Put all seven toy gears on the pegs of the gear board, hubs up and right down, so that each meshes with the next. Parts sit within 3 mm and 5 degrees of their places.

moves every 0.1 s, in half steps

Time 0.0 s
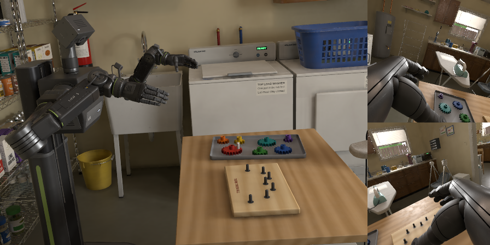C517 R473578590576551541557480420080t513490603i518589604m503590605r489590602l476588586e373595549 L498579729540546421408519465080t513510603i518411604m503411605r489410602l476412586e419614795

R497498501 L497498501
B502499496
B506495486
B511489473
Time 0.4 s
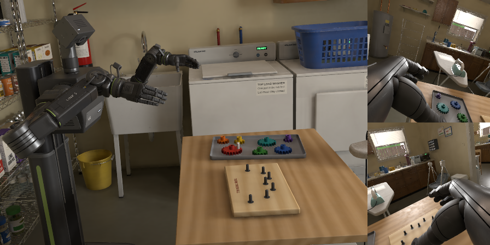C517 R471577586577551538554480419080t513490603i518589604m503590605r489590602l476588586e371594548 L500579725538546420407519467080t513510603i518411604m503411605r489410602l476412586e422614794

B517484460
B522479448
L500500494 B526475437
B529471430
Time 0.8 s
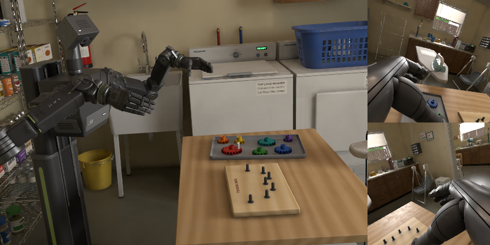C517 R463578559582551526540480411080t513490603i518589604m503590605r489590602l476588586e359594539 L514579691524546415403519483080t513510603i518411604m503411605r489410602l476412586e445614775

B531469425
B531469423
R494500498 B531469424
B530470427
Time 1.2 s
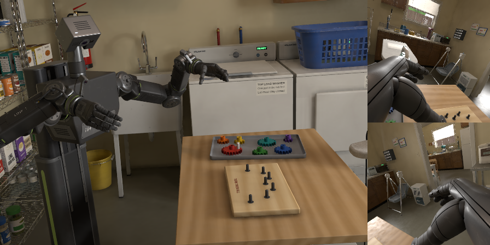C517 R444578525586551507520480404080t513490603i518589604m503590605r489590602l476588586e339594529 L523579642505546412402519504080t513510603i518411604m503411605r489410602l476412586e474614740

B527473433
B524477441
B520481452
B515486464
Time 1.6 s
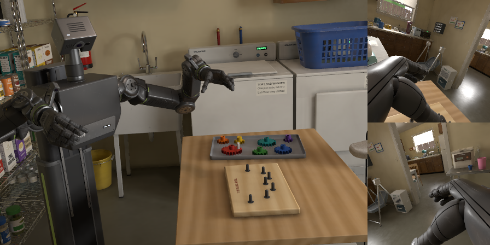C517 R426578503586551493504480402080t513490603i518589604m503590605r489590602l476588586e321595524 L523579606491547412404519520080t513510603i518411604m503411605r489410602l476412586e492614708

B509491478
hold
hold
hold
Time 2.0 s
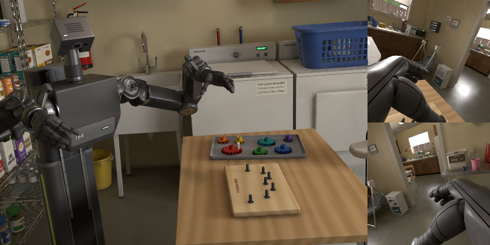C517 R423578501585551491501480402080t513490603i518589604m503590605r489590602l476588586e317595524 L522579601488546412405519523080t513510603i518411604m503411605r489410602l476412586e495614701

hold
hold
hold
hold
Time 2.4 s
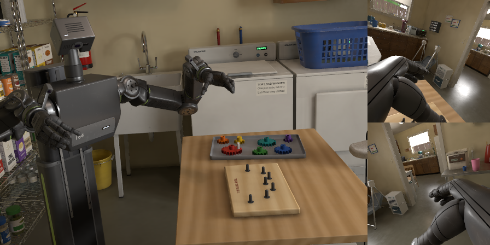C517 R423578501585551491501480402080t513490603i518589604m503590605r489590602l476588586e317595524 L522579601488546412405519523080t513510603i518411604m503411605r489410602l476412586e495614701

hold
hold
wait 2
Lm500501500
Li498500500m500516499r500509501l500502501
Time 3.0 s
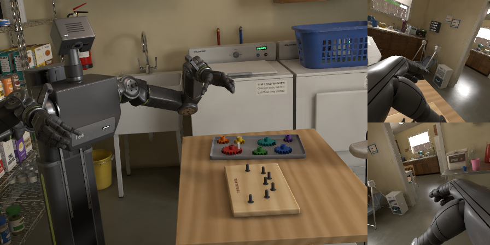C517 R423578501585551491501480402080t513490603i518589604m503590605r489590602l476588586e317595524 L522579601488546412405519523080t513510603i518411604m503411605r489410602l476412586e495614701

Li497500500m500537488r500536496l502520506
Li496500500m501547468r502554473l505545497
Li497500500m502536463r502544457l506552473
Lm501516473r502521462l503532461
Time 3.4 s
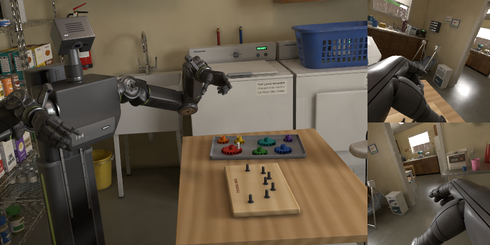C517 R423578501585551491501480402080t513490603i518589604m503590605r489590602l476588586e317595524 L522579601488546412404519523064t513510603i514411604m504455584r490457588l479446589e495614701

Ll502511471
Lm500501495r500500494l500500486
Lm500500496r500499496l501500495
L500500500l500499497
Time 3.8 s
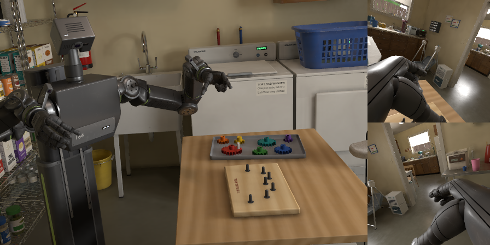C517 R423578501585551491501480402080t513490603i518589604m503590605r489590602l476588586e317595524 L522579601488546412405519523060t513511603i513411604m505464564r491467558l482468552e495614701

L505504497502500501500l500500499
L513512492508500501500r500500499l500500499e508478503
L528524486514500503500e512460508
L545536486520498505500e514440515
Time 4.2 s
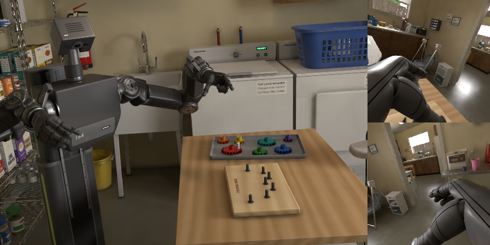C517 R423578501585551491501480402080t513490603i518589604m503590605r489590602l476588586e317595524 L524580600488549414404518524060t513511603i513411604m505463563r491466556l482467550e496611701

L565550495525492506500e513430517
L588562513532486506500e509416524
L612574542535476508500e499412534
L634582583535466508500e488408542
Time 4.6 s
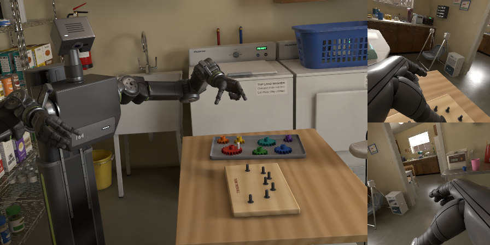C517 R423578501585551491501480402080t513490603i518589604m503590605r489590602l476588586e317595524 L536590600490561422403511521060t513511603i513411604m505463563r491467556l482467550e497600704

L651586629535456510500e476412553
L658584676533448509500e461420559
L652580718528442510500e452426562
L636574747525438508500e443434563
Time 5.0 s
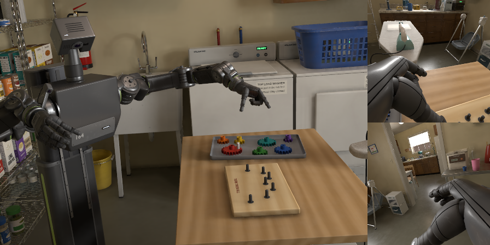C517 R423578501585551491501480402080t513490603i518589604m503590605r489590602l476588586e317595524 L561604623504574433400504498060t513511603i513411604m505463563r491467556l482467550e492586713

L609568758518438508500e440450560
L581558753515442507500e442470552
L552552729511450506500e447486545
L530544685509460505500e456498536
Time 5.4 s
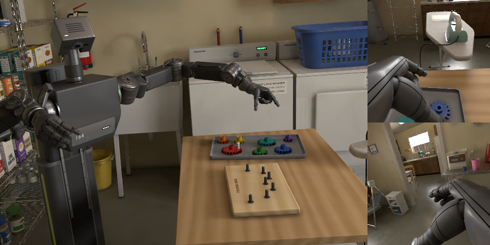C517 R423578501585551491501480402080t513490603i518589604m503590605r489590602l476588586e317595524 L577614661520580443405501468060t513511603i513411604m505463563r491467556l482467550e483580722

L515532632507472504500
L506518576503482503500
hold
hold
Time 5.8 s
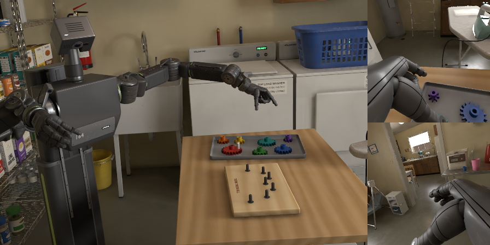C517 R423578501585551491501480402080t513490603i518589604m503590605r489590602l476588586e317595524 L579618677525581447410500457060t513511603i513411604m505463563r491467556l482467550e479579725

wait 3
L497498501
hold
hold
L496496501
hold
hold
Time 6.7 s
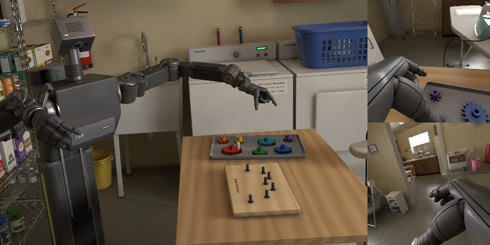C517 R423578501585551491501480402080t513490603i518589604m503590605r489590602l476588586e317595524 L579618678525581448410500456060t513511603i513411604m505463563r491467556l482467550e479579725

hold
hold
L499516497t500496501i500504501
L499534496t500490501i500509501
L499558491t500489501i500512501
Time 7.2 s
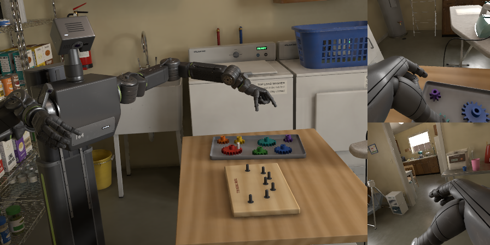C517 R423578501585551491501480402080t513490603i518589604m503590605r489590602l476588586e317594524 L579620678525582448410500456054t513506604i513416605m505463563r491467556l482467550e479580725

L499574489500502500500t500487500i500514500
L499578491t500496501i500505501
L499572496t500482500i500518500m501500498r500499498l500500499
L499560497t500496500i500502500m501500500r500499500l501500500
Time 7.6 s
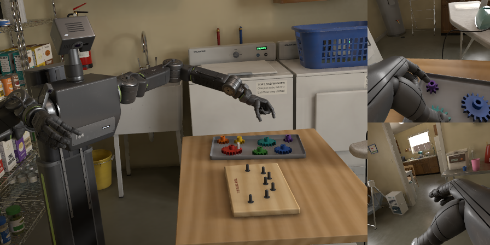C517 R423578501585551491501480402080t513490603i518589604m503590605r489590602l476588586e317595524 L579632677525582448410500457035t513494605i513429606m505463562r491466555l482467550e481581723

L496546499t500491499i500509499m500500499r500500499
L496530499t500504499i500494499m500500501r500500501l500500501
hold
hold
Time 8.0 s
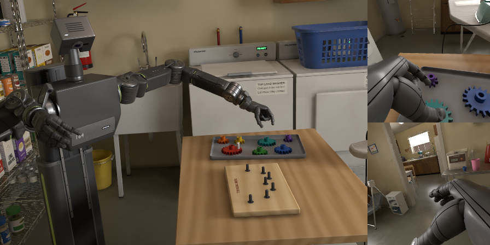C517 R423578501585551491501480402080t513490603i518589604m503590605r489590602l476588586e317595524 L579638676525582448410500457030t513490604i513431605m505463562r492466555l482467550e482582722

hold
hold
L497516503
L496534505
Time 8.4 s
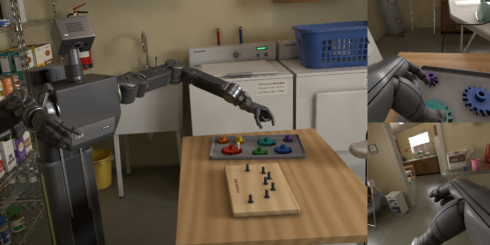C517 R423578501585551491501480402080t513490603i518589604m503590605r489590602l476588586e317595524 L579638676525582448410500457033t513492604i513429605m505463562r492466556l482467550e483582722

L496546507
L496546507501498498500
L496534505
hold
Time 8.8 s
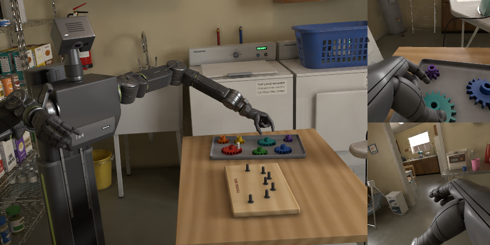C517 R423578501585551491501480402080t513490603i518589604m503590605r489590602l476588586e317595524 L579646677526582448410500456033t513492604i513429605m505463562r492466556l482467550e484583721

hold
hold
hold
L497516501t500496500i500504500
L497532501499500502500t500490500i500509500
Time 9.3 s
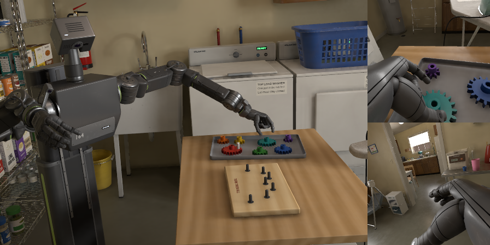C517 R423578501585551491501480402080t513490603i518589604m503590605r489590602l476588586e317595524 L579647677526582448410501456032t513492604i513429605m505463562r492466556l482467550e484583721

L497540501t500487500i500512500
L498536499t500489500i500511500
L497524501t500490500i500511500
Lt500498500i500503500
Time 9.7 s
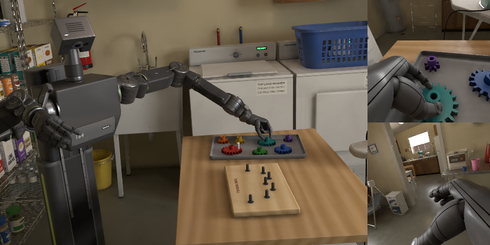C517 R423578501585551491501480402080t513490603i518589604m503590605r489590602l476588586e317595524 L579653677525582448410500456012t513478604i513444605m505463562r492466556l482467550e486585720

Lt500496499i500504499m500500499r500500499l501500499
Lt500492498i501508498m500500497r500500497l501500498
Lt501491498i501509498
Lt501491498i501509498m500500497l501500498
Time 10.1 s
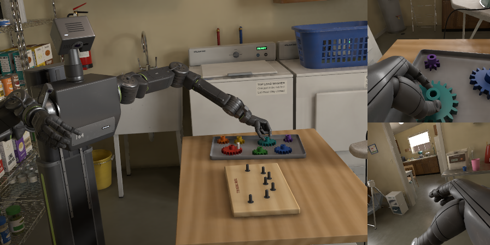C517 R423578501585551491501480402080t513490603i518589604m503590605r489590602l476588586e317595524 L578653677525582448410500456008t513476604i513446605m506463560r492466553l482467549e486585720

L498494499t501491498m500500497r500500498l501500498
L498478499i501509498r500500498
L498456499t501490497m500500497r500500498l500500498
L496424492r500500498l500500498
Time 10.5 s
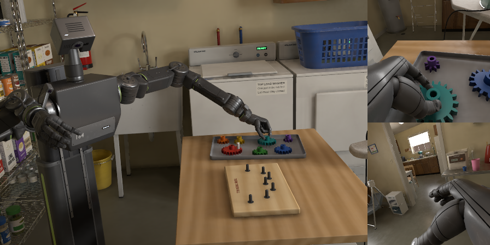C517 R423578501585551491501480402080t513490603i518589604m503590605r489590602l476588586e317595524 L579651677525582448410500456008t513476604i513447605m506463557r492466551l483467546e485584720

L492400480
L482406446i502510497m500500498r500500498l500500498
L472426408500504500500
L465458378500508500500
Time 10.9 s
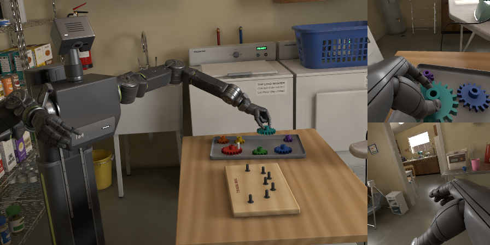C517 R423578501585551491501480402080t513490603i518589604m503590605r489590602l476588586e317595524 L577638671525582448410500456008t513475604i513446605m506463554r492466549l482467544e483582722

L460478362500512500500t500491498m500499498r500499499l500499499
L459490358499514497500
L457496352499516497500
L457496352498516499500
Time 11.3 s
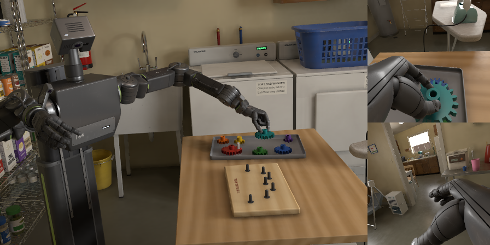C517 R423578501585551491501480402080t513490603i518589604m503590605r489590602l476588586e317595524 L571635652522582447408500461008t512476604i513447605m506462553r492465548l482466543e488585717

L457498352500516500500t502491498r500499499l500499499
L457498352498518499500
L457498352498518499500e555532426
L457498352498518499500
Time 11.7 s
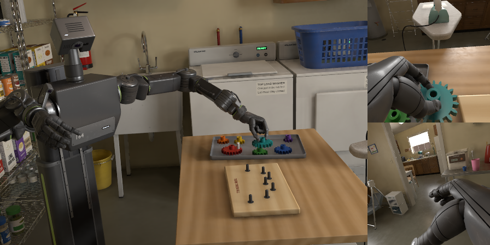C517 R423578501585551491501480402080t513490603i518589604m503590605r489590602l476588586e317595524 L564635625517582445404500471008t512476604i513447605m506462553r492465547l482465543e496590708

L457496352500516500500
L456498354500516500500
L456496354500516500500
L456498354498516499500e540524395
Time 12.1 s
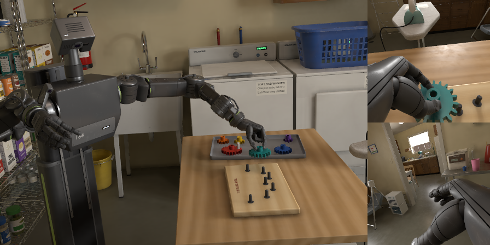C517 R423578501585551491501480402080t513490603i518589604m503590605r489590602l476588586e317595524 L558635605513582444402500478008t512476604i513447605m506462553r492465547l482465542e504595694

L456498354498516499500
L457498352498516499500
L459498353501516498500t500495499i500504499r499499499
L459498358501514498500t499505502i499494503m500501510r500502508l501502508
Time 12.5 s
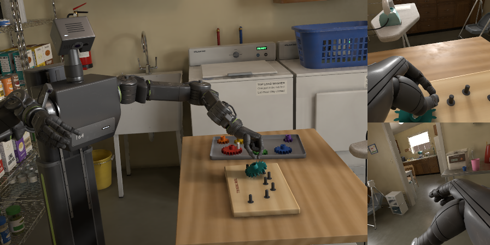C517 R423578501585551491501480402080t513490603i518589604m503590605r489590602l476588586e317595524 L551635579507582443401500488000t514467602i515456603m506462552r492464547l482465542e509599676

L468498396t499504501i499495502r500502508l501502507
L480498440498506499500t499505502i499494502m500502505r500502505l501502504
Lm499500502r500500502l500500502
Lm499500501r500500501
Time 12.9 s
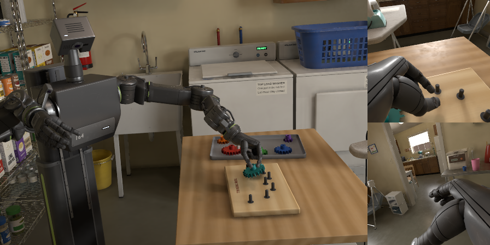C517 R423578501585551491501480402080t513490603i518589604m503590605r489590602l476588586e317595524 L547635565505582442400500492002t513472604i513450605m506464561r492467554l483468549e510601665

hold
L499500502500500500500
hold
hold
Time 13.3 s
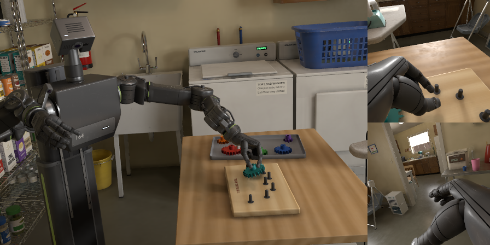C517 R423578501585551491501480402080t513490603i518589604m503590605r489590602l476588586e317595524 L547635565505581442400500492003t513473605i513449605m505464562r492466555l482467550e510601664

L499502523501500492500t500503500i499497500
L497506546501502484500t500509500i499491500
L498512575503502473500t500514500i499486500
L496516594503504465500t500517500i500483500
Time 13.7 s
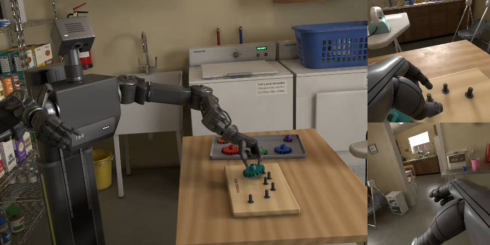C517 R423578501585551491501480402080t513490603i518589604m503590605r489590602l476588586e317595524 L547636572512581443401510493019t512483605i512438606m505464562r492466555l482467550e509601670

L496518598504504463500
L495516591503504467500
L496514575503504473500
L497510558503502480500
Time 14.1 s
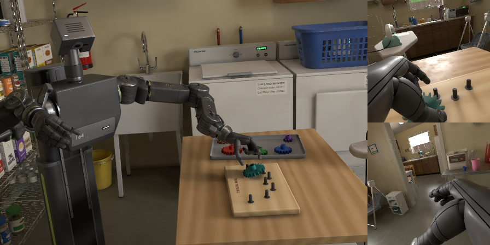C517 R423578501585551491501480402080t513490603i518589604m503590605r489590602l476588586e317595524 L547639586525579444404527495033t512492605i513429605m505464562r492466555l482467550e506602684

L498506537501500485500
L497502520501500492500
hold
L499500504
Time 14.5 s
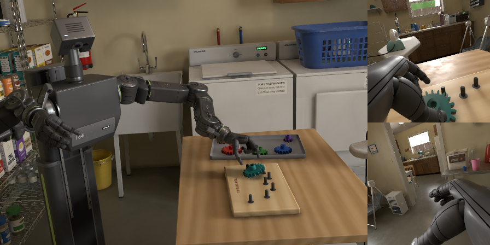C517 R423578501585551491501480402080t513490603i518589604m503590605r489590602l476588586e317595524 L547639589529578444405532496033t512492605i513429605m505464562r492466555l482467550e505602688

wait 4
L501500503
hold
hold
hold
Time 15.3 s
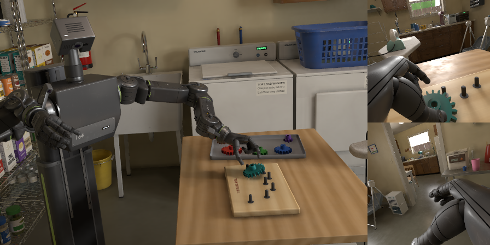C517 R423578501585551491501480402080t513490603i518589604m503590605r489590602l476588586e317595524 L547640590529578444405532496033t512492605i513429605m505464562r492466555l482467550e505602688

hold
L501514503t500495500i500506500
L503528503t500490500i500511500
L505536504t500489500i500512500
L507532504t500489500i500512500e500508494
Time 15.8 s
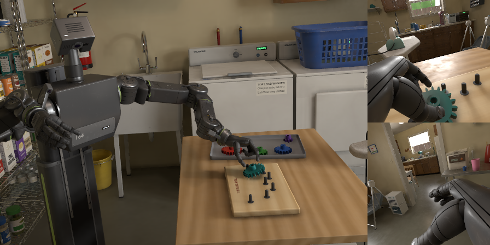C517 R423578501585551491501480402080t513490603i518589604m503590605r489590602l476588586e317595524 L548643590528578444405532496021t512485605i513439605m505464562r492466555l482467550e505604688

L505522504t500489500i500511500e501502496
Lt500493500i500506500
Lt500495500i500504500
Lt501497498i501505498
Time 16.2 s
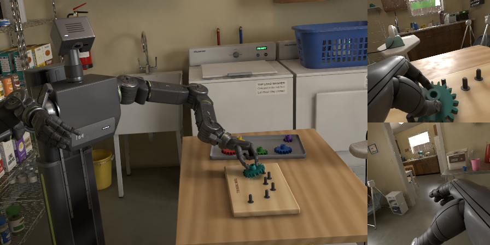C517 R423578501585551491501480402080t513490603i518589604m503590605r489590602l476588586e317595524 L549646590529578444405532496009t512477605i513446606m505464562r492466555l482467550e505604687

Lt501493497i501510497m500500498r500499498l500500498
Lt501490497i502512496m501500497r500500497
L499496502t501489497l501500498
L500482500m500500497r500500498l501500498
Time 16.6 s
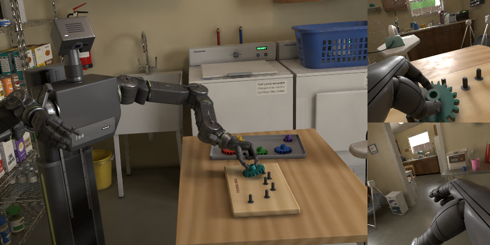C517 R423578501585551491501480402080t513490603i518589604m503590605r489590602l476588586e317595523 L549646590528578444405532496008t513477604i513448605m506464560r492466553l482467548e505604687

L497462495m500500497r500500498
L494442473499502504500r500500498l500500498
L489432446499504508500m500500497r500500498l500500498
L484444410501504517500
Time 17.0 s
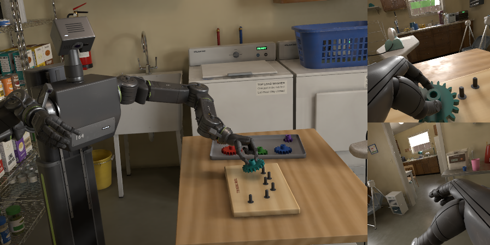C517 R423578501585551491501480402080t513490603i518589604m503590605r489590602l476588586e317595524 L548639587527578444405530496008t513477604i513448605m506464556r492466550l483467546e506602685

L480464384501504523500m500500498r500500498l500499498e524494396
L478482366499506527500
L476490359499506529500m500499498r500499498
L474494358499506529500
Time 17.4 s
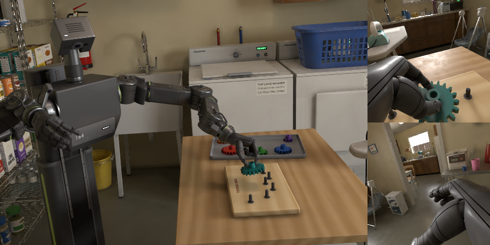C517 R423578501585551491501480402080t513490603i518589604m503590605r489590602l476588586e317595524 L545635567514581443401517499008t513477604i513448605m506463554r492466548l482466544e509602668

L473498362499506529500
L476506378499506523500
L479516400498504518500e484502397
L485524432r499499499l500499499
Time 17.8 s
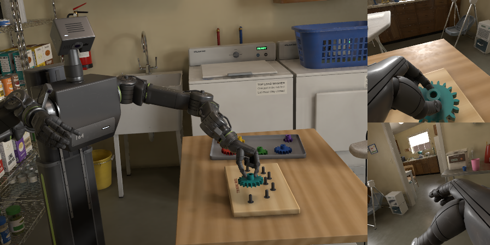C517 R423578501585551491501480402080t513490603i518589604m503590605r489590602l476588586e317595524 L541636547501582443400503502009t513477604i513448605m506463553r492466548l482466544e508603648

L491530459
L496526482
hold
hold
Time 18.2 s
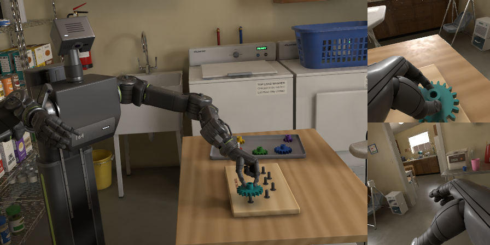C517 R423578501585551491501480402080t513490603i518589604m503590605r489590602l476588586e317595524 L540640541499582443400500502009t513477604i513448605m506463553r491465547l482465543e506604643

hold
hold
hold
L501502503504502499500
L503506505508504501500
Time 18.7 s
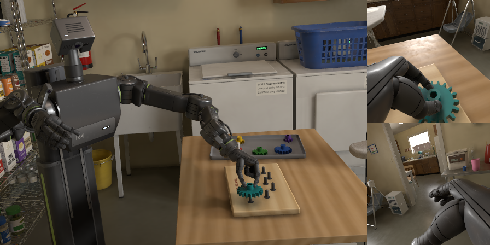C517 R423578501585551491501480402080t513490603i518589604m503590605r489590602l476588586e317595524 L540641541499582443400501503009t513477604i513448605m506463553r491465547l482465543e506604643

L503510505
L501512504
L499512502
L499514502
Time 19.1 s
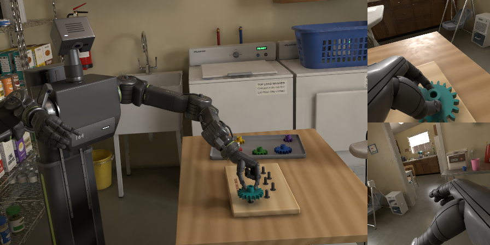C517 R423578501585551491501480402080t513490603i518589604m503590605r489590602l476588586e317595524 L540642542498584446400500504009t513477604i513448605m506463553r491465547l482465543e506604642

L499514502
L499514504
L499514504
L499514502
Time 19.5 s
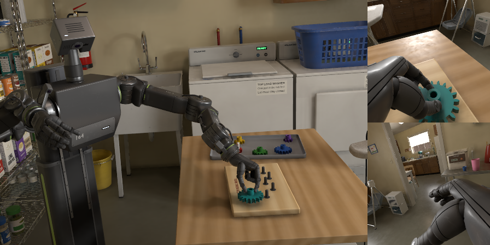C517 R423578501585551491501480402080t513490603i518589604m503590605r489590602l476588586e317595524 L540645542498584446400500504009t513477604i513448605m506463553r491465547l482465543e506605642

L499514502
L499512502
L499512504
L501512504
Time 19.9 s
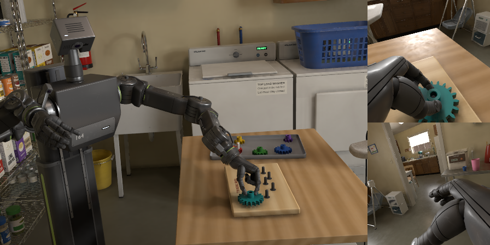C517 R423578501585551491501480402080t513490603i518589604m503590605r489590602l476588586e317595524 L540647542498584446400500504009t513477604i513448605m506463553r491465547l482465543e505607642

hold
L499506502
L499502502
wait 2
L499498502t501494498i500506498
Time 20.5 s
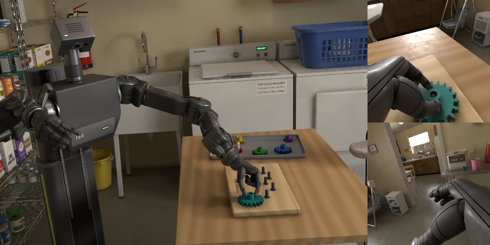C517 R423578501585551491501480402080t513490603i518589604m503590605r489590602l476588586e317595524 L540649542498584446400500504009t513477604i513448605m506463553r491465547l482465543e505607642

Lt500499500i500501500
L499496502t500501500i500499500
L499492504t500501500i501498500
L500480506t500502500i500498500
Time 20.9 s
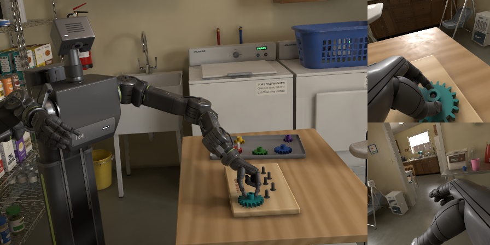C517 R423578501585551491501480402080t513490603i518589604m503590605r489590602l476588586e317595524 L540648541498584446400500504011t513478604i513446605m506463553r491465547l482465543e505607642

L500464513t500502500i500498500
L499450535t500507500i500492500m500501503r500500501l500500501e516474533
L495444566t500512500i500487500m500500505r500501503l500501503
L493456603500498500500t500512500i499486500m500500505r500501506l501502504
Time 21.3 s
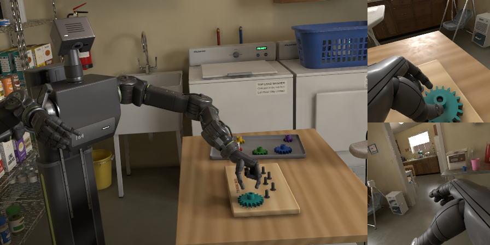C517 R423578501585551491501480402080t513490603i518589604m503590605r489590602l476588586e317595524 L540643544498584445400500504018t512483604i513441605m506463555r491465548l482465543e507604646

L492474630500494500500t500507500m500500505l500501504
L492488647500492500500t500503500m500500504
L491498653500488500500i500499500m500500503r500501502l500500502
L490502655502488501500m500500502r500500502e489484638
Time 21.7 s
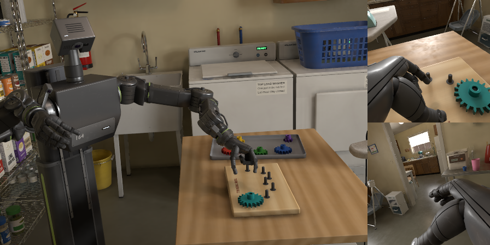C517 R423578501585551491501480402080t513490603i518589604m503590605r489590602l476588586e317595524 L539639566501584445400501500033t512492604i512429605m506463561r491466553l482467548e509603666

L489502657502486501500l501500501e481474637
L489502657502486501500r500500502l500500501
L489502657499486502500r500500501l500500501
L489504657499486502500
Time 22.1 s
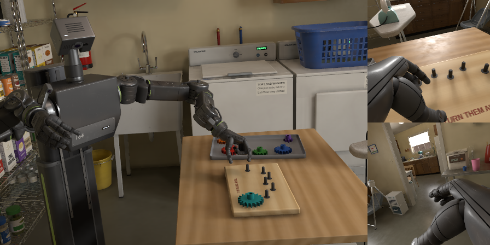C517 R423578501585551491501480402080t513490603i518589604m503590605r489590602l476588586e317595524 L538639590505584445400501492033t512492604i513429605m506463562r491466555l482467549e506599688

L489502657499486502500
L489502657502486501500
L487502656502486501500
L488502654502486501500
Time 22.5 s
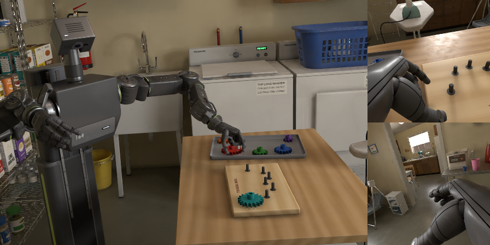C517 R423578501585551491501480402080t513490603i518589604m503590605r489590602l476588586e317595524 L537640615509584446401501484033t512492604i513429605m506463562r491466555l482467550e496591708

L488502654499486502500
L487502656499486502500
L489502657500486500500e392430584
L489500657500486500500
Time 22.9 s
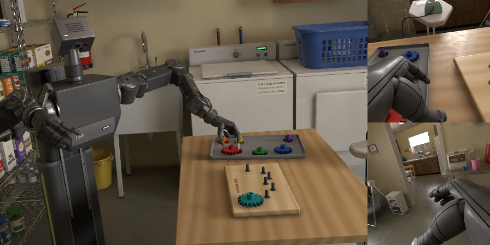C517 R423578501585551491501480402080t513490603i518589604m503590605r489590602l476588586e317595524 L536640636513583446403501478033t512492604i513429605m506463562r491466555l482467550e481580724

L488500654500484500500
L488502654499484502500
L488502654499484502500
L488502654500486500500
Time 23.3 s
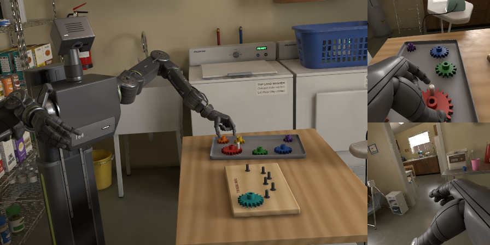C517 R423578501585551491501480402080t513490603i518589604m503590605r489590602l476588586e317595524 L534640663518583447405500469033t512492604i513429605m506463562r491466555l482467550e463571732

L489502650500486500500
L490510636502488501500
L493518616
L493530584
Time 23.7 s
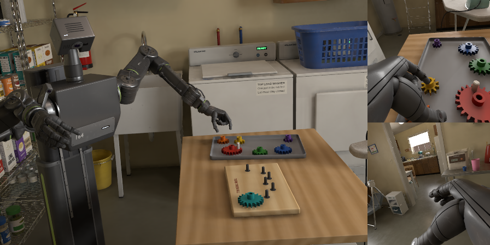C517 R423578501585551491501480402080t513490603i518589604m503590605r489590602l476588586e317595524 L533642685521583449407501463033t512492604i513429605m506463562r491466555l482467550e451566735

L495534553
L497528528500498500500
hold
hold
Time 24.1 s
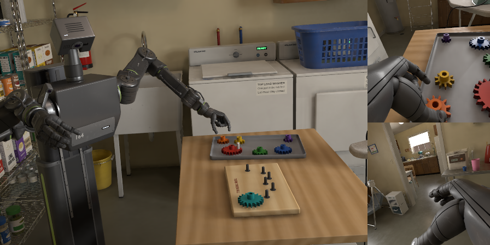C517 R423578501585551491501480402080t513490603i518589604m503590605r489590602l476588586e317595524 L533646691521583449408500462033t512492604i513429605m506463562r491466555l482467550e448568736

hold
hold
L499516497t500497500i500502500
L497532497500502500500t500492500i500508500
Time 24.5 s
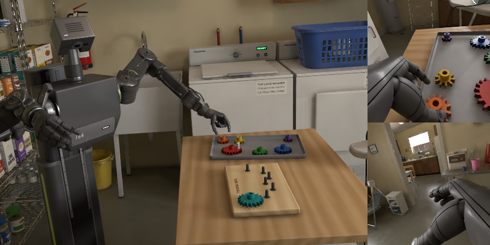C517 R423578501585551491501480402080t513490603i518589604m503590605r489590602l476588586e317594523 L533647691522583449408500462031t512491604i513431606m506463562r491466555l482467550e448569736

L497540497t500488500i500511500
L497536497t500489500i500512500
L498524499t500490500i500513500
L498512499t500490500i500506500
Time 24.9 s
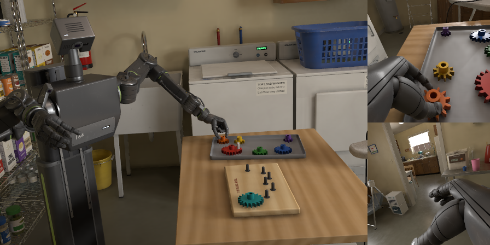C517 R423578501585551491501480402080t513490603i518589604m503590605r489590602l476588586e317594524 L532653691521583449407500463013t512479605i512443606m506463562r491466555l482467550e449574737

Lt500496500i500506500
Lt500500499i500504499
Lt501497498i502510497m500500499r500500499
Lt501491497i502513496m500500497r500500497l501500498
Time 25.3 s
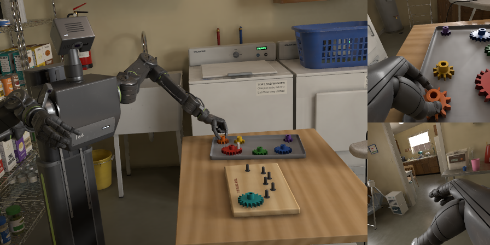C517 R423578501585551491501480402080t513490603i518589604m503590605r489590602l476588586e317594524 L532653691521583449407500462009t513478604i513448605m506463562r491466555l482467550e449575737

L500498500t501489497i502510497
L499482502t501488497m500500497
L498460499m500500497r500500498l501500498
L499428496r500500498
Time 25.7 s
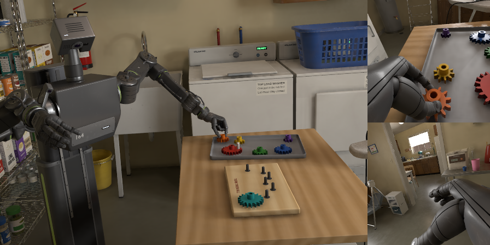C517 R423578501585551491501480402080t513490603i518589604m503590605r489590602l476588586e317594523 L532650691521583449407500462009t512477604i514449605m506463558r492466552l483467547e449573737

L501406484m500500497r500500498l500500498
L506408451
L512426415500502500500m500500498r500500498l500500498
L516454383498508499500m500500498r500500498
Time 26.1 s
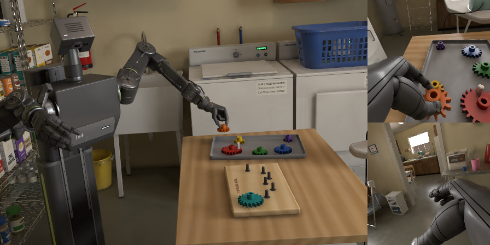C517 R423578501585551491501480402080t513490603i518589604m503590605r489590602l476588586e317594523 L534637683521583449407500463008t512477604i514448605m506463555r492466550l482467545e450562734

L520478365498512499500
L522492360498516499500
L521496357498518499500t502490498m500499499r500499499l500499499
L521498357498518499500
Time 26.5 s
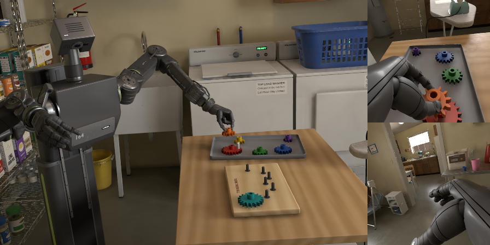C517 R423578501585551491501480402080t513490603i518589604m503590605r489590602l476588586e317594523 L537635661516583447404500470009t513477604i514448605m506462553r492466549l482466544e463566731

L520498355498518499500
L521498355498518499500
L521498355498518499500r500499499l500499499
L521498355499518497500
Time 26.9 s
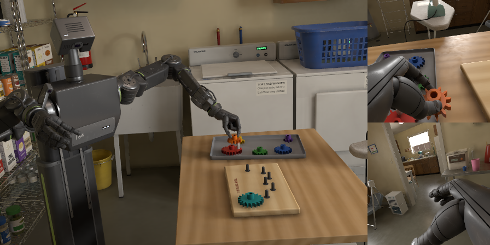C517 R423578501585551491501480402080t513490603i518589604m503590605r489590602l476588586e317594523 L541635638511583445402500480009t513477604i514448605m506462553r492465548l482465543e479576724

L521498355499518497500
L519498357499518497500
L519498357498518499500
L519496357498518499500
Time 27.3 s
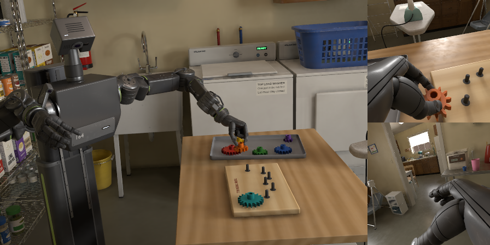C517 R423578501585551491501480402080t513490603i518589604m503590605r489590602l476588586e317595524 L544635616506583444401500490009t513477604i514448605m506462553r492465547l482465543e493590712

L521496355501518498500
L521498355501518498500
L521498355499518497500
L521498355499518497500
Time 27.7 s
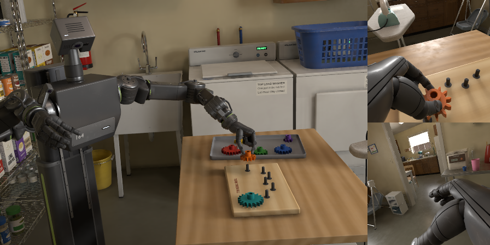C517 R423578501585551491501480402080t513490603i518589604m503590605r489590602l476588586e317595524 L547635595501583445400500499009t513477604i514448605m506462553r492465547l482465543e503601693

L521496355499518497500
L521496355499518497500
L521498357499516497500e519516363
L520498359499514497500e511506360
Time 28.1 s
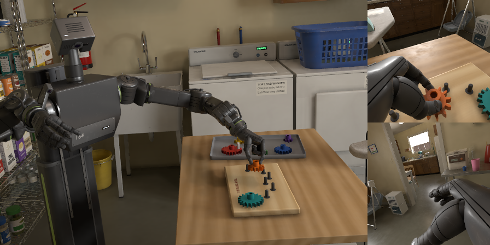C517 R423578501585551491501480402080t513490603i518589604m503590605r489590602l476588586e317595524 L550635570495583444400500510009t513477604i514448605m506462553r492465547l482465543e508606672

L521500363499510497500
L517506381
L514516403
L510524434
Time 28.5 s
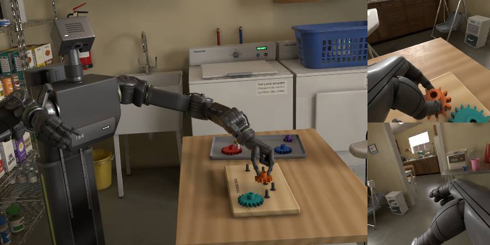C517 R423578501585551491501480402080t513490603i518589604m503590605r489590602l476588586e317595524 L553637551492583445401500514009t513477604i514448605m506462553r492465547l482465543e508606652

L507530460
L506524483
hold
hold
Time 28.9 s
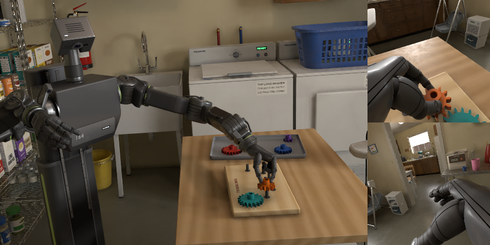C517 R423578501585551491501480402080t513490603i518589604m503590605r489590602l476588586e317595524 L554640547493583444401501513009t513477604i514448605m506462553r492465547l482465543e506608646

hold
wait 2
L499500504
L501504504502500501500
L501506504504500501500
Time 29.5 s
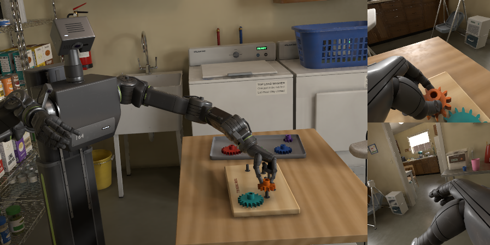C517 R423578501585551491501480402080t513490603i518589604m503590605r489590602l476588586e317595524 L554641547493583445401501513009t513477604i514448605m506462553r492465547l482465543e506608646

L503506505506500502500t502489497r499499499
L501508504
L501510504
L499512504
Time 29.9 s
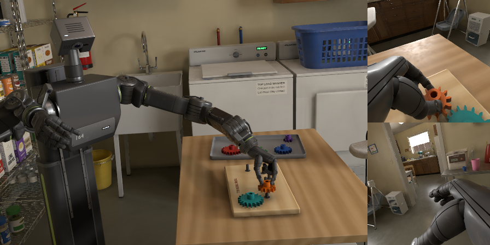C517 R423578501585551491501480402080t513490603i518589604m503590605r489590602l476588586e317595524 L554642548493584447401500513009t514477604i514448605m506462553r491464547l482465543e506608645

L499512502
L499514502
L499514502
L499514502
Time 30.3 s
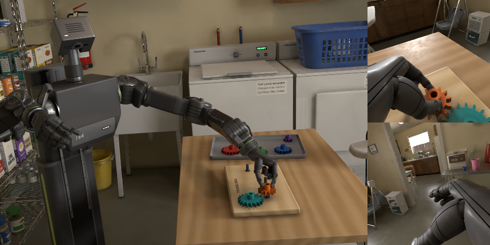C517 R423578501585551491501480402080t513490603i518589604m503590605r489590602l476588586e317595524 L554645548493584447401500513009t514477604i514448605m506462553r491464547l482465543e506609645

L499512502
L499512504
L499514504
L499514504
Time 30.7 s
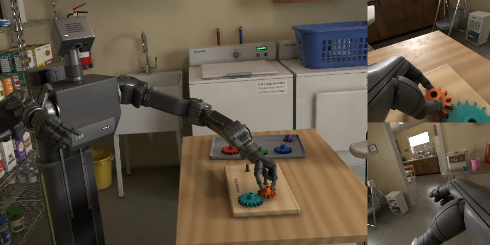C517 R423578501585551491501480402080t513490603i518589604m503590605r489590602l476588586e317595524 L554647548493584447401500513009t514477604i514448605m506462553r491464547l482465543e505610645

L499514502
hold
hold
hold
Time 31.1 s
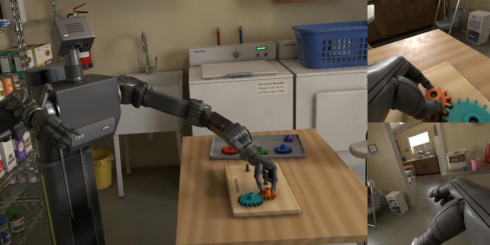C517 R423578501585551491501480402080t513490603i518589604m503590605r489590602l476588586e317595524 L554649548493584447401500513009t514477604i513448605m506462553r491464547l482465543e505611645

Lt500492498i500507498
L499498502t500497499i500503499
L499496502t500501500i500499500
L499492502t500501500
L499480504t500502500i500498500
L501466511t500502500i500498500
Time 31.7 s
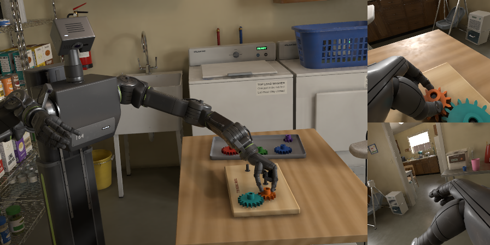C517 R423578501585551491501480402080t513490603i518589604m503590605r489590602l476588586e317595524 L554648547493584447401500513012t514479604i513446606m506462553r491464547l482465543e505611645

L510450533t500506500i500493500m500500501r500501501l500500501e514476528
L520444560t500510500i500488500m500501504e518472553
L530456592498496499500t500513500i500485500m500502506r500500504l501502504e519478580
L538474618498490499500t499508500m500501506r500501504l500501503e515486600
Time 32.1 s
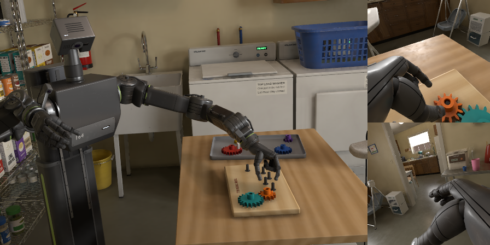C517 R423578501585551491501480402080t513490603i518589604m503590605r489590602l476588586e317595524 L557640555493584446401500512026t514488604i513435606m506463557r491465548l482466544e507607652

L545490636498486499500m499500505r500501506l501501505
L547498642497484501500
L548502645497484501500m500500502r500500504l501501503
L546502644498484499500l500500501
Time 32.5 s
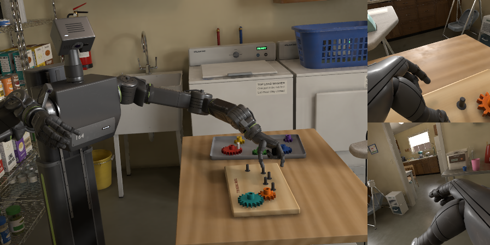C517 R423578501585551491501480402080t513490603i518589604m503590605r489590602l476588586e317595524 L564639576498583445400500504033t513492604i513429606m505463562r491466554l482467549e508606670

L547502642498484499500l500500501
L547502642498484499500
L549500643497482501500e481472588
L546500644498482499500
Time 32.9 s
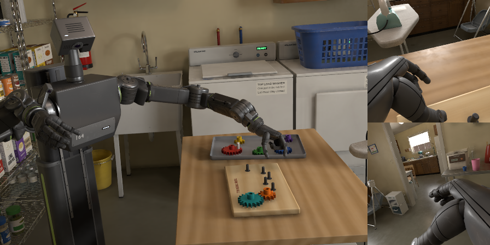C517 R423578501585551491501480402080t513490603i518589604m503590605r489590602l476588586e317595524 L572640598503583444400501495033t513492604i513429606m506464562r491466556l482467550e506604685

L546502644498482499500
L546502644498482499500
L547500642498482499500
L547500642498482499500
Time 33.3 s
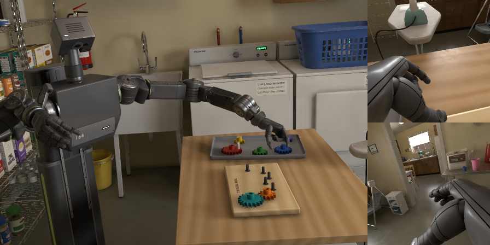C517 R423578501585551491501480402080t513490603i518589604m503590605r489590602l476588586e317595524 L580640620509582443401501486033t513492604i513429606m506464562r491466556l482467550e502599698

L547502642498484499500
L546502640498484499500
L542510626498486499500
L534518606498488499500
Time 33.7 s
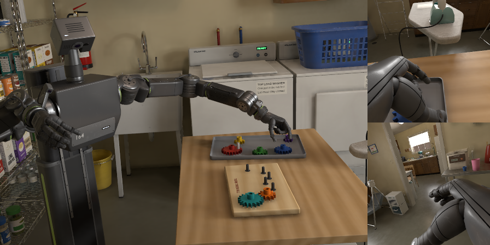C517 R423578501585551491501480402080t513490603i518589604m503590605r489590602l476588586e317595524 L588641642514581443403500477033t513492604i513429606m506464562r491466556l482467550e498595705

L524528578
L515532549
L506526525
L502516511500498500500
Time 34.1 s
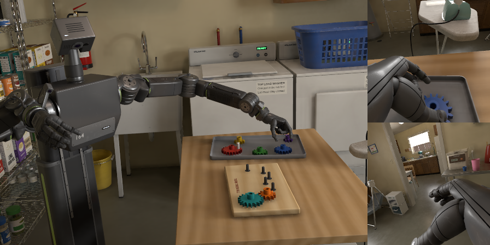C517 R423578501585551491501480402080t513490603i518589604m503590605r489590602l476588586e317595524 L591646652515581443403500474033t513492604i513429606m506464562r491466556l482467550e497596706

hold
hold
hold
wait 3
L496496499
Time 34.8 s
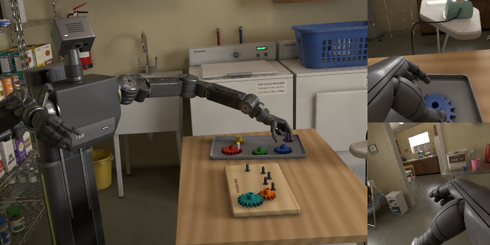C517 R423578501585551491501480402080t513490603i518589604m503590605r489590602l476588586e317595524 L591647652516581443404500474033t513492604i513429606m506464562r491466556l482467550e497596706

hold
hold
hold
hold
L496516501t500495500i500505500
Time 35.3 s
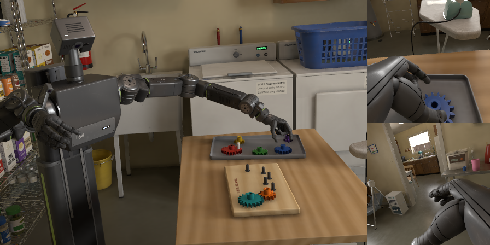C517 R423578501585551491501480402080t513490603i518589604m503590605r489590602l476588586e317595524 L591647652516581443404500474033t513492604i513429606m506464562r491466556l482467550e497596706

L492532499500502500500i500509500
L492540499t500495500i500504500
L494534500t500496500i500505500
L496522501t500496500
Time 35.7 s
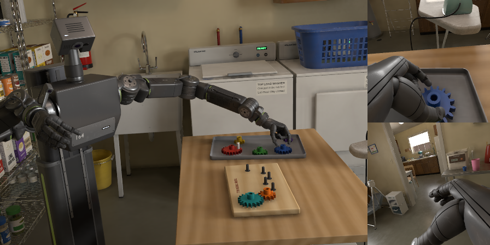C517 R423578501585551491501480402080t513490603i518589604m503590605r489590602l476588586e317595524 L590651652515581443403500474025t513487604i513435606m506464562r491466556l482467550e497597706

Lt500496500
Lt500496500i500505499r500500499
Lt500499500i499500500r500501500
hold
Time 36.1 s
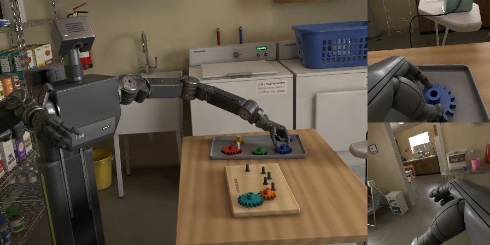C517 R423578501585551491501480402080t513490603i518589604m503590605r489590602l476588586e317595524 L590653652515581443403500474019t513483604i513439606m506464562r491466555l482467550e497598706

L500498500
hold
hold
Lt499498500i500504500
Lt499492500i500506500
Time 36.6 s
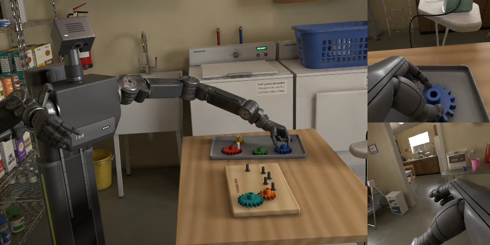C517 R423578501585551491501480402080t513490603i518589604m503590605r489590602l476588586e317595524 L590653652515581443403500474018t513482604i512440606m506464562r491467556l482467550e497598705

Lt500489500i500507500
Lt500496500i500507500
Lt500496500i500506500
Li501505499
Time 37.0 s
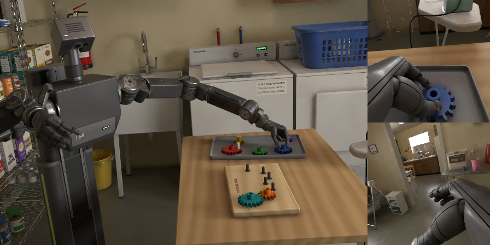C517 R423578501585551491501480402080t513490603i518589604m503590605r489590602l476588586e317595524 L590653652515581443403500474009t512477605i512445606m506464562r491467556l482467550e497598705

Lt501492497i501508497m500500499r500499498l500500499
Lt502488496i502511496m500500497r500500497l501500498
L498494499
L498480499t501488497i502511497m500500497r500500498l501500498
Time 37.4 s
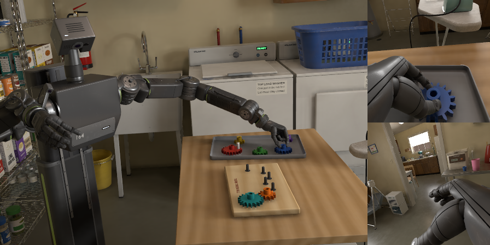C517 R423578501585551491501480402080t513490603i518589604m503590605r489590602l476588586e317595524 L590653652515581443403500474007t513475604i513447605m506463559r491467553l482467548e497598705

L498458499t501489497m500500497r500500498l500500498
L497430497r500500498
L492408487
L483408456m500500497r500500498l500500498
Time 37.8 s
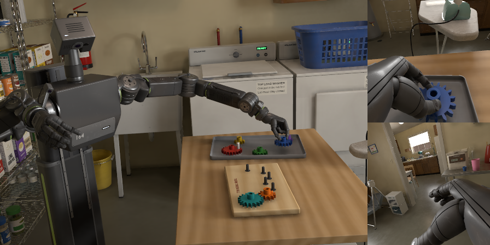C517 R423578501585551491501480402080t513490603i518589604m503590605r489590602l476588586e317595524 L590643651515581443403500474007t513475604i513447606m506463557r491467551l482467546e496595707

L473422423500502500500
L464452393500504500500e517502476
L458474374500506500500m500499498r500499498l501499498
L456488367498506499500
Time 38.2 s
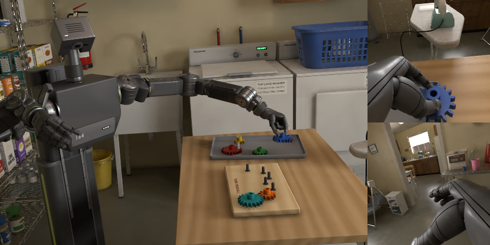C517 R423578501585551491501480402080t513490603i518589604m503590605r489590602l476588586e317595523 L585635635514581443403500476008t513475604i513447606m506463554r492466549l482466544e498595705

L455494364498506499500
L453496364498506499500
L454496362498506499500
L454498362498506499500r500499499l499499499
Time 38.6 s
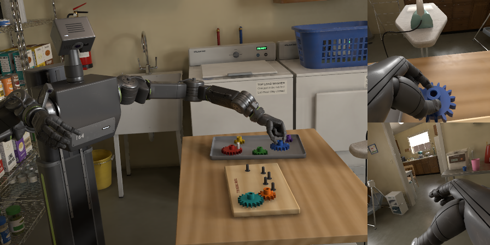C517 R423578501585551491501480402080t513490603i518589604m503590605r489590602l476588586e317595523 L579635616512581442402500479008t513475604i513447606m506462553r492466548l482466543e503599695

L454498362499506497500
L453498364e524528409
L453498364501506498500e523522402
L453496364500506500500e520516397
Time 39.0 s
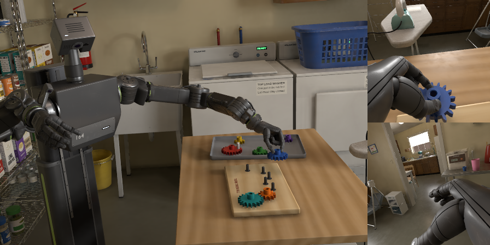C517 R423578501585551491501480402080t513490603i518589604m503590605r489590602l476588586e317595524 L572635594511581442402501482008t513475604i513447606m506462553r492465547l481465542e507604682

L455496364500506500500
L455498364
L456500369498504499500
L461506385
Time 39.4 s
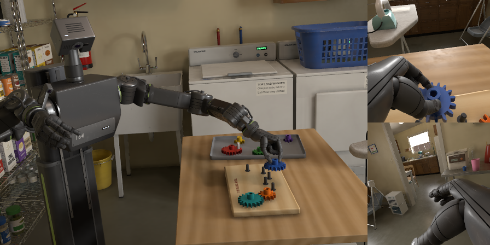C517 R423578501585551491501480402080t513490603i518589604m503590605r489590602l476588586e317595524 L564635570509581441401500485008t513475604i513447606m506462553r492465547l481465542e508606665

L467516409
L477526437
L485530463
L491524482
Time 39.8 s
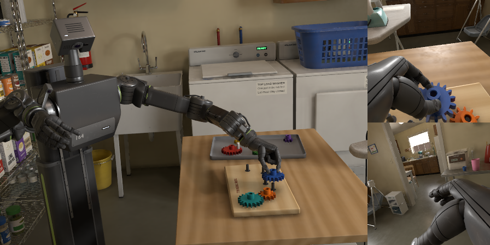C517 R423578501585551491501480402080t513490603i518589604m503590605r489590602l476588586e317595524 L561639560509580441401500485008t513475604i513447606m506462553r492465547l481465542e507609654

hold
hold
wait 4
L501498504
hold
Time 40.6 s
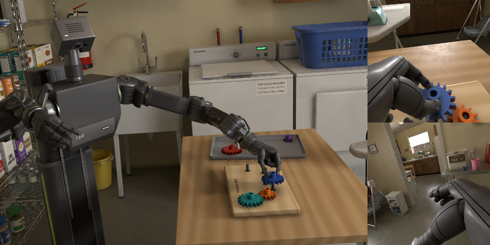C517 R423578501585551491501480402080t513490603i518589604m503590605r489590602l476588586e317595524 L561640559509580441401501485008t513475604i513447606m506462553r492465547l481465542e507610653

hold
Lt502489497r500499500
hold
hold
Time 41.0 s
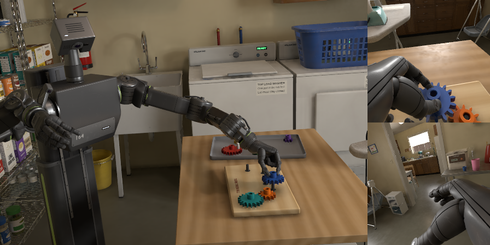C517 R423578501585551491501480402080t513490603i518589604m503590605r489590602l476588586e317595524 L561640559509580441401500485008t513475604i513447606m506462553r492464547l481465542e507610653

L499502504503498499500
L499506504505496497500
L497508503505494497500
L497512503
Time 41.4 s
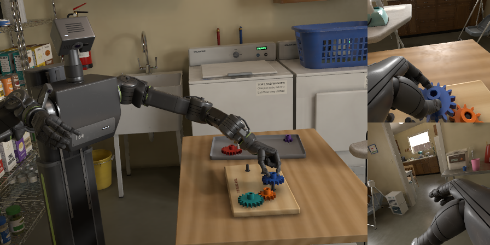C517 R423578501585551491501480402080t513490603i518589604m503590605r489590602l476588586e317595524 L561641560511581443401502484008t513475604i513447606m506462553r492464547l481465542e507610653

L499514504503496499500
L499514504
L499514502
L499512502
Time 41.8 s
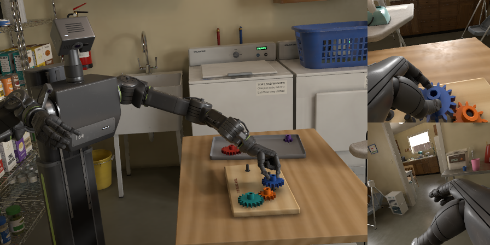C517 R423578501585551491501480402080t513490603i518589604m503590605r489590602l476588586e317595524 L561644560512582444402502482008t513475604i513447606m506462553r492464547l481465542e506611652

L499514502e501496498
L499514504e501498498
L499514504
L499512502
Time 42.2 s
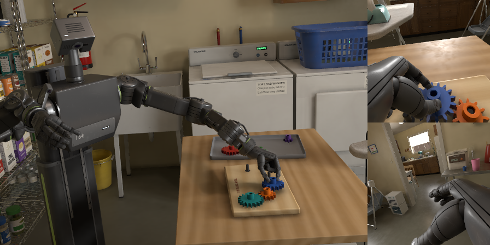C517 R423578501585551491501480402080t513490603i518589604m503590605r489590602l476588586e317595524 L561646560512582444402502482008t513475604i513447606m506462553r492464547l481465542e506611652

L499514502
L499514502
L499512502
hold
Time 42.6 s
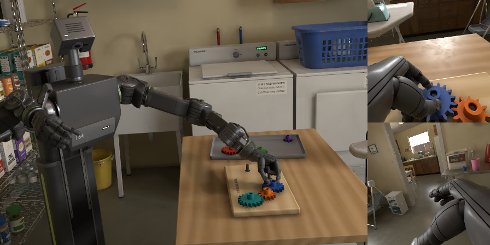C517 R423578501585551491501480402080t513490603i518589604m503590605r489590602l476588586e317595524 L561648560512582444402502482008t513475604i513447606m506462553r492464547l481465542e506612652

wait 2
Lt501491498i501509498
L497498501t500497499i500503499
L497496501t500501500i500499500
L499492502i500499500
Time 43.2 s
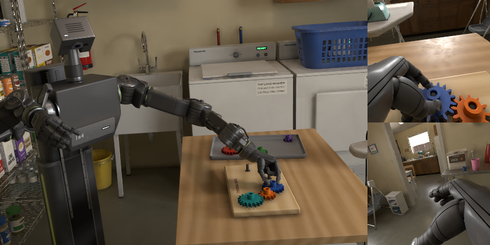C517 R423578501585551491501480402080t513490603i518589604m503590605r489590602l476588586e317595524 L561649560512582444402502482010t513476604i513445606m506462553r492464547l481465542e506612652

L501480504t500502500i500498500
L502464511t500502500i500498500
L511450535t500505500i500495500m500500501r500500501l500500501
L520444566t500510500i500490500m500501504l500501503
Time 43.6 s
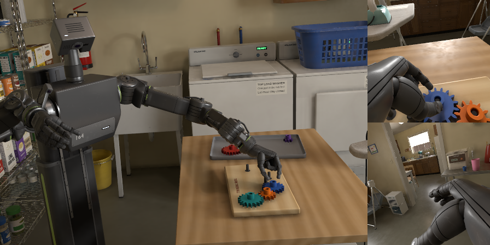C517 R423578501585551491501480402080t513490603i518589604m503590605r489590602l476588586e317595524 L562644562512582444402502482015t513480604i513441606m506462553r492464548l481465543e506611653

L532456599500496500500t500514500i500487499m500502506r500502505l501502505
L540474625500490500500t500510500m500501506r500501503l501501503e507480597
L546490640499484502500i500494500m500500505r500502504l501502503e502482602
L548496645499480502500r500502503l501501502e495480602
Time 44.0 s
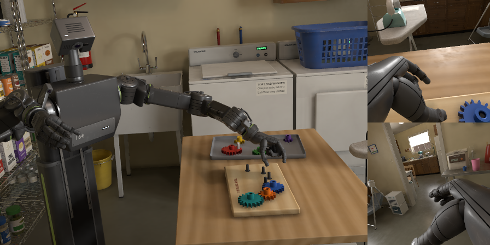C517 R423578501585551491501480402080t513490603i518589604m503590605r489590602l476588586e317595524 L567639578515582444403502478031t513491604i513430605m506464560r492466551l482467547e508608668

L548500647499476502500r500501503e490480598
L548500647500476500500m499500501l500500501
L547502649500476500500l500500501
L549500649500476500500r500499501l500500501
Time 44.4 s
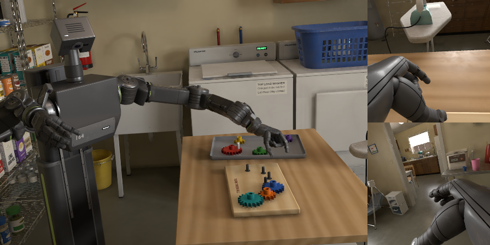C517 R423578501585551491501480402080t513490603i518589604m503590605r489590602l476588586e317595524 L576640604522581446407502464032t513492604i513429606m505464562r492467554l482468549e506605683

L549500649500476500500l500500501
L548500647500476500500
L548502647497476501500r500500501
L548500647498476499500
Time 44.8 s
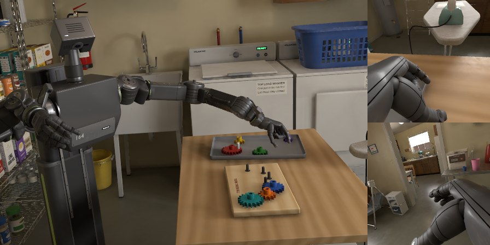C517 R423578501585551491501480402080t513490603i518589604m503590605r489590602l476588586e317595523 L583640624528581449411501454032t513492604i513429606m505464562r492466555l482468550e502601695

L547500649500476500500
L547500649500476500500
L548500647500476500500
L548500647500476500500
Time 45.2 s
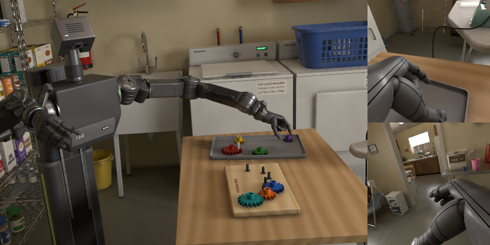C517 R423578501585551491501480402080t513490603i518589604m503590605r489590602l476588586e317595523 L592641650535581453419501442032t513492604i513429606m505464562r492466556l482468550e499597703

L548500647500476500500
L546502644500476500500
L542508632500480500500
L536516613500484500500e499492502
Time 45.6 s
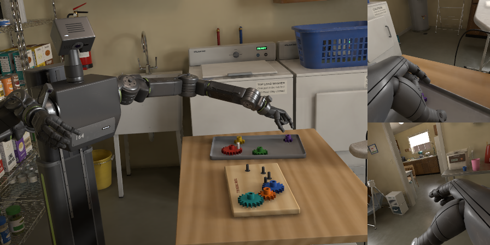C517 R423578501585551491501480402080t513490603i518589604m503590605r489590602l476588586e317595523 L599641670539581456425500433032t513492604i513429606m505464562r492466556l482468550e497595706

L525526582e504500495
L516532554
L506526527
hold
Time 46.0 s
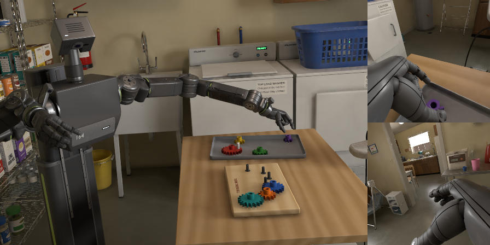C517 R423578501585551491501480402080t513490603i518589604m503590605r489590602l476588586e317595523 L603646681541581458428500430032t513492604i513429606m505464562r492466556l482468550e497596706

L499504504
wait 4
L498498499
L497498497
hold
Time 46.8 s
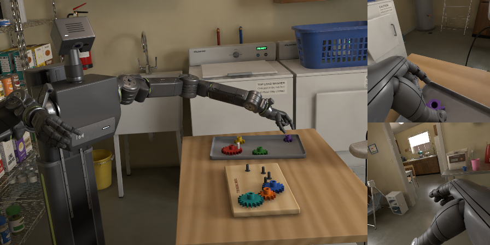C517 R423578501585551491501480402080t513490603i518589604m503590605r489590602l476588586e317595523 L603647681541581458428500430032t513492604i513429606m505464562r492466556l482468550e497596706

hold
hold
hold
L496514501498498499500t500494500i500504500
L494530500t500488500i500510500
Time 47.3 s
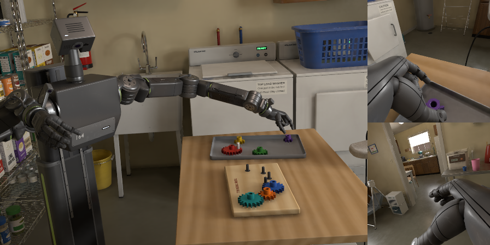C517 R423578501585551491501480402080t513490603i518589604m503590605r489590602l476588586e317595523 L603647680541581458428500430032t513492604i513429606m505464562r492466556l482468550e497596706

L494538500t500488500i500511500
L496534501t500489500i500512500
L496522501t499490500i500512500
Lt500498500i500505499
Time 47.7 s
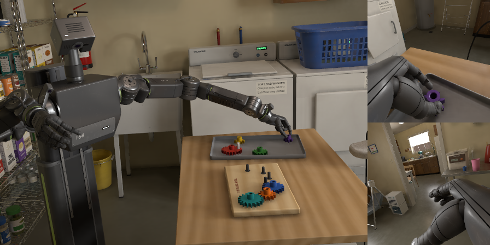C517 R423578501585551491501480402080t513490603i518589604m503590605r489590602l476588586e317595523 L602653680541581458429500430010t513477605i513444606m505464562r492466556l482468550e497598705

Lt500493498i501510497m500500498r500500498l500499498
Lt501491497i501511496m501500497l501500498
Lt501490497i501509497r500500497l501500498
Lm500500497l501500498
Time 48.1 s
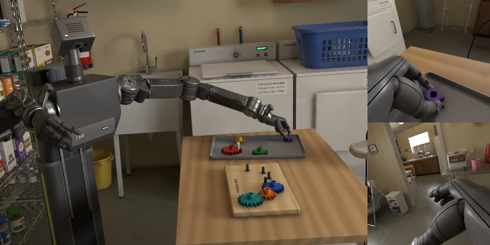C517 R423578501585551491501480402080t513490603i518589604m503590605r489590602l476588586e317595523 L602653680541581458429500430008t513476604i513447605m505464560r492466554l482467548e497598705

L498494499m500500497r500500498
L498478499r500500498l500500498
L498456499m500500497r500500498l500500498
L496424494
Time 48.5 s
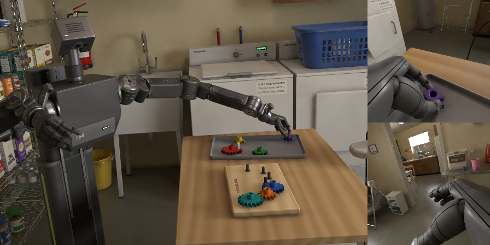C517 R423578501585551491501480402080t513490603i518589604m503590605r489590602l476588586e317595523 L602651680541581458429500430007t513475604i513446605m506464556r492466551l483467546e497597705

L489400482500502500500m500500498r500500498l500499498
L476406447500506500500
L462428411500514500500m500499498r500499498
L451458382500522500500
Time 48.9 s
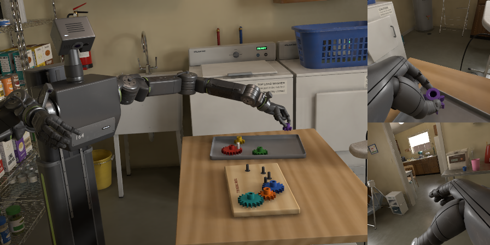C517 R423578501585551491501480402080t513490603i518589604m503590605r489590602l476588586e317595523 L599637674540581457427500431008t513475604i513446605m506463554r492466549l482466544e496593708

L445480368500528500500
L443492363500532500500
L440496359500534500500r499499499l500499499
L440498357498536499500
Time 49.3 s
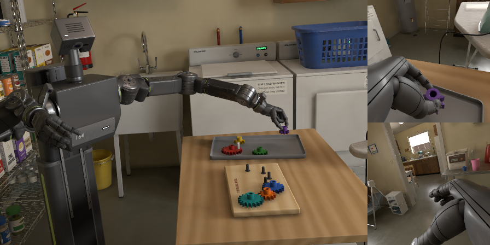C517 R423578501585551491501480402080t513490603i518589604m503590605r489590602l476588586e317595523 L591635653534581452418500443008t513475604i513446605m506463553r492465548l482466543e497593707

L440500357497536501500
L440500357497536501500
L442498358499534502500e524522455
L442498358500534500500e525520449
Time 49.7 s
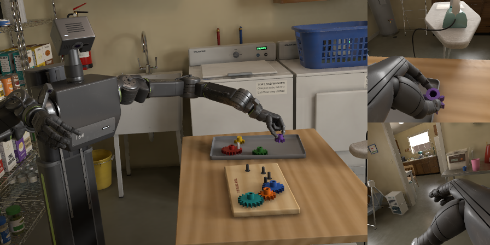C517 R423578501585551491501480402080t513490603i518589604m503590605r489590602l476588586e317595523 L582635630523581446408499460008t513475604i513446605m506463553r491465548l482465543e500597702

L442496358498534499500
L442498360498534499500
L440498359498534499500
L442498360500534500500
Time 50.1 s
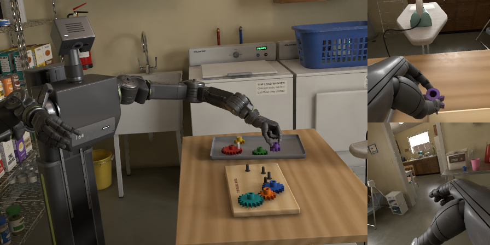C517 R423578501585551491501480402080t513490603i518589604m503590605r489590602l476588586e317595523 L574635611515581443403500475008t513475604i513446605m506463553r491465548l482465543e504601693

L442498358500534500500
L442498358499532502500
L443500363497528501500e518520409
L449506377498520499500e512520413
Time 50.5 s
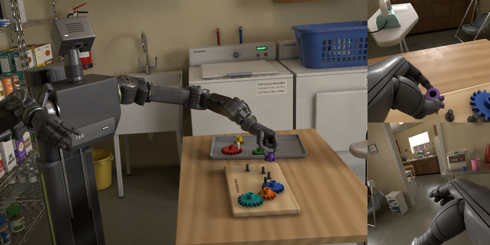C517 R423578501585551491501480402080t513490603i518589604m503590605r489590602l476588586e317595524 L563635585502581441400499494008t513475604i513446605m506463553r491465548l482465543e507605679

L456512399e509516425
L469524430
L481530458
L488526479
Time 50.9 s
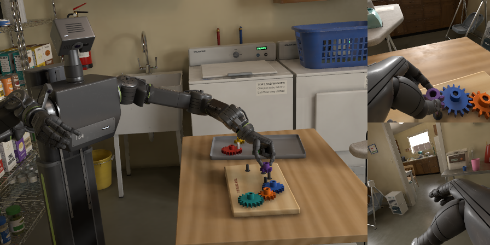C517 R423578501585551491501480402080t513490603i518589604m503590605r489590602l476588586e317595523 L558638573500581441400499499008t513475604i513446605m506463553r491465548l482465543e508608669

hold
hold
hold
hold
hold
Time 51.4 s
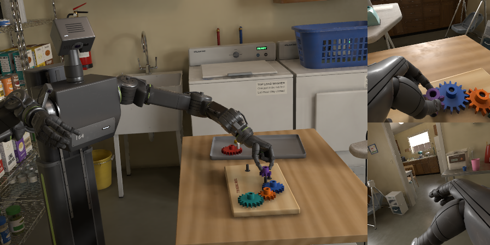C517 R423578501585551491501480402080t513490603i518589604m503590605r489590602l476588586e317595523 L557640571500580441400499499008t513475604i513446605m506463553r491465548l482465543e508609668

hold
L501498504
hold
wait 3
L499502502
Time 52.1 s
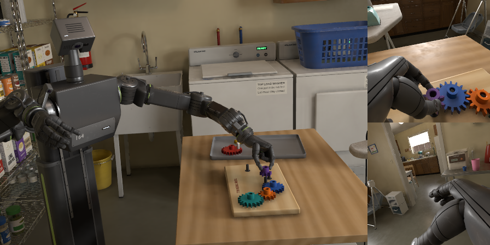C517 R423578501585551491501480402080t513490603i518589604m503590605r489590602l476588586e317595523 L557640571500580441400499499008t513475604i513446605m506463553r491465548l482465543e508609669

L497506503503502499500
L497510503
L497512503t500490497r500499499
L497514501
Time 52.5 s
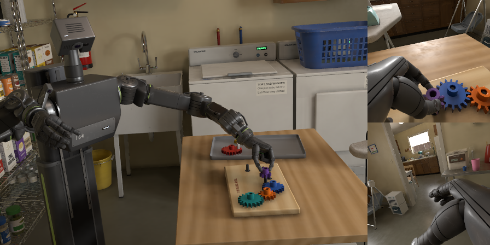C517 R423578501585551491501480402080t513490603i518589604m503590605r489590602l476588586e317595523 L557642571500581441400500500008t513475604i513446605m506463553r491464547l482465543e507609669

L499514502501500498500
L499514502
L499514502
L497514501
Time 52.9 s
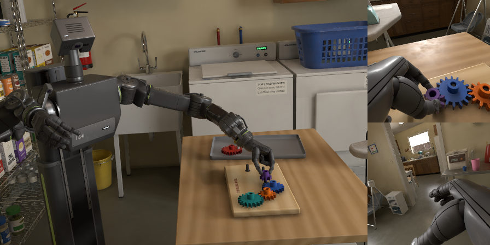C517 R423578501585551491501480402080t513490603i518589604m503590605r489590602l476588586e317595523 L557644571501581442400501500008t512475604i513446605m506463553r491464547l482465543e507610668

L497514501
L499512502
L499512502
L499514502
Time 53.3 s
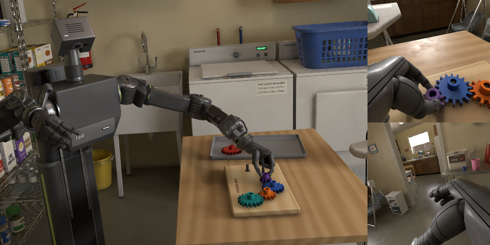C517 R423578501585551491501480402080t513490603i518589604m503590605r489590602l476588586e317595523 L557647571501581442400501500008t512475604i513446605m506463553r491464547l482465543e507611668

L499514502
L499512502
hold
hold
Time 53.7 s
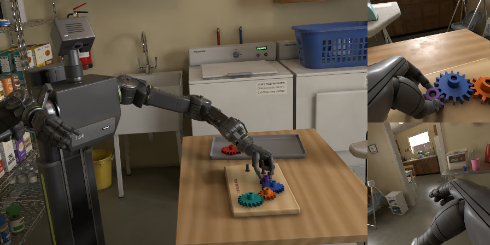C517 R423578501585551491501480402080t513490603i518589604m503590605r489590602l476588586e317595523 L557649571501581442400501500008t512475604i513446605m506463553r491464547l482465543e507612668

hold
Lt500493498i501507498
L499498502t500498500i500502500
L499496502t500501500i500499500
L499492502t500501500i500499500
L499480504t500502500i500498500
L501464511t500502500i500498500
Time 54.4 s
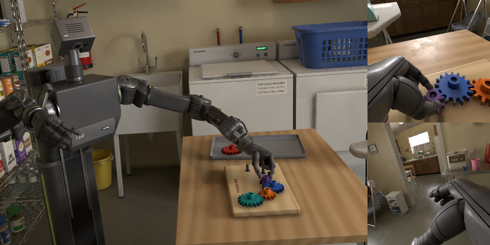C517 R423578501585551491501480402080t513490603i518589604m503590605r489590602l476588586e317595523 L557647571501581442400501500011t512477604i513444605m506463553r491464547l482465543e507612668

L502450537t500506500i500494500m500500501r500501501l500500501
L507446568500496500500t500512500i500489500m500501505l501502502
L510458602500490500500t500513500i500488500m500502506r500502505l500501503
L513476629499486502500m500501506r500501504l501502504e486464603
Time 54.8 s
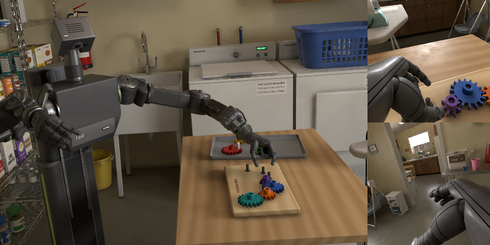C517 R423578501585551491501480402080t513490603i518589604m503590605r489590602l476588586e317595523 L558640582503581442400501497028t512489604i512432605m506464558r492466550l482466545e507608676

L516492647501482503500m500500505l500501505e479458611
L516498653501482503500i500498500r500500502
L515502655502480501500
L515502655502480501500r500500502
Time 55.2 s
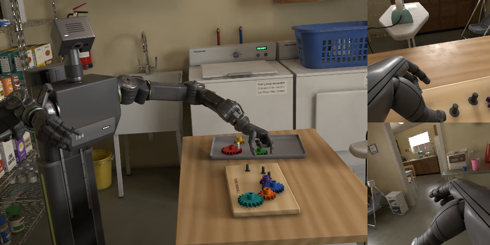C517 R423578501585551491501480402080t513490603i518589604m503590605r489590602l476588586e317595524 L561639605508581442401500487032t512492604i512430605m506464562r492466553l482468549e503602694

L515504657502480501500l500500501
L516504658502480501500r500500502
L515504655501480503500
L516504653501480503500
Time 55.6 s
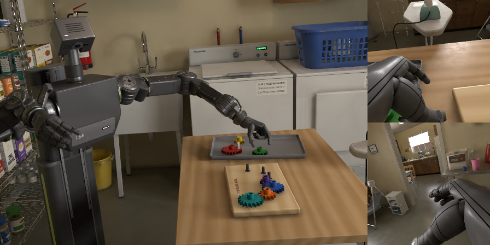C517 R423578501585551491501480402080t513490603i518589604m503590605r489590602l476588586e317595524 L564640626513582444403500477032t512492604i512429605m506464562r492466555l482468550e495593709

L515510638502480501500r500500501
L512518620502482501500
L509528587
L504534556
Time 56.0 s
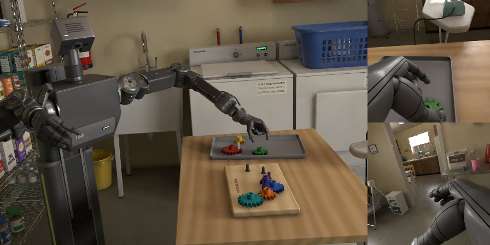C517 R423578501585551491501480402080t513490603i518589604m503590605r489590602l476588586e317595523 L567644647518582446405500468032t512492604i512429605m506464562r492466555l482468550e489585717

L501528530
hold
hold
hold
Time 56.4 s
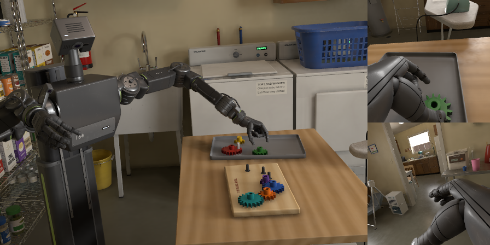C517 R423578501585551491501480402080t513490603i518589604m503590605r489590602l476588586e317595523 L567646650518582446406500467032t512492604i512429605m506464562r492466555l482468550e488585717

hold
L496516501t500496500i500503500
L494532500t500494500i500506500
L494540500
L496536501t500495500i500505500
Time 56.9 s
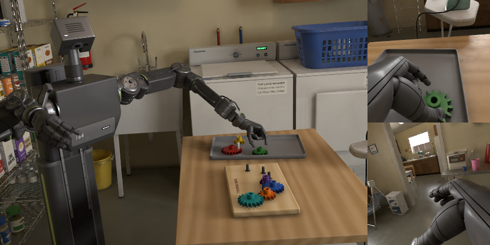C517 R423578501585551491501480402080t513490603i518589604m503590605r489590602l476588586e317595523 L566649650518582446406500467026t512488604i512433605m506464562r492466555l482468550e489586717

Li500504500
L497512501t501500500i500501500
Lt501495500i501505500m500500499r500500499l501499499
L497500501t500499500i500501500m500500501r500501500l501500500
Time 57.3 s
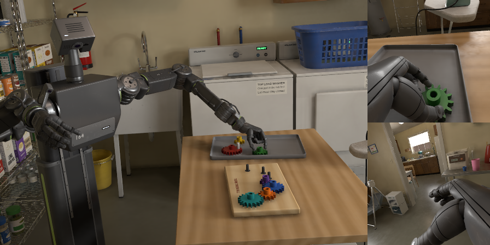C517 R423578501585551491501480402080t513490603i518589604m503590605r489590602l476588586e317595523 L566653650518582446406500467021t513484604i513438605m506464562r492466555l482467550e489587716

Lt500498500i500503500r500501500
Li500499500r500500501
Lt500499500i500502500
Lt500493500i500507500
Lt500496500i500505500
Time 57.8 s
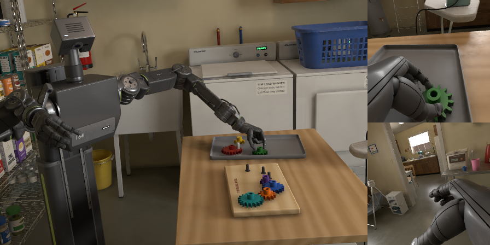C517 R423578501585551491501480402080t513490603i518589604m503590605r489590602l476588586e317595523 L566653650518582446406500467016t513481604i513441605m506464563r492466556l483468550e489587716

Lt500495499i500505499m500500499r500500499l500500499
Lt500500501i500501500m500499500l500499500
Lt500497500i500504500
Lt500500501i500501500
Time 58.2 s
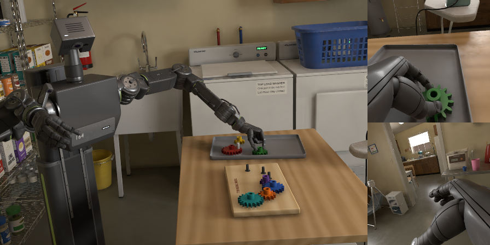C517 R423578501585551491501480402080t513490603i518589604m503590605r489590602l476588586e317595523 L566653650518582446406500467010t513478605i513446605m506463563r492466555l482467550e489587716

Lt501493498i501507498m500500498r500500499l500500499
Lt501490497i502510497m500500497r500500497l500500498
hold
Lt500491498m500500497l501500498
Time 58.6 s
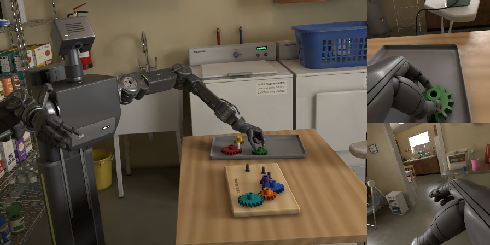C517 R423578501585551491501480402080t513490603i518589604m503590605r489590602l476588586e317595523 L566653650518582446406500467008t513476604i514447605m506463560r492466553l482467548e489587716

Lr500500498l501500498
Lm500500497r500500498
Lr500500498l500500498
hold
L497496501t501491498m500500498r500500498l500500498
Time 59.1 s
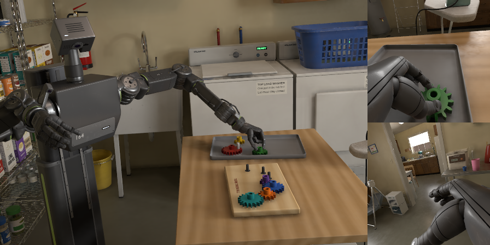C517 R423578501585551491501480402080t513490603i518589604m503590605r489590602l476588586e317595523 L566653650518582446406500467008t513476604i514447605m506463557r492467550l482467545e489587716

L497480501
L498458499
L498424493t502490497m500500498r500499499l500499499
L498402482500504500500
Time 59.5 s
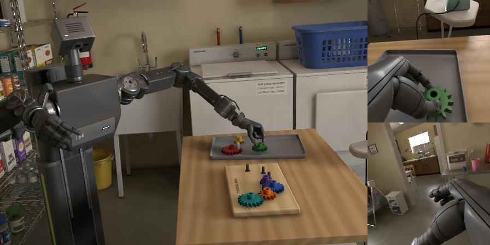C517 R423578501585551491501480402080t513490603i518589604m503590605r489590602l476588586e317595523 L566646649519582446406500467008t513476604i514447605m506463554r492466548l482466544e488585717

L497406446500510500500
L493428409500516500500
L492456375500520500500t501491498m500499499r499499499l500499499
L491478358500522500500
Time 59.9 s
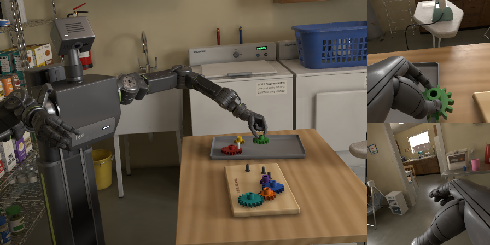C517 R423578501585551491501480402080t513490603i518589604m503590605r489590602l476588586e317594523 L565636638515583446404500473008t514476604i514447605m506463553r492466548l482465543e491587715

L491490351498524499500
L490496349498524499500e555564411
L490496349498524499500e555554400
L490496349499522497500r500499499
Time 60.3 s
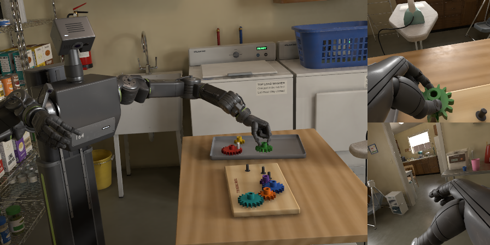C517 R423578501585551491501480402080t513490603i518589604m503590605r489590602l476588586e317595523 L564635615507582444401499486009t513476604i514447605m506462553r491465547l482465543e499597702

L490496349501522498500
L491498351499522497500
L492506368
L490516391498512499500
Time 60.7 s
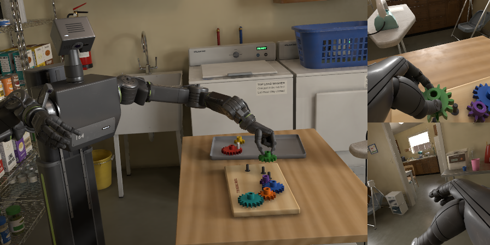C517 R423578501585551491501480402080t513490603i518589604m503590605r489590602l476588586e317595523 L563635591501582443400500497009t513476604i514447605m506462553r491464547l482465543e506604684

L491526425
L494532454
L497526478
hold
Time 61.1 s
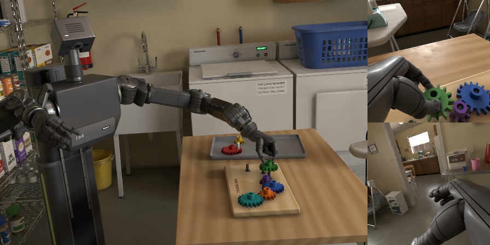C517 R423578501585551491501480402080t513490603i518589604m503590605r489590602l476588586e317595523 L562640581500582443400500500009t513476604i514447605m506462553r491464547l482465543e507608676

hold
hold
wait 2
L499500502501502498500
L501504503503504497500
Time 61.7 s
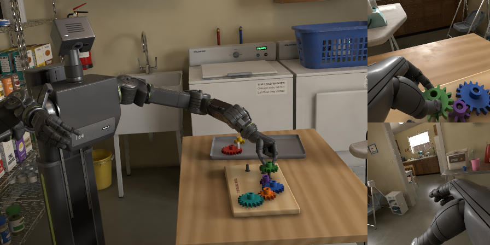C517 R423578501585551491501480402080t513490603i518589604m503590605r489590602l476588586e317595524 L562641581500582443400500500009t513476604i514447605m506462553r491464547l482465543e507608675

L501510504504504495500
L499512504503504497500
L499514504
L499512502
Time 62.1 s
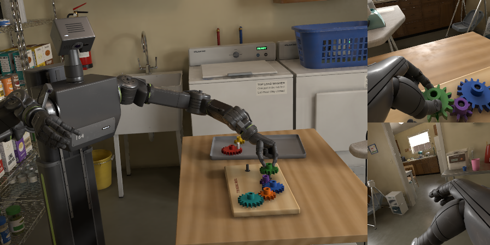C517 R423578501585551491501480402080t513490603i518589604m503590605r489590602l476588586e317595523 L562642581500583444400502503009t513476604i514447605m506462553r491464547l482465543e507609675

L499512502
L497512501
L497514501
L497514501
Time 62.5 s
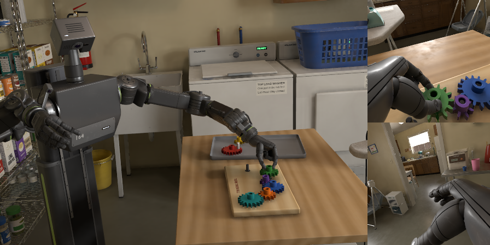C517 R423578501585551491501480402080t513490603i518589604m503590605r489590602l476588586e317595523 L562645581500583444400502503009t514476604i514447605m506462553r491464547l482465543e506609675

L499514502
L499514502
L499514502
L499514502
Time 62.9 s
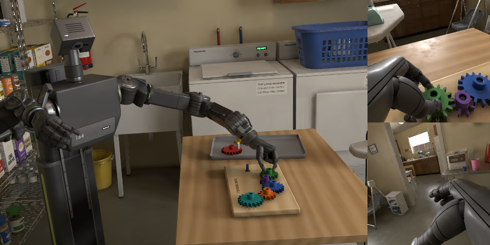C517 R423578501585551491501480402080t513490603i518589604m503590605r489590602l476588586e317595523 L562647581500583445400502503009t514476604i514447605m506462553r491464547l482465543e506610675

L499510502
hold
hold
hold
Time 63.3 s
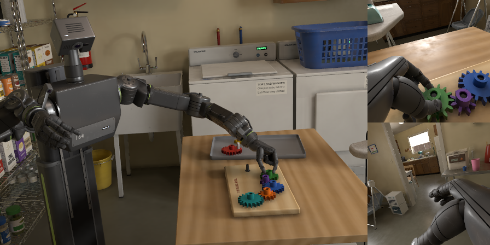C517 R423578501585551491501480402080t513490603i518589604m503590605r489590602l476588586e317595523 L562649581500583444400502503009t514476604i514447605m506462553r491464547l482465543e506611675

Lt501493498i500507498
Lt500497499i500503499
L497496501t500501500i500499500
L497494501t500501500
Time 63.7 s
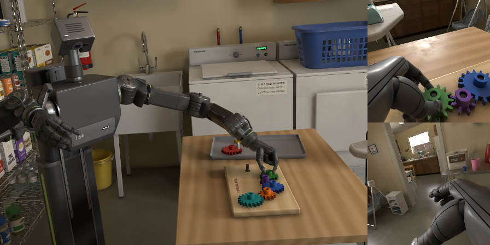C517 R423578501585551491501480402080t513490603i518589604m503590605r489590602l476588586e317595523 L562649581500583445400502503011t514477604i513446605m506462553r491464547l482465543e506611675

L499480504t500502500i501498500
L499466508t500502500i500498500
L497452528t500505500i500495500m500500501r500500501l500500501
L492446554t500510500i500489500m500501504r500500503l500502502
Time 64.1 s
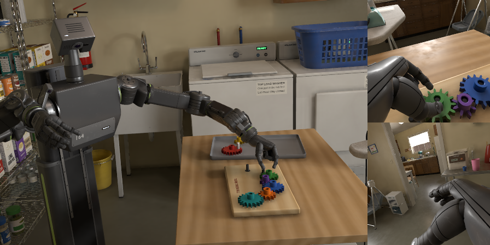C517 R423578501585551491501480402080t513490603i518589604m503590605r489590602l476588586e317595523 L562644583500583444400502503016t513481604i514442605m506462553r491464547l482465543e506610676

L487456588500496500500t499512500i499487500m500502506r500503504l501502505e489460583
L484472617500492500500i499490500m500501506r500502505l500501503
L482488635499486502500m499500505r500501503
L481496643499484502500i500498500m499500504r500500502l501501502
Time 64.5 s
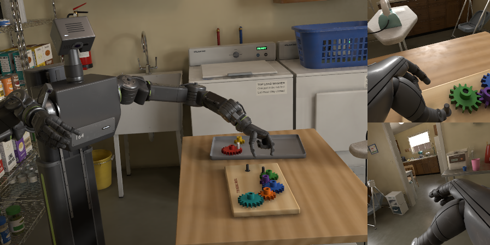C517 R423578501585551491501480402080t513490603i518589604m503590605r489590602l476588586e317595524 L560639600503583444400502498031t513491604i513430605m505463560r492466552l481466547e504603691

L480500645501484503500t500501500i500499500r500500502l501501503
L480502645501484503500
L480502645501484503500r500500502
L480502645501484503500l500500501
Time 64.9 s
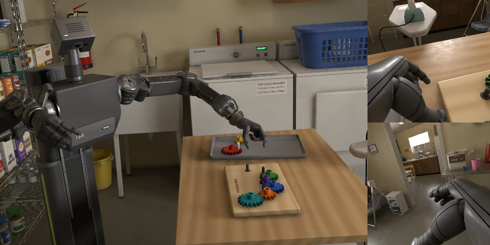C517 R423578501585551491501480402080t513490603i518589604m503590605r489590602l476588586e317595524 L558639620507583445401501490032t513492604i513430605m505464562r492467554l482467549e496594708

L480502645502484501500r500500501
L478502647502484501500
L478504647501484503500
L479502645499484502500e428422550
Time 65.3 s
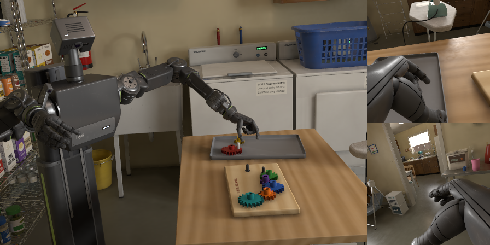C517 R423578501585551491501480402080t513490603i518589604m503590605r489590602l476588586e317595524 L555640646512583446402501480032t513492604i513430605m505464562r492467555l482467550e485580720

L480502645499484502500
L480502645499482502500
L480502645501482503500
L480504641501484503500
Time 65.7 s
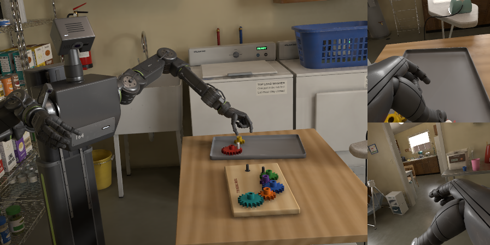C517 R423578501585551491501480402080t513490603i518589604m503590605r489590602l476588586e317595523 L552641668517583447404500471032t513492604i513430605m505464562r492467555l482467550e474569727

L481510626502486501500
L483520606500488500500
L490530575
L493536546
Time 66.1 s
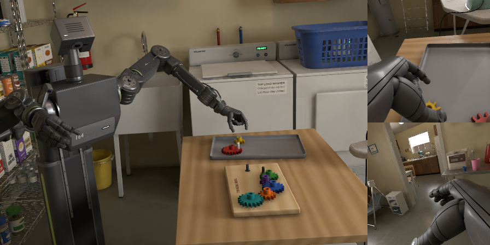C517 R423578501585551491501480402080t513490603i518589604m503590605r489590602l476588586e317595523 L550644684520583448406500465032t513492604i513430605m505464562r492467555l482467550e466566730

L496528524
hold
hold
hold
hold
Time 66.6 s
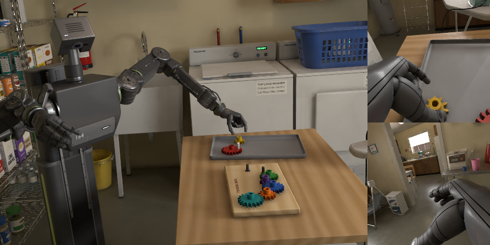C517 R423578501585551491501480402080t513490603i518589604m503590605r489590602l476588586e317595523 L550647686520583448406500465032t513492604i513430605m505464562r492467555l482467550e465569731

L497516501502500501500t500497500i500503500
L496532501t500495500i500505500
L496538499t500495500i500505500
L496534499t500495500i500505500
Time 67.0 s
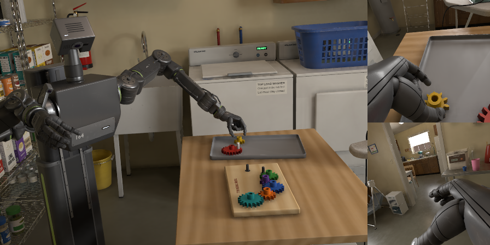C517 R423578501585551491501480402080t513490603i518589604m503590605r489590602l476588586e317595523 L550650686519584449406500465026t513488604i513434605m505464562r492467555l482467550e466572731

L498522499t500496500i500505500
L498512499t500496500
Li500503500
Lt500493499i500508499m501500498r500499498l500500498
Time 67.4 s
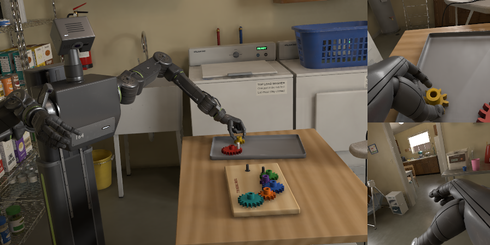C517 R423578501585551491501480402080t513490603i518589604m503590605r489590602l476588586e317595523 L550653686519584449406500465019t513483604i513439605m505464562r492467555l482467550e467574731

Lt500499500i500501500m501500500r500500501l501500500
Li500499500m500500501r500500501l500500501
Lt500500501i500501501l500500501
Lt500493500i500504500
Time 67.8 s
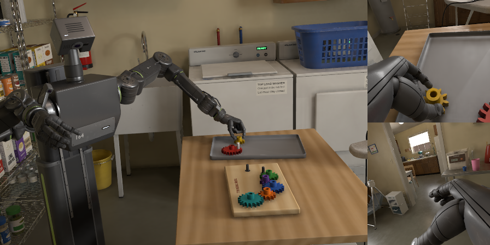C517 R423578501585551491501480402080t513490603i518589604m503590605r489590602l476588586e317595523 L550653686519584449406500465016t513481605i513441606m505464562r492466556l482467550e467574731

Lt500495500
Lt500494500i500506500
Lt500496500
Lt500498500i499500500
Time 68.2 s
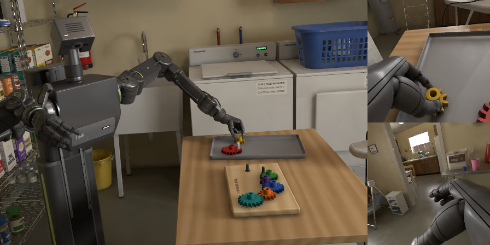C517 R423578501585551491501480402080t513490603i518589604m503590605r489590602l476588586e317595523 L550653686519584449406500465009t513476605i513445606m505464562r492466556l482467550e467574731

Lt500496499i500504499m500500499r500500499
Lt500492497i501509497m500500498r500500498l500500498
Lt501490497i502511497m500500497r500500497l501500498
Lt501489497i502512497m500500497
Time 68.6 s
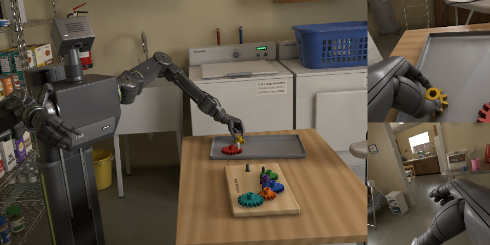C517 R423578501585551491501480402080t513490603i518589604m503590605r489590602l476588586e317595523 L550653686519584449406500465007t513475604i513446605m505464560r492466553l482467548e467574731

Lm500500497r500500498l501499498
Lm500500497r500500498
Lr500500498l500500498
Lm500500497r500500498l500500498
hold
L497496501m500500498r500500498l500500498
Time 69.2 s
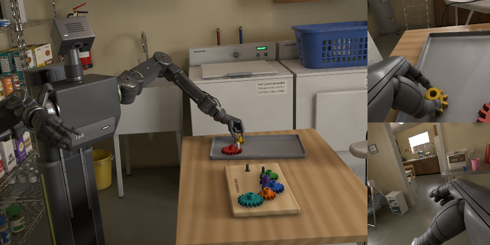C517 R423578501585551491501480402080t513490603i518589604m503590605r489590602l476588586e317595523 L550653686519584449406500465007t513475604i513447606m505464556r492466551l482467546e467574731

L497480501m500500498r500500498
L497458501
L499424496
L501402479m500499499r500499499l500499499
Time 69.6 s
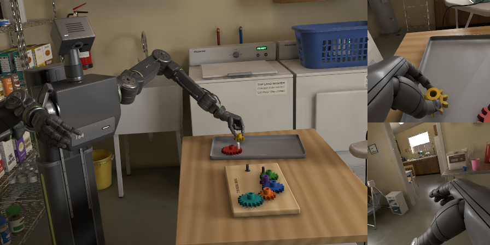C517 R423578501585551491501480402080t513490603i518589604m503590605r489590602l476588586e317595523 L550648686519584449406500465007t513475604i513447606m505464554r492467548l482467544e466570731

L505406442
L506428401
L510458370498500499500
L511480356498498499500r499499499l500499499
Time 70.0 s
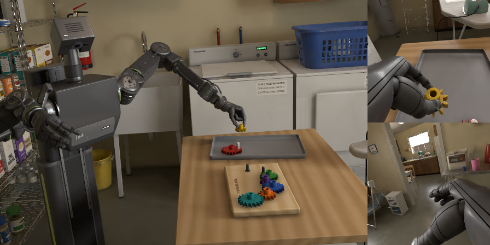C517 R423578501585551491501480402080t513490603i518589604m503590605r489590602l476588586e317594523 L551636674519584449406500465008t513475604i513447606m505463553r492466548l482466543e468563728

L513492350
L513496348
L511498348501498498500
L511498348
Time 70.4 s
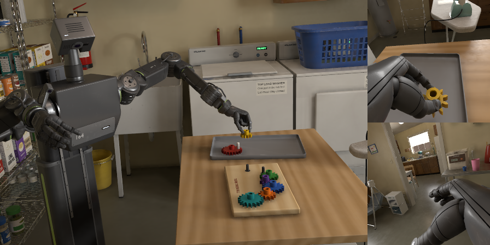C517 R423578501585551491501480402080t513490603i518589604m503590605r489590602l476588586e317594523 L553635650520584449407500464008t513475604i513447606m505463553r491465547l481465543e481575723

L512496346499496497500
L512496346
L511498348
L509498347498498499500
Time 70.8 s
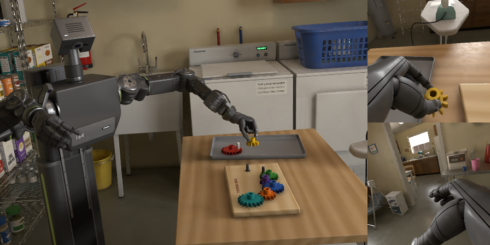C517 R423578501585551491501480402080t513490603i518589604m503590605r489590602l476588586e317595523 L556635626521584450407501462008t513475604i513447606m505463553r491465547l481465542e495593709

L509498347
L510498351501496498500
L509506366
L508514389
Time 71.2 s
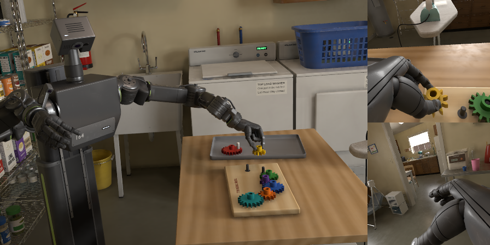C517 R423578501585551491501480402080t513490603i518589604m503590605r489590602l476588586e317595523 L558635603522584450408501461008t513475604i513446606m505463553r491465547l481465542e504606688

L505526423
L501532454
L501526479
L499516491
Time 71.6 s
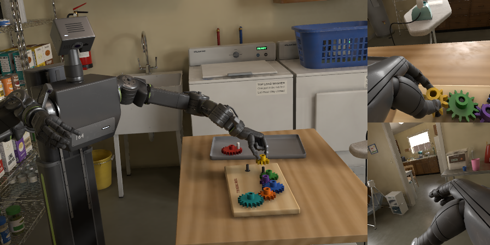C517 R423578501585551491501480402080t513490603i518589604m503590605r489590602l476588586e317595524 L558640593522584450408501460008t513475604i513446606m505463553r491465547l481465542e505611678

hold
hold
hold
hold
L499502502
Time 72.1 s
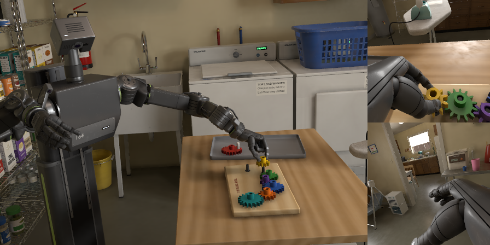C517 R423578501585551491501480402080t513490603i518589604m503590605r489590602l476588586e317595524 L558641592523584450408501460008t513475604i513446606m505463553r491465547l481465542e505611678

L501506503499500502500
L501510503
L501512503
L499514504
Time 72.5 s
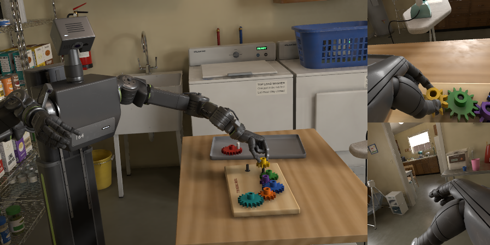C517 R423578501585551491501480402080t513490603i518589604m503590605r489590602l476588586e317595524 L559642592522584450408501460008t513475604i513446606m505463553r491465547l481465542e505612678

L499514504
L499514502
L499512502
L497512501
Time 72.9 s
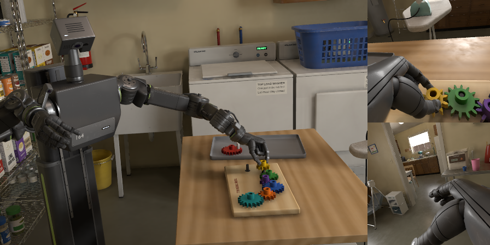C517 R423578501585551491501480402080t513490603i518589604m503590605r489590602l476588586e317595524 L559644592522584450408501460008t513475604i513446606m505463553r491465547l481465542e505612678

L497514501
L497514501
L499514502e501500496
L499512502
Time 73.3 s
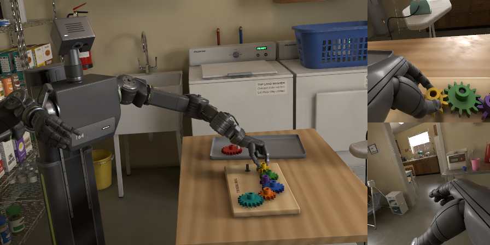C517 R423578501585551491501480402080t513490603i518589604m503590605r489590602l476588586e317595524 L559647592522584450408501460008t513475604i513446606m505463553r491465547l481465542e505613678

L499512502t502490497i501511496r500499500
L499512502
hold
hold
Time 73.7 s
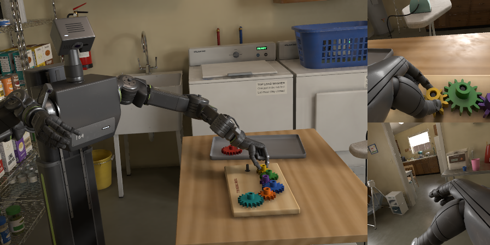C517 R423578501585551491501480402080t513490603i518589604m503590605r489590602l476588586e317595524 L559649592522584450408501460008t513476604i513447605m505463553r491464547l481465542e505613678

hold
hold
L497498501t501495499i501505499
Lt499500500i500501500
L499496502t500501500i500499500
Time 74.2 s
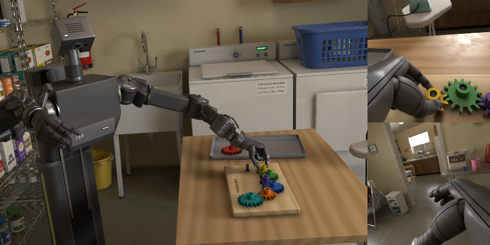C517 R423578501585551491501480402080t513490603i518589604m503590605r489590602l476588586e317595523 L559649592522584450408501460009t513476604i513446605m505463553r491464547l481465542e505613678

L499492502t500502500i500499500
L499480502t500502500i500498500
L497466508t500503500i500497500
L490454528500498500500t500508500i500491500m500500503r500501503l500501503
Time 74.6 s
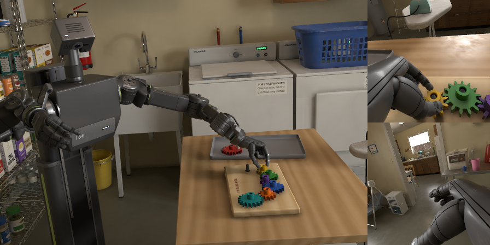C517 R423578501585551491501480402080t513490603i518589604m503590605r489590602l476588586e317595524 L559646593522584450408501460013t513479604i513444605m505463553r491464547l481465542e505613678

L482446553500496500500t500513500i500487500m500500505
L473456586500492500500i500488500m500500505r500501506l501502505
L466472613502488501500m500500505r500501504l500501502
L460490630502486501500m500500504r500500503
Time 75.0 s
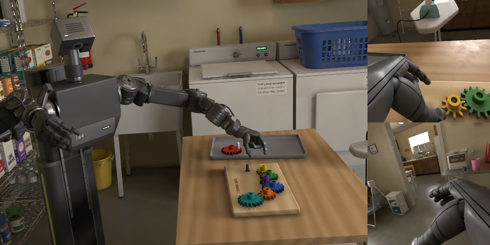C517 R423578501585551491501480402080t513490603i518589604m503590605r489590602l476588586e317595524 L556640603524584451410501457031t513491605i513431605m505463559r491466552l482467547e503608688

L458498638501484503500m500501504r500500502l500500501
L457502640501484503500l501500502
L457502640501484503500
L455502639501482503500r500500501
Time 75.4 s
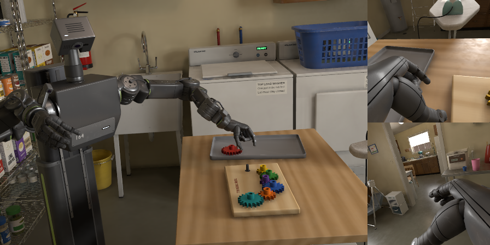C517 R423578501585551491501480402080t513490603i518589604m503590605r489590602l476588586e317595524 L549640625528584453414500450032t513492604i513430605m505464562r491466554l482467548e497598706

L455502639501482503500l500500501
L455504639501482503500l500500501
L458506638501484503500r500501501e426388564
L460512624501486503500
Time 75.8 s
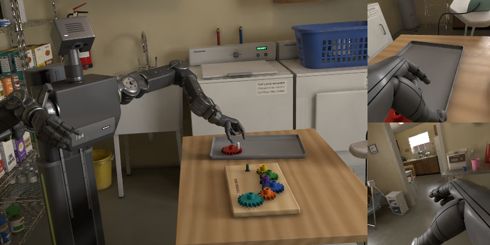C517 R423578501585551491501480402080t513490603i518589604m503590605r489590602l476588586e317595523 L543640646532584456419500442032t513492604i513430605m505464562r491466555l482467549e486580719

L467520605501488503500
L476530576501490503500
L485534550
L491528527
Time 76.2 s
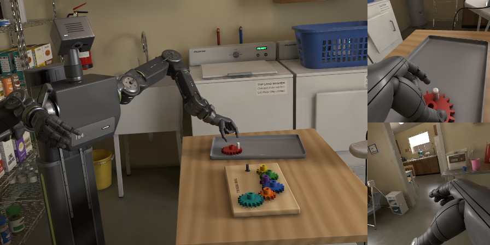C517 R423578501585551491501480402080t513490603i518589604m503590605r489590602l476588586e317595523 L539644660533584458422500437032t513492604i513430605m505464562r491467556l482467550e479571723

hold
hold
hold
hold
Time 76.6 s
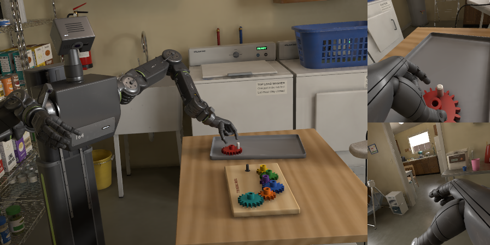C517 R423578501585551491501480402080t513490603i518589604m503590605r489590602l476588586e317595523 L539646661533585459422500437032t513492604i513430605m505464562r491467556l482467550e479571723

L497516501t500497500i500502500
L496532499499500497500t500491500i500508500
L496540499t500488500i500512500
L496536499t499489500i500512500
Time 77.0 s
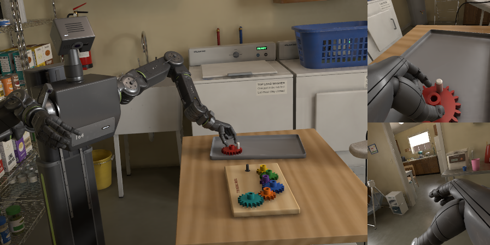C517 R423578501585551491501480402080t513490603i518589604m503590605r489590602l476588586e317595523 L538651661534584458422500437019t513483605i513439606m505464562r491467556l482467550e481573723

L497524501t499490500i500512500
Lt500491500i500506500
Lt500496500i500506500
Lt500500499i500504499
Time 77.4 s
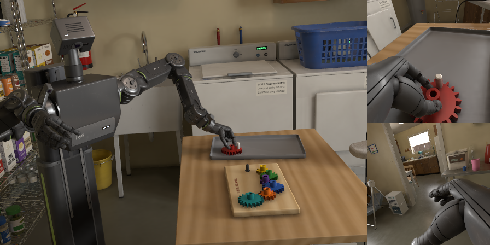C517 R423578501585551491501480402080t513490603i518589604m503590605r489590602l476588586e317595523 L538653661534584458422500437009t512476605i512445606m505464562r491467556l482467550e482575722

Lt500496498i501509497m500500499r500500499
Lt501490497i502512496m500500497r500500497l501500498
L497496501
L497480501t501488497m500500497
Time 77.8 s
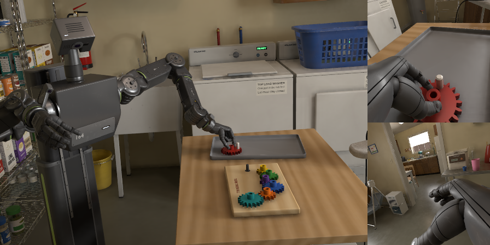C517 R423578501585551491501480402080t513490603i518589604m503590605r489590602l476588586e317595523 L538653661534584458422500437008t512477604i513448605m505464560r492467553l482467548e482575722

L497460501m500500497r500500498l500500498
L499432497500502500500t501489497r500500498
L500410487500506500500
L505410460500516500500m500500497r500500498l500499498
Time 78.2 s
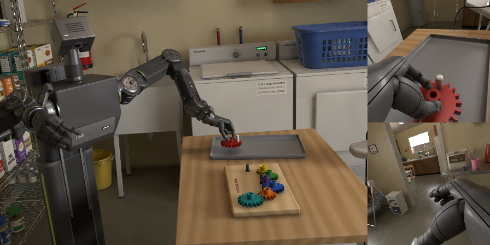C517 R423578501585551491501480402080t513490603i518589604m503590605r489590602l476588586e317595523 L538643660533584458422500438008t512477604i513448605m506464557r492467551l482467546e479571723

L510422425500528500500
L514450395500536500500
L519472375500540500500m500500498r500499498l500499498
L519488367498540499500
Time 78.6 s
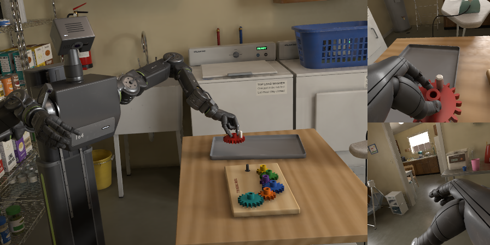C517 R423578501585551491501480402080t513490603i518589604m503590605r489590602l476588586e317595523 L541635644525585453411500454008t512477604i513448605m506463554r492466549l482465544e482574722

L519494363498540499500
L517496362498540499500m500499499r500499499
L518496360498540499500
L517498362498540499500
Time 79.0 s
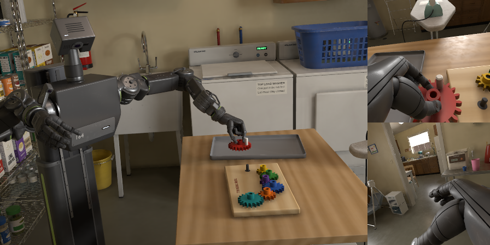C517 R423578501585551491501480402080t513490603i518589604m503590605r489590602l476588586e317595523 L543635622513585449404499474008t512477604i513448605m506463553r492465548l482465543e492589713

L518502367498538499500
L516508383499530497500r500499499
L512518403499520497500
L508526433
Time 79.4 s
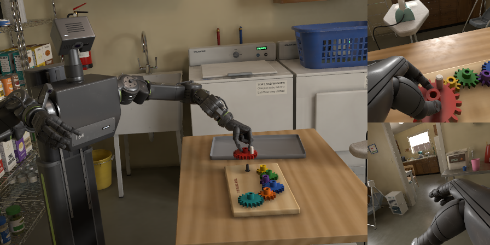C517 R423578501585551491501480402080t513490603i518589604m503590605r489590602l476588586e317595523 L546637604505585447401500489008t512477604i513448605m506463553r492464547l482465543e500602700

L503530459
L500524481
hold
hold
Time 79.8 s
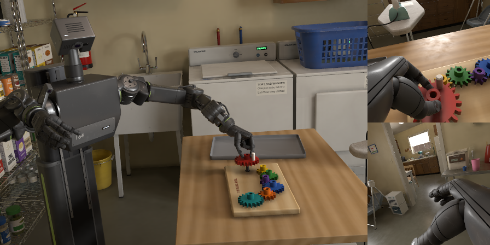C517 R423578501585551491501480402080t513490603i518589604m503590605r489590602l476588586e317595524 L546640600505584447400500490008t512477604i513448605m506463553r492464547l482465543e501607695

hold
L499500502
hold
L499500502
L499504502498496499500
L501508503498494499500
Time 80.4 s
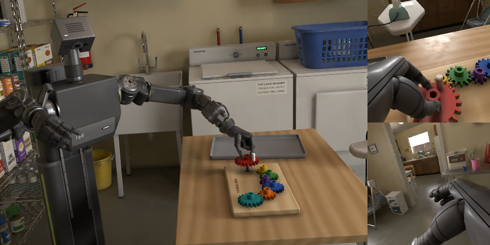C517 R423578501585551491501480402080t513490603i518589604m503590605r489590602l476588586e317595524 L546641600505584447401500490008t512477604i513448605m506463553r492464547l482465543e501607695

L499512502498494499500
L499512502
L499514502
L499514502
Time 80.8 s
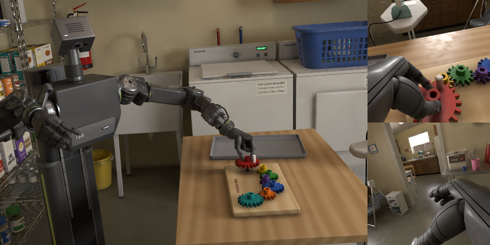C517 R423578501585551491501480402080t513490603i518589604m503590605r489590602l476588586e317595524 L547643600507584446401500487008t512477604i513448605m506463553r492464547l482465543e500608695

L498514499
L498514499
L497514501
L499514502
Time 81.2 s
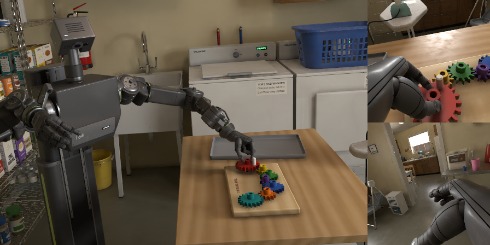C517 R423578501585551491501480402080t513490603i518589604m503590605r489590602l476588586e317595524 L547645600507584446401500487008t512477604i513448605m506463553r492464547l482465543e500609695

L499514502
L499514502
L499514502
L499512502e501500498
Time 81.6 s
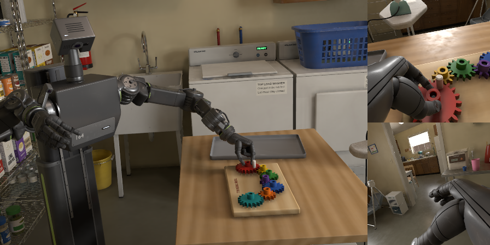C517 R423578501585551491501480402080t513490603i518589604m503590605r489590602l476588586e317595524 L547648600507584446401500487008t512477604i513448605m506463553r492464547l482465543e500610694

L497508501e503496499
hold
Lt502490497
hold
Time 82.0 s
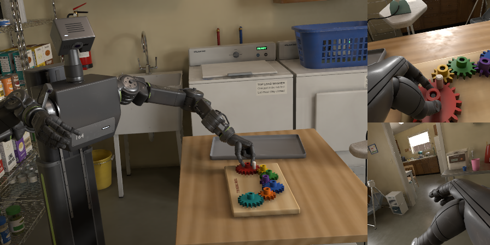C517 R423578501585551491501480402080t513490603i518589604m503590605r489590602l476588586e317595523 L547649600507584446401500487008t512477604i513448605m506463553r492464547l482465543e500609694

L499500502
hold
Lt501491498i501507498
Lt500497499i500503499
L499498502t500501500i500499500
L499496502t500501500i500499500
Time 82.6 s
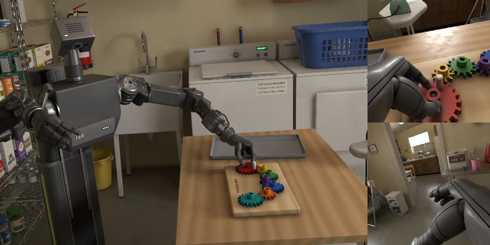C517 R423578501585551491501480402080t513490603i518589604m503590605r489590602l476588586e317595523 L547649600507584446401500487010t513478604i513447605m506463553r492464547l482465543e500609695

L499494502t500502500i500498500
L498484499t500502500i500498500
L497470501t500505500i500494500m500500501r500500501l500500501
L499450504i500494500m500501505r500500503
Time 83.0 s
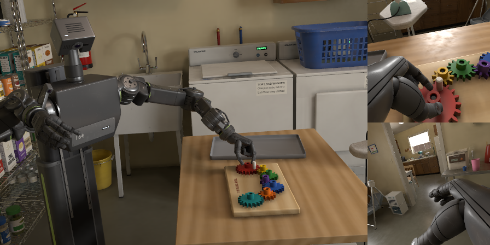C517 R423578501585551491501480402080t513490603i518589604m503590605r489590602l476588586e317595523 L547646600507584446401500487016t513481604i513442605m506463553r492464548l482465543e500609695

L497430508t500502500i500495500m500502506r500501503l500502504
L495412526m500501506r500502505l500501503
L492402548m500500505r500501504l501502503
L490408575l501501503
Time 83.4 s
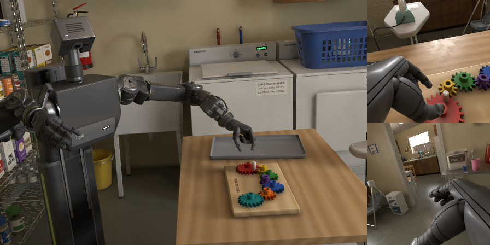C517 R423578501585551491501480402080t513490603i518589604m503590605r489590602l476588586e317595523 L546633605508584446401500487018t513482604i513439605m506464561r492466553l482467547e500604698

L485422594r500500502
L486442599500500500500r500500502
L486456592l500500501
L488468574
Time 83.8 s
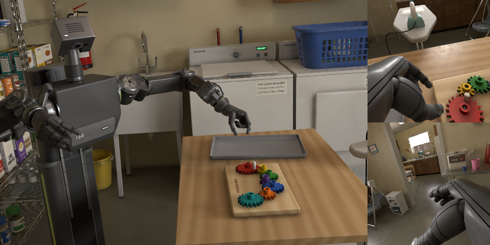C517 R423578501585551491501480402080t513490603i518589604m503590605r489590602l476588586e317595523 L544624619508584446401501487018t513482604i513439605m506464562r492466555l482468549e494591711

L491476558
L494484538
hold
hold
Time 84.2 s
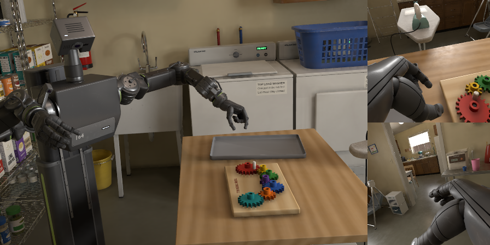C517 R423578501585551491501480402080t513490603i518589604m503590605r489590602l476588586e317595523 L543622625508584446401500487018t513482604i513439605m506464562r492466555l482468550e489583716

hold
hold
hold
hold
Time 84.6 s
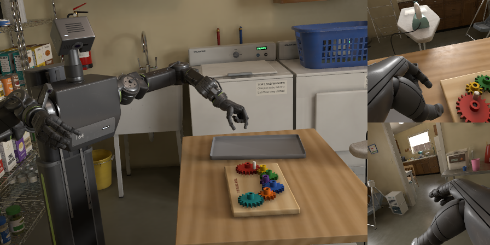C517 R423578501585551491501480402080t513490603i518589604m503590605r489590602l476588586e317595523 L543622625507584446401500487018t513482604i513439605m506464562r492466555l482468550e489583717

hold
hold
hold
hold
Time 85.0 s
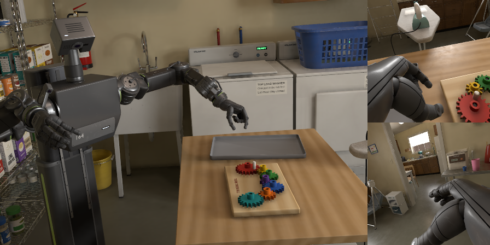C517 R423578501585551491501480402080t513490603i518589604m503590605r489590602l476588586e317595523 L543622625507584446401500487018t513482604i513439605m506464562r492466555l482468550e489583717

done
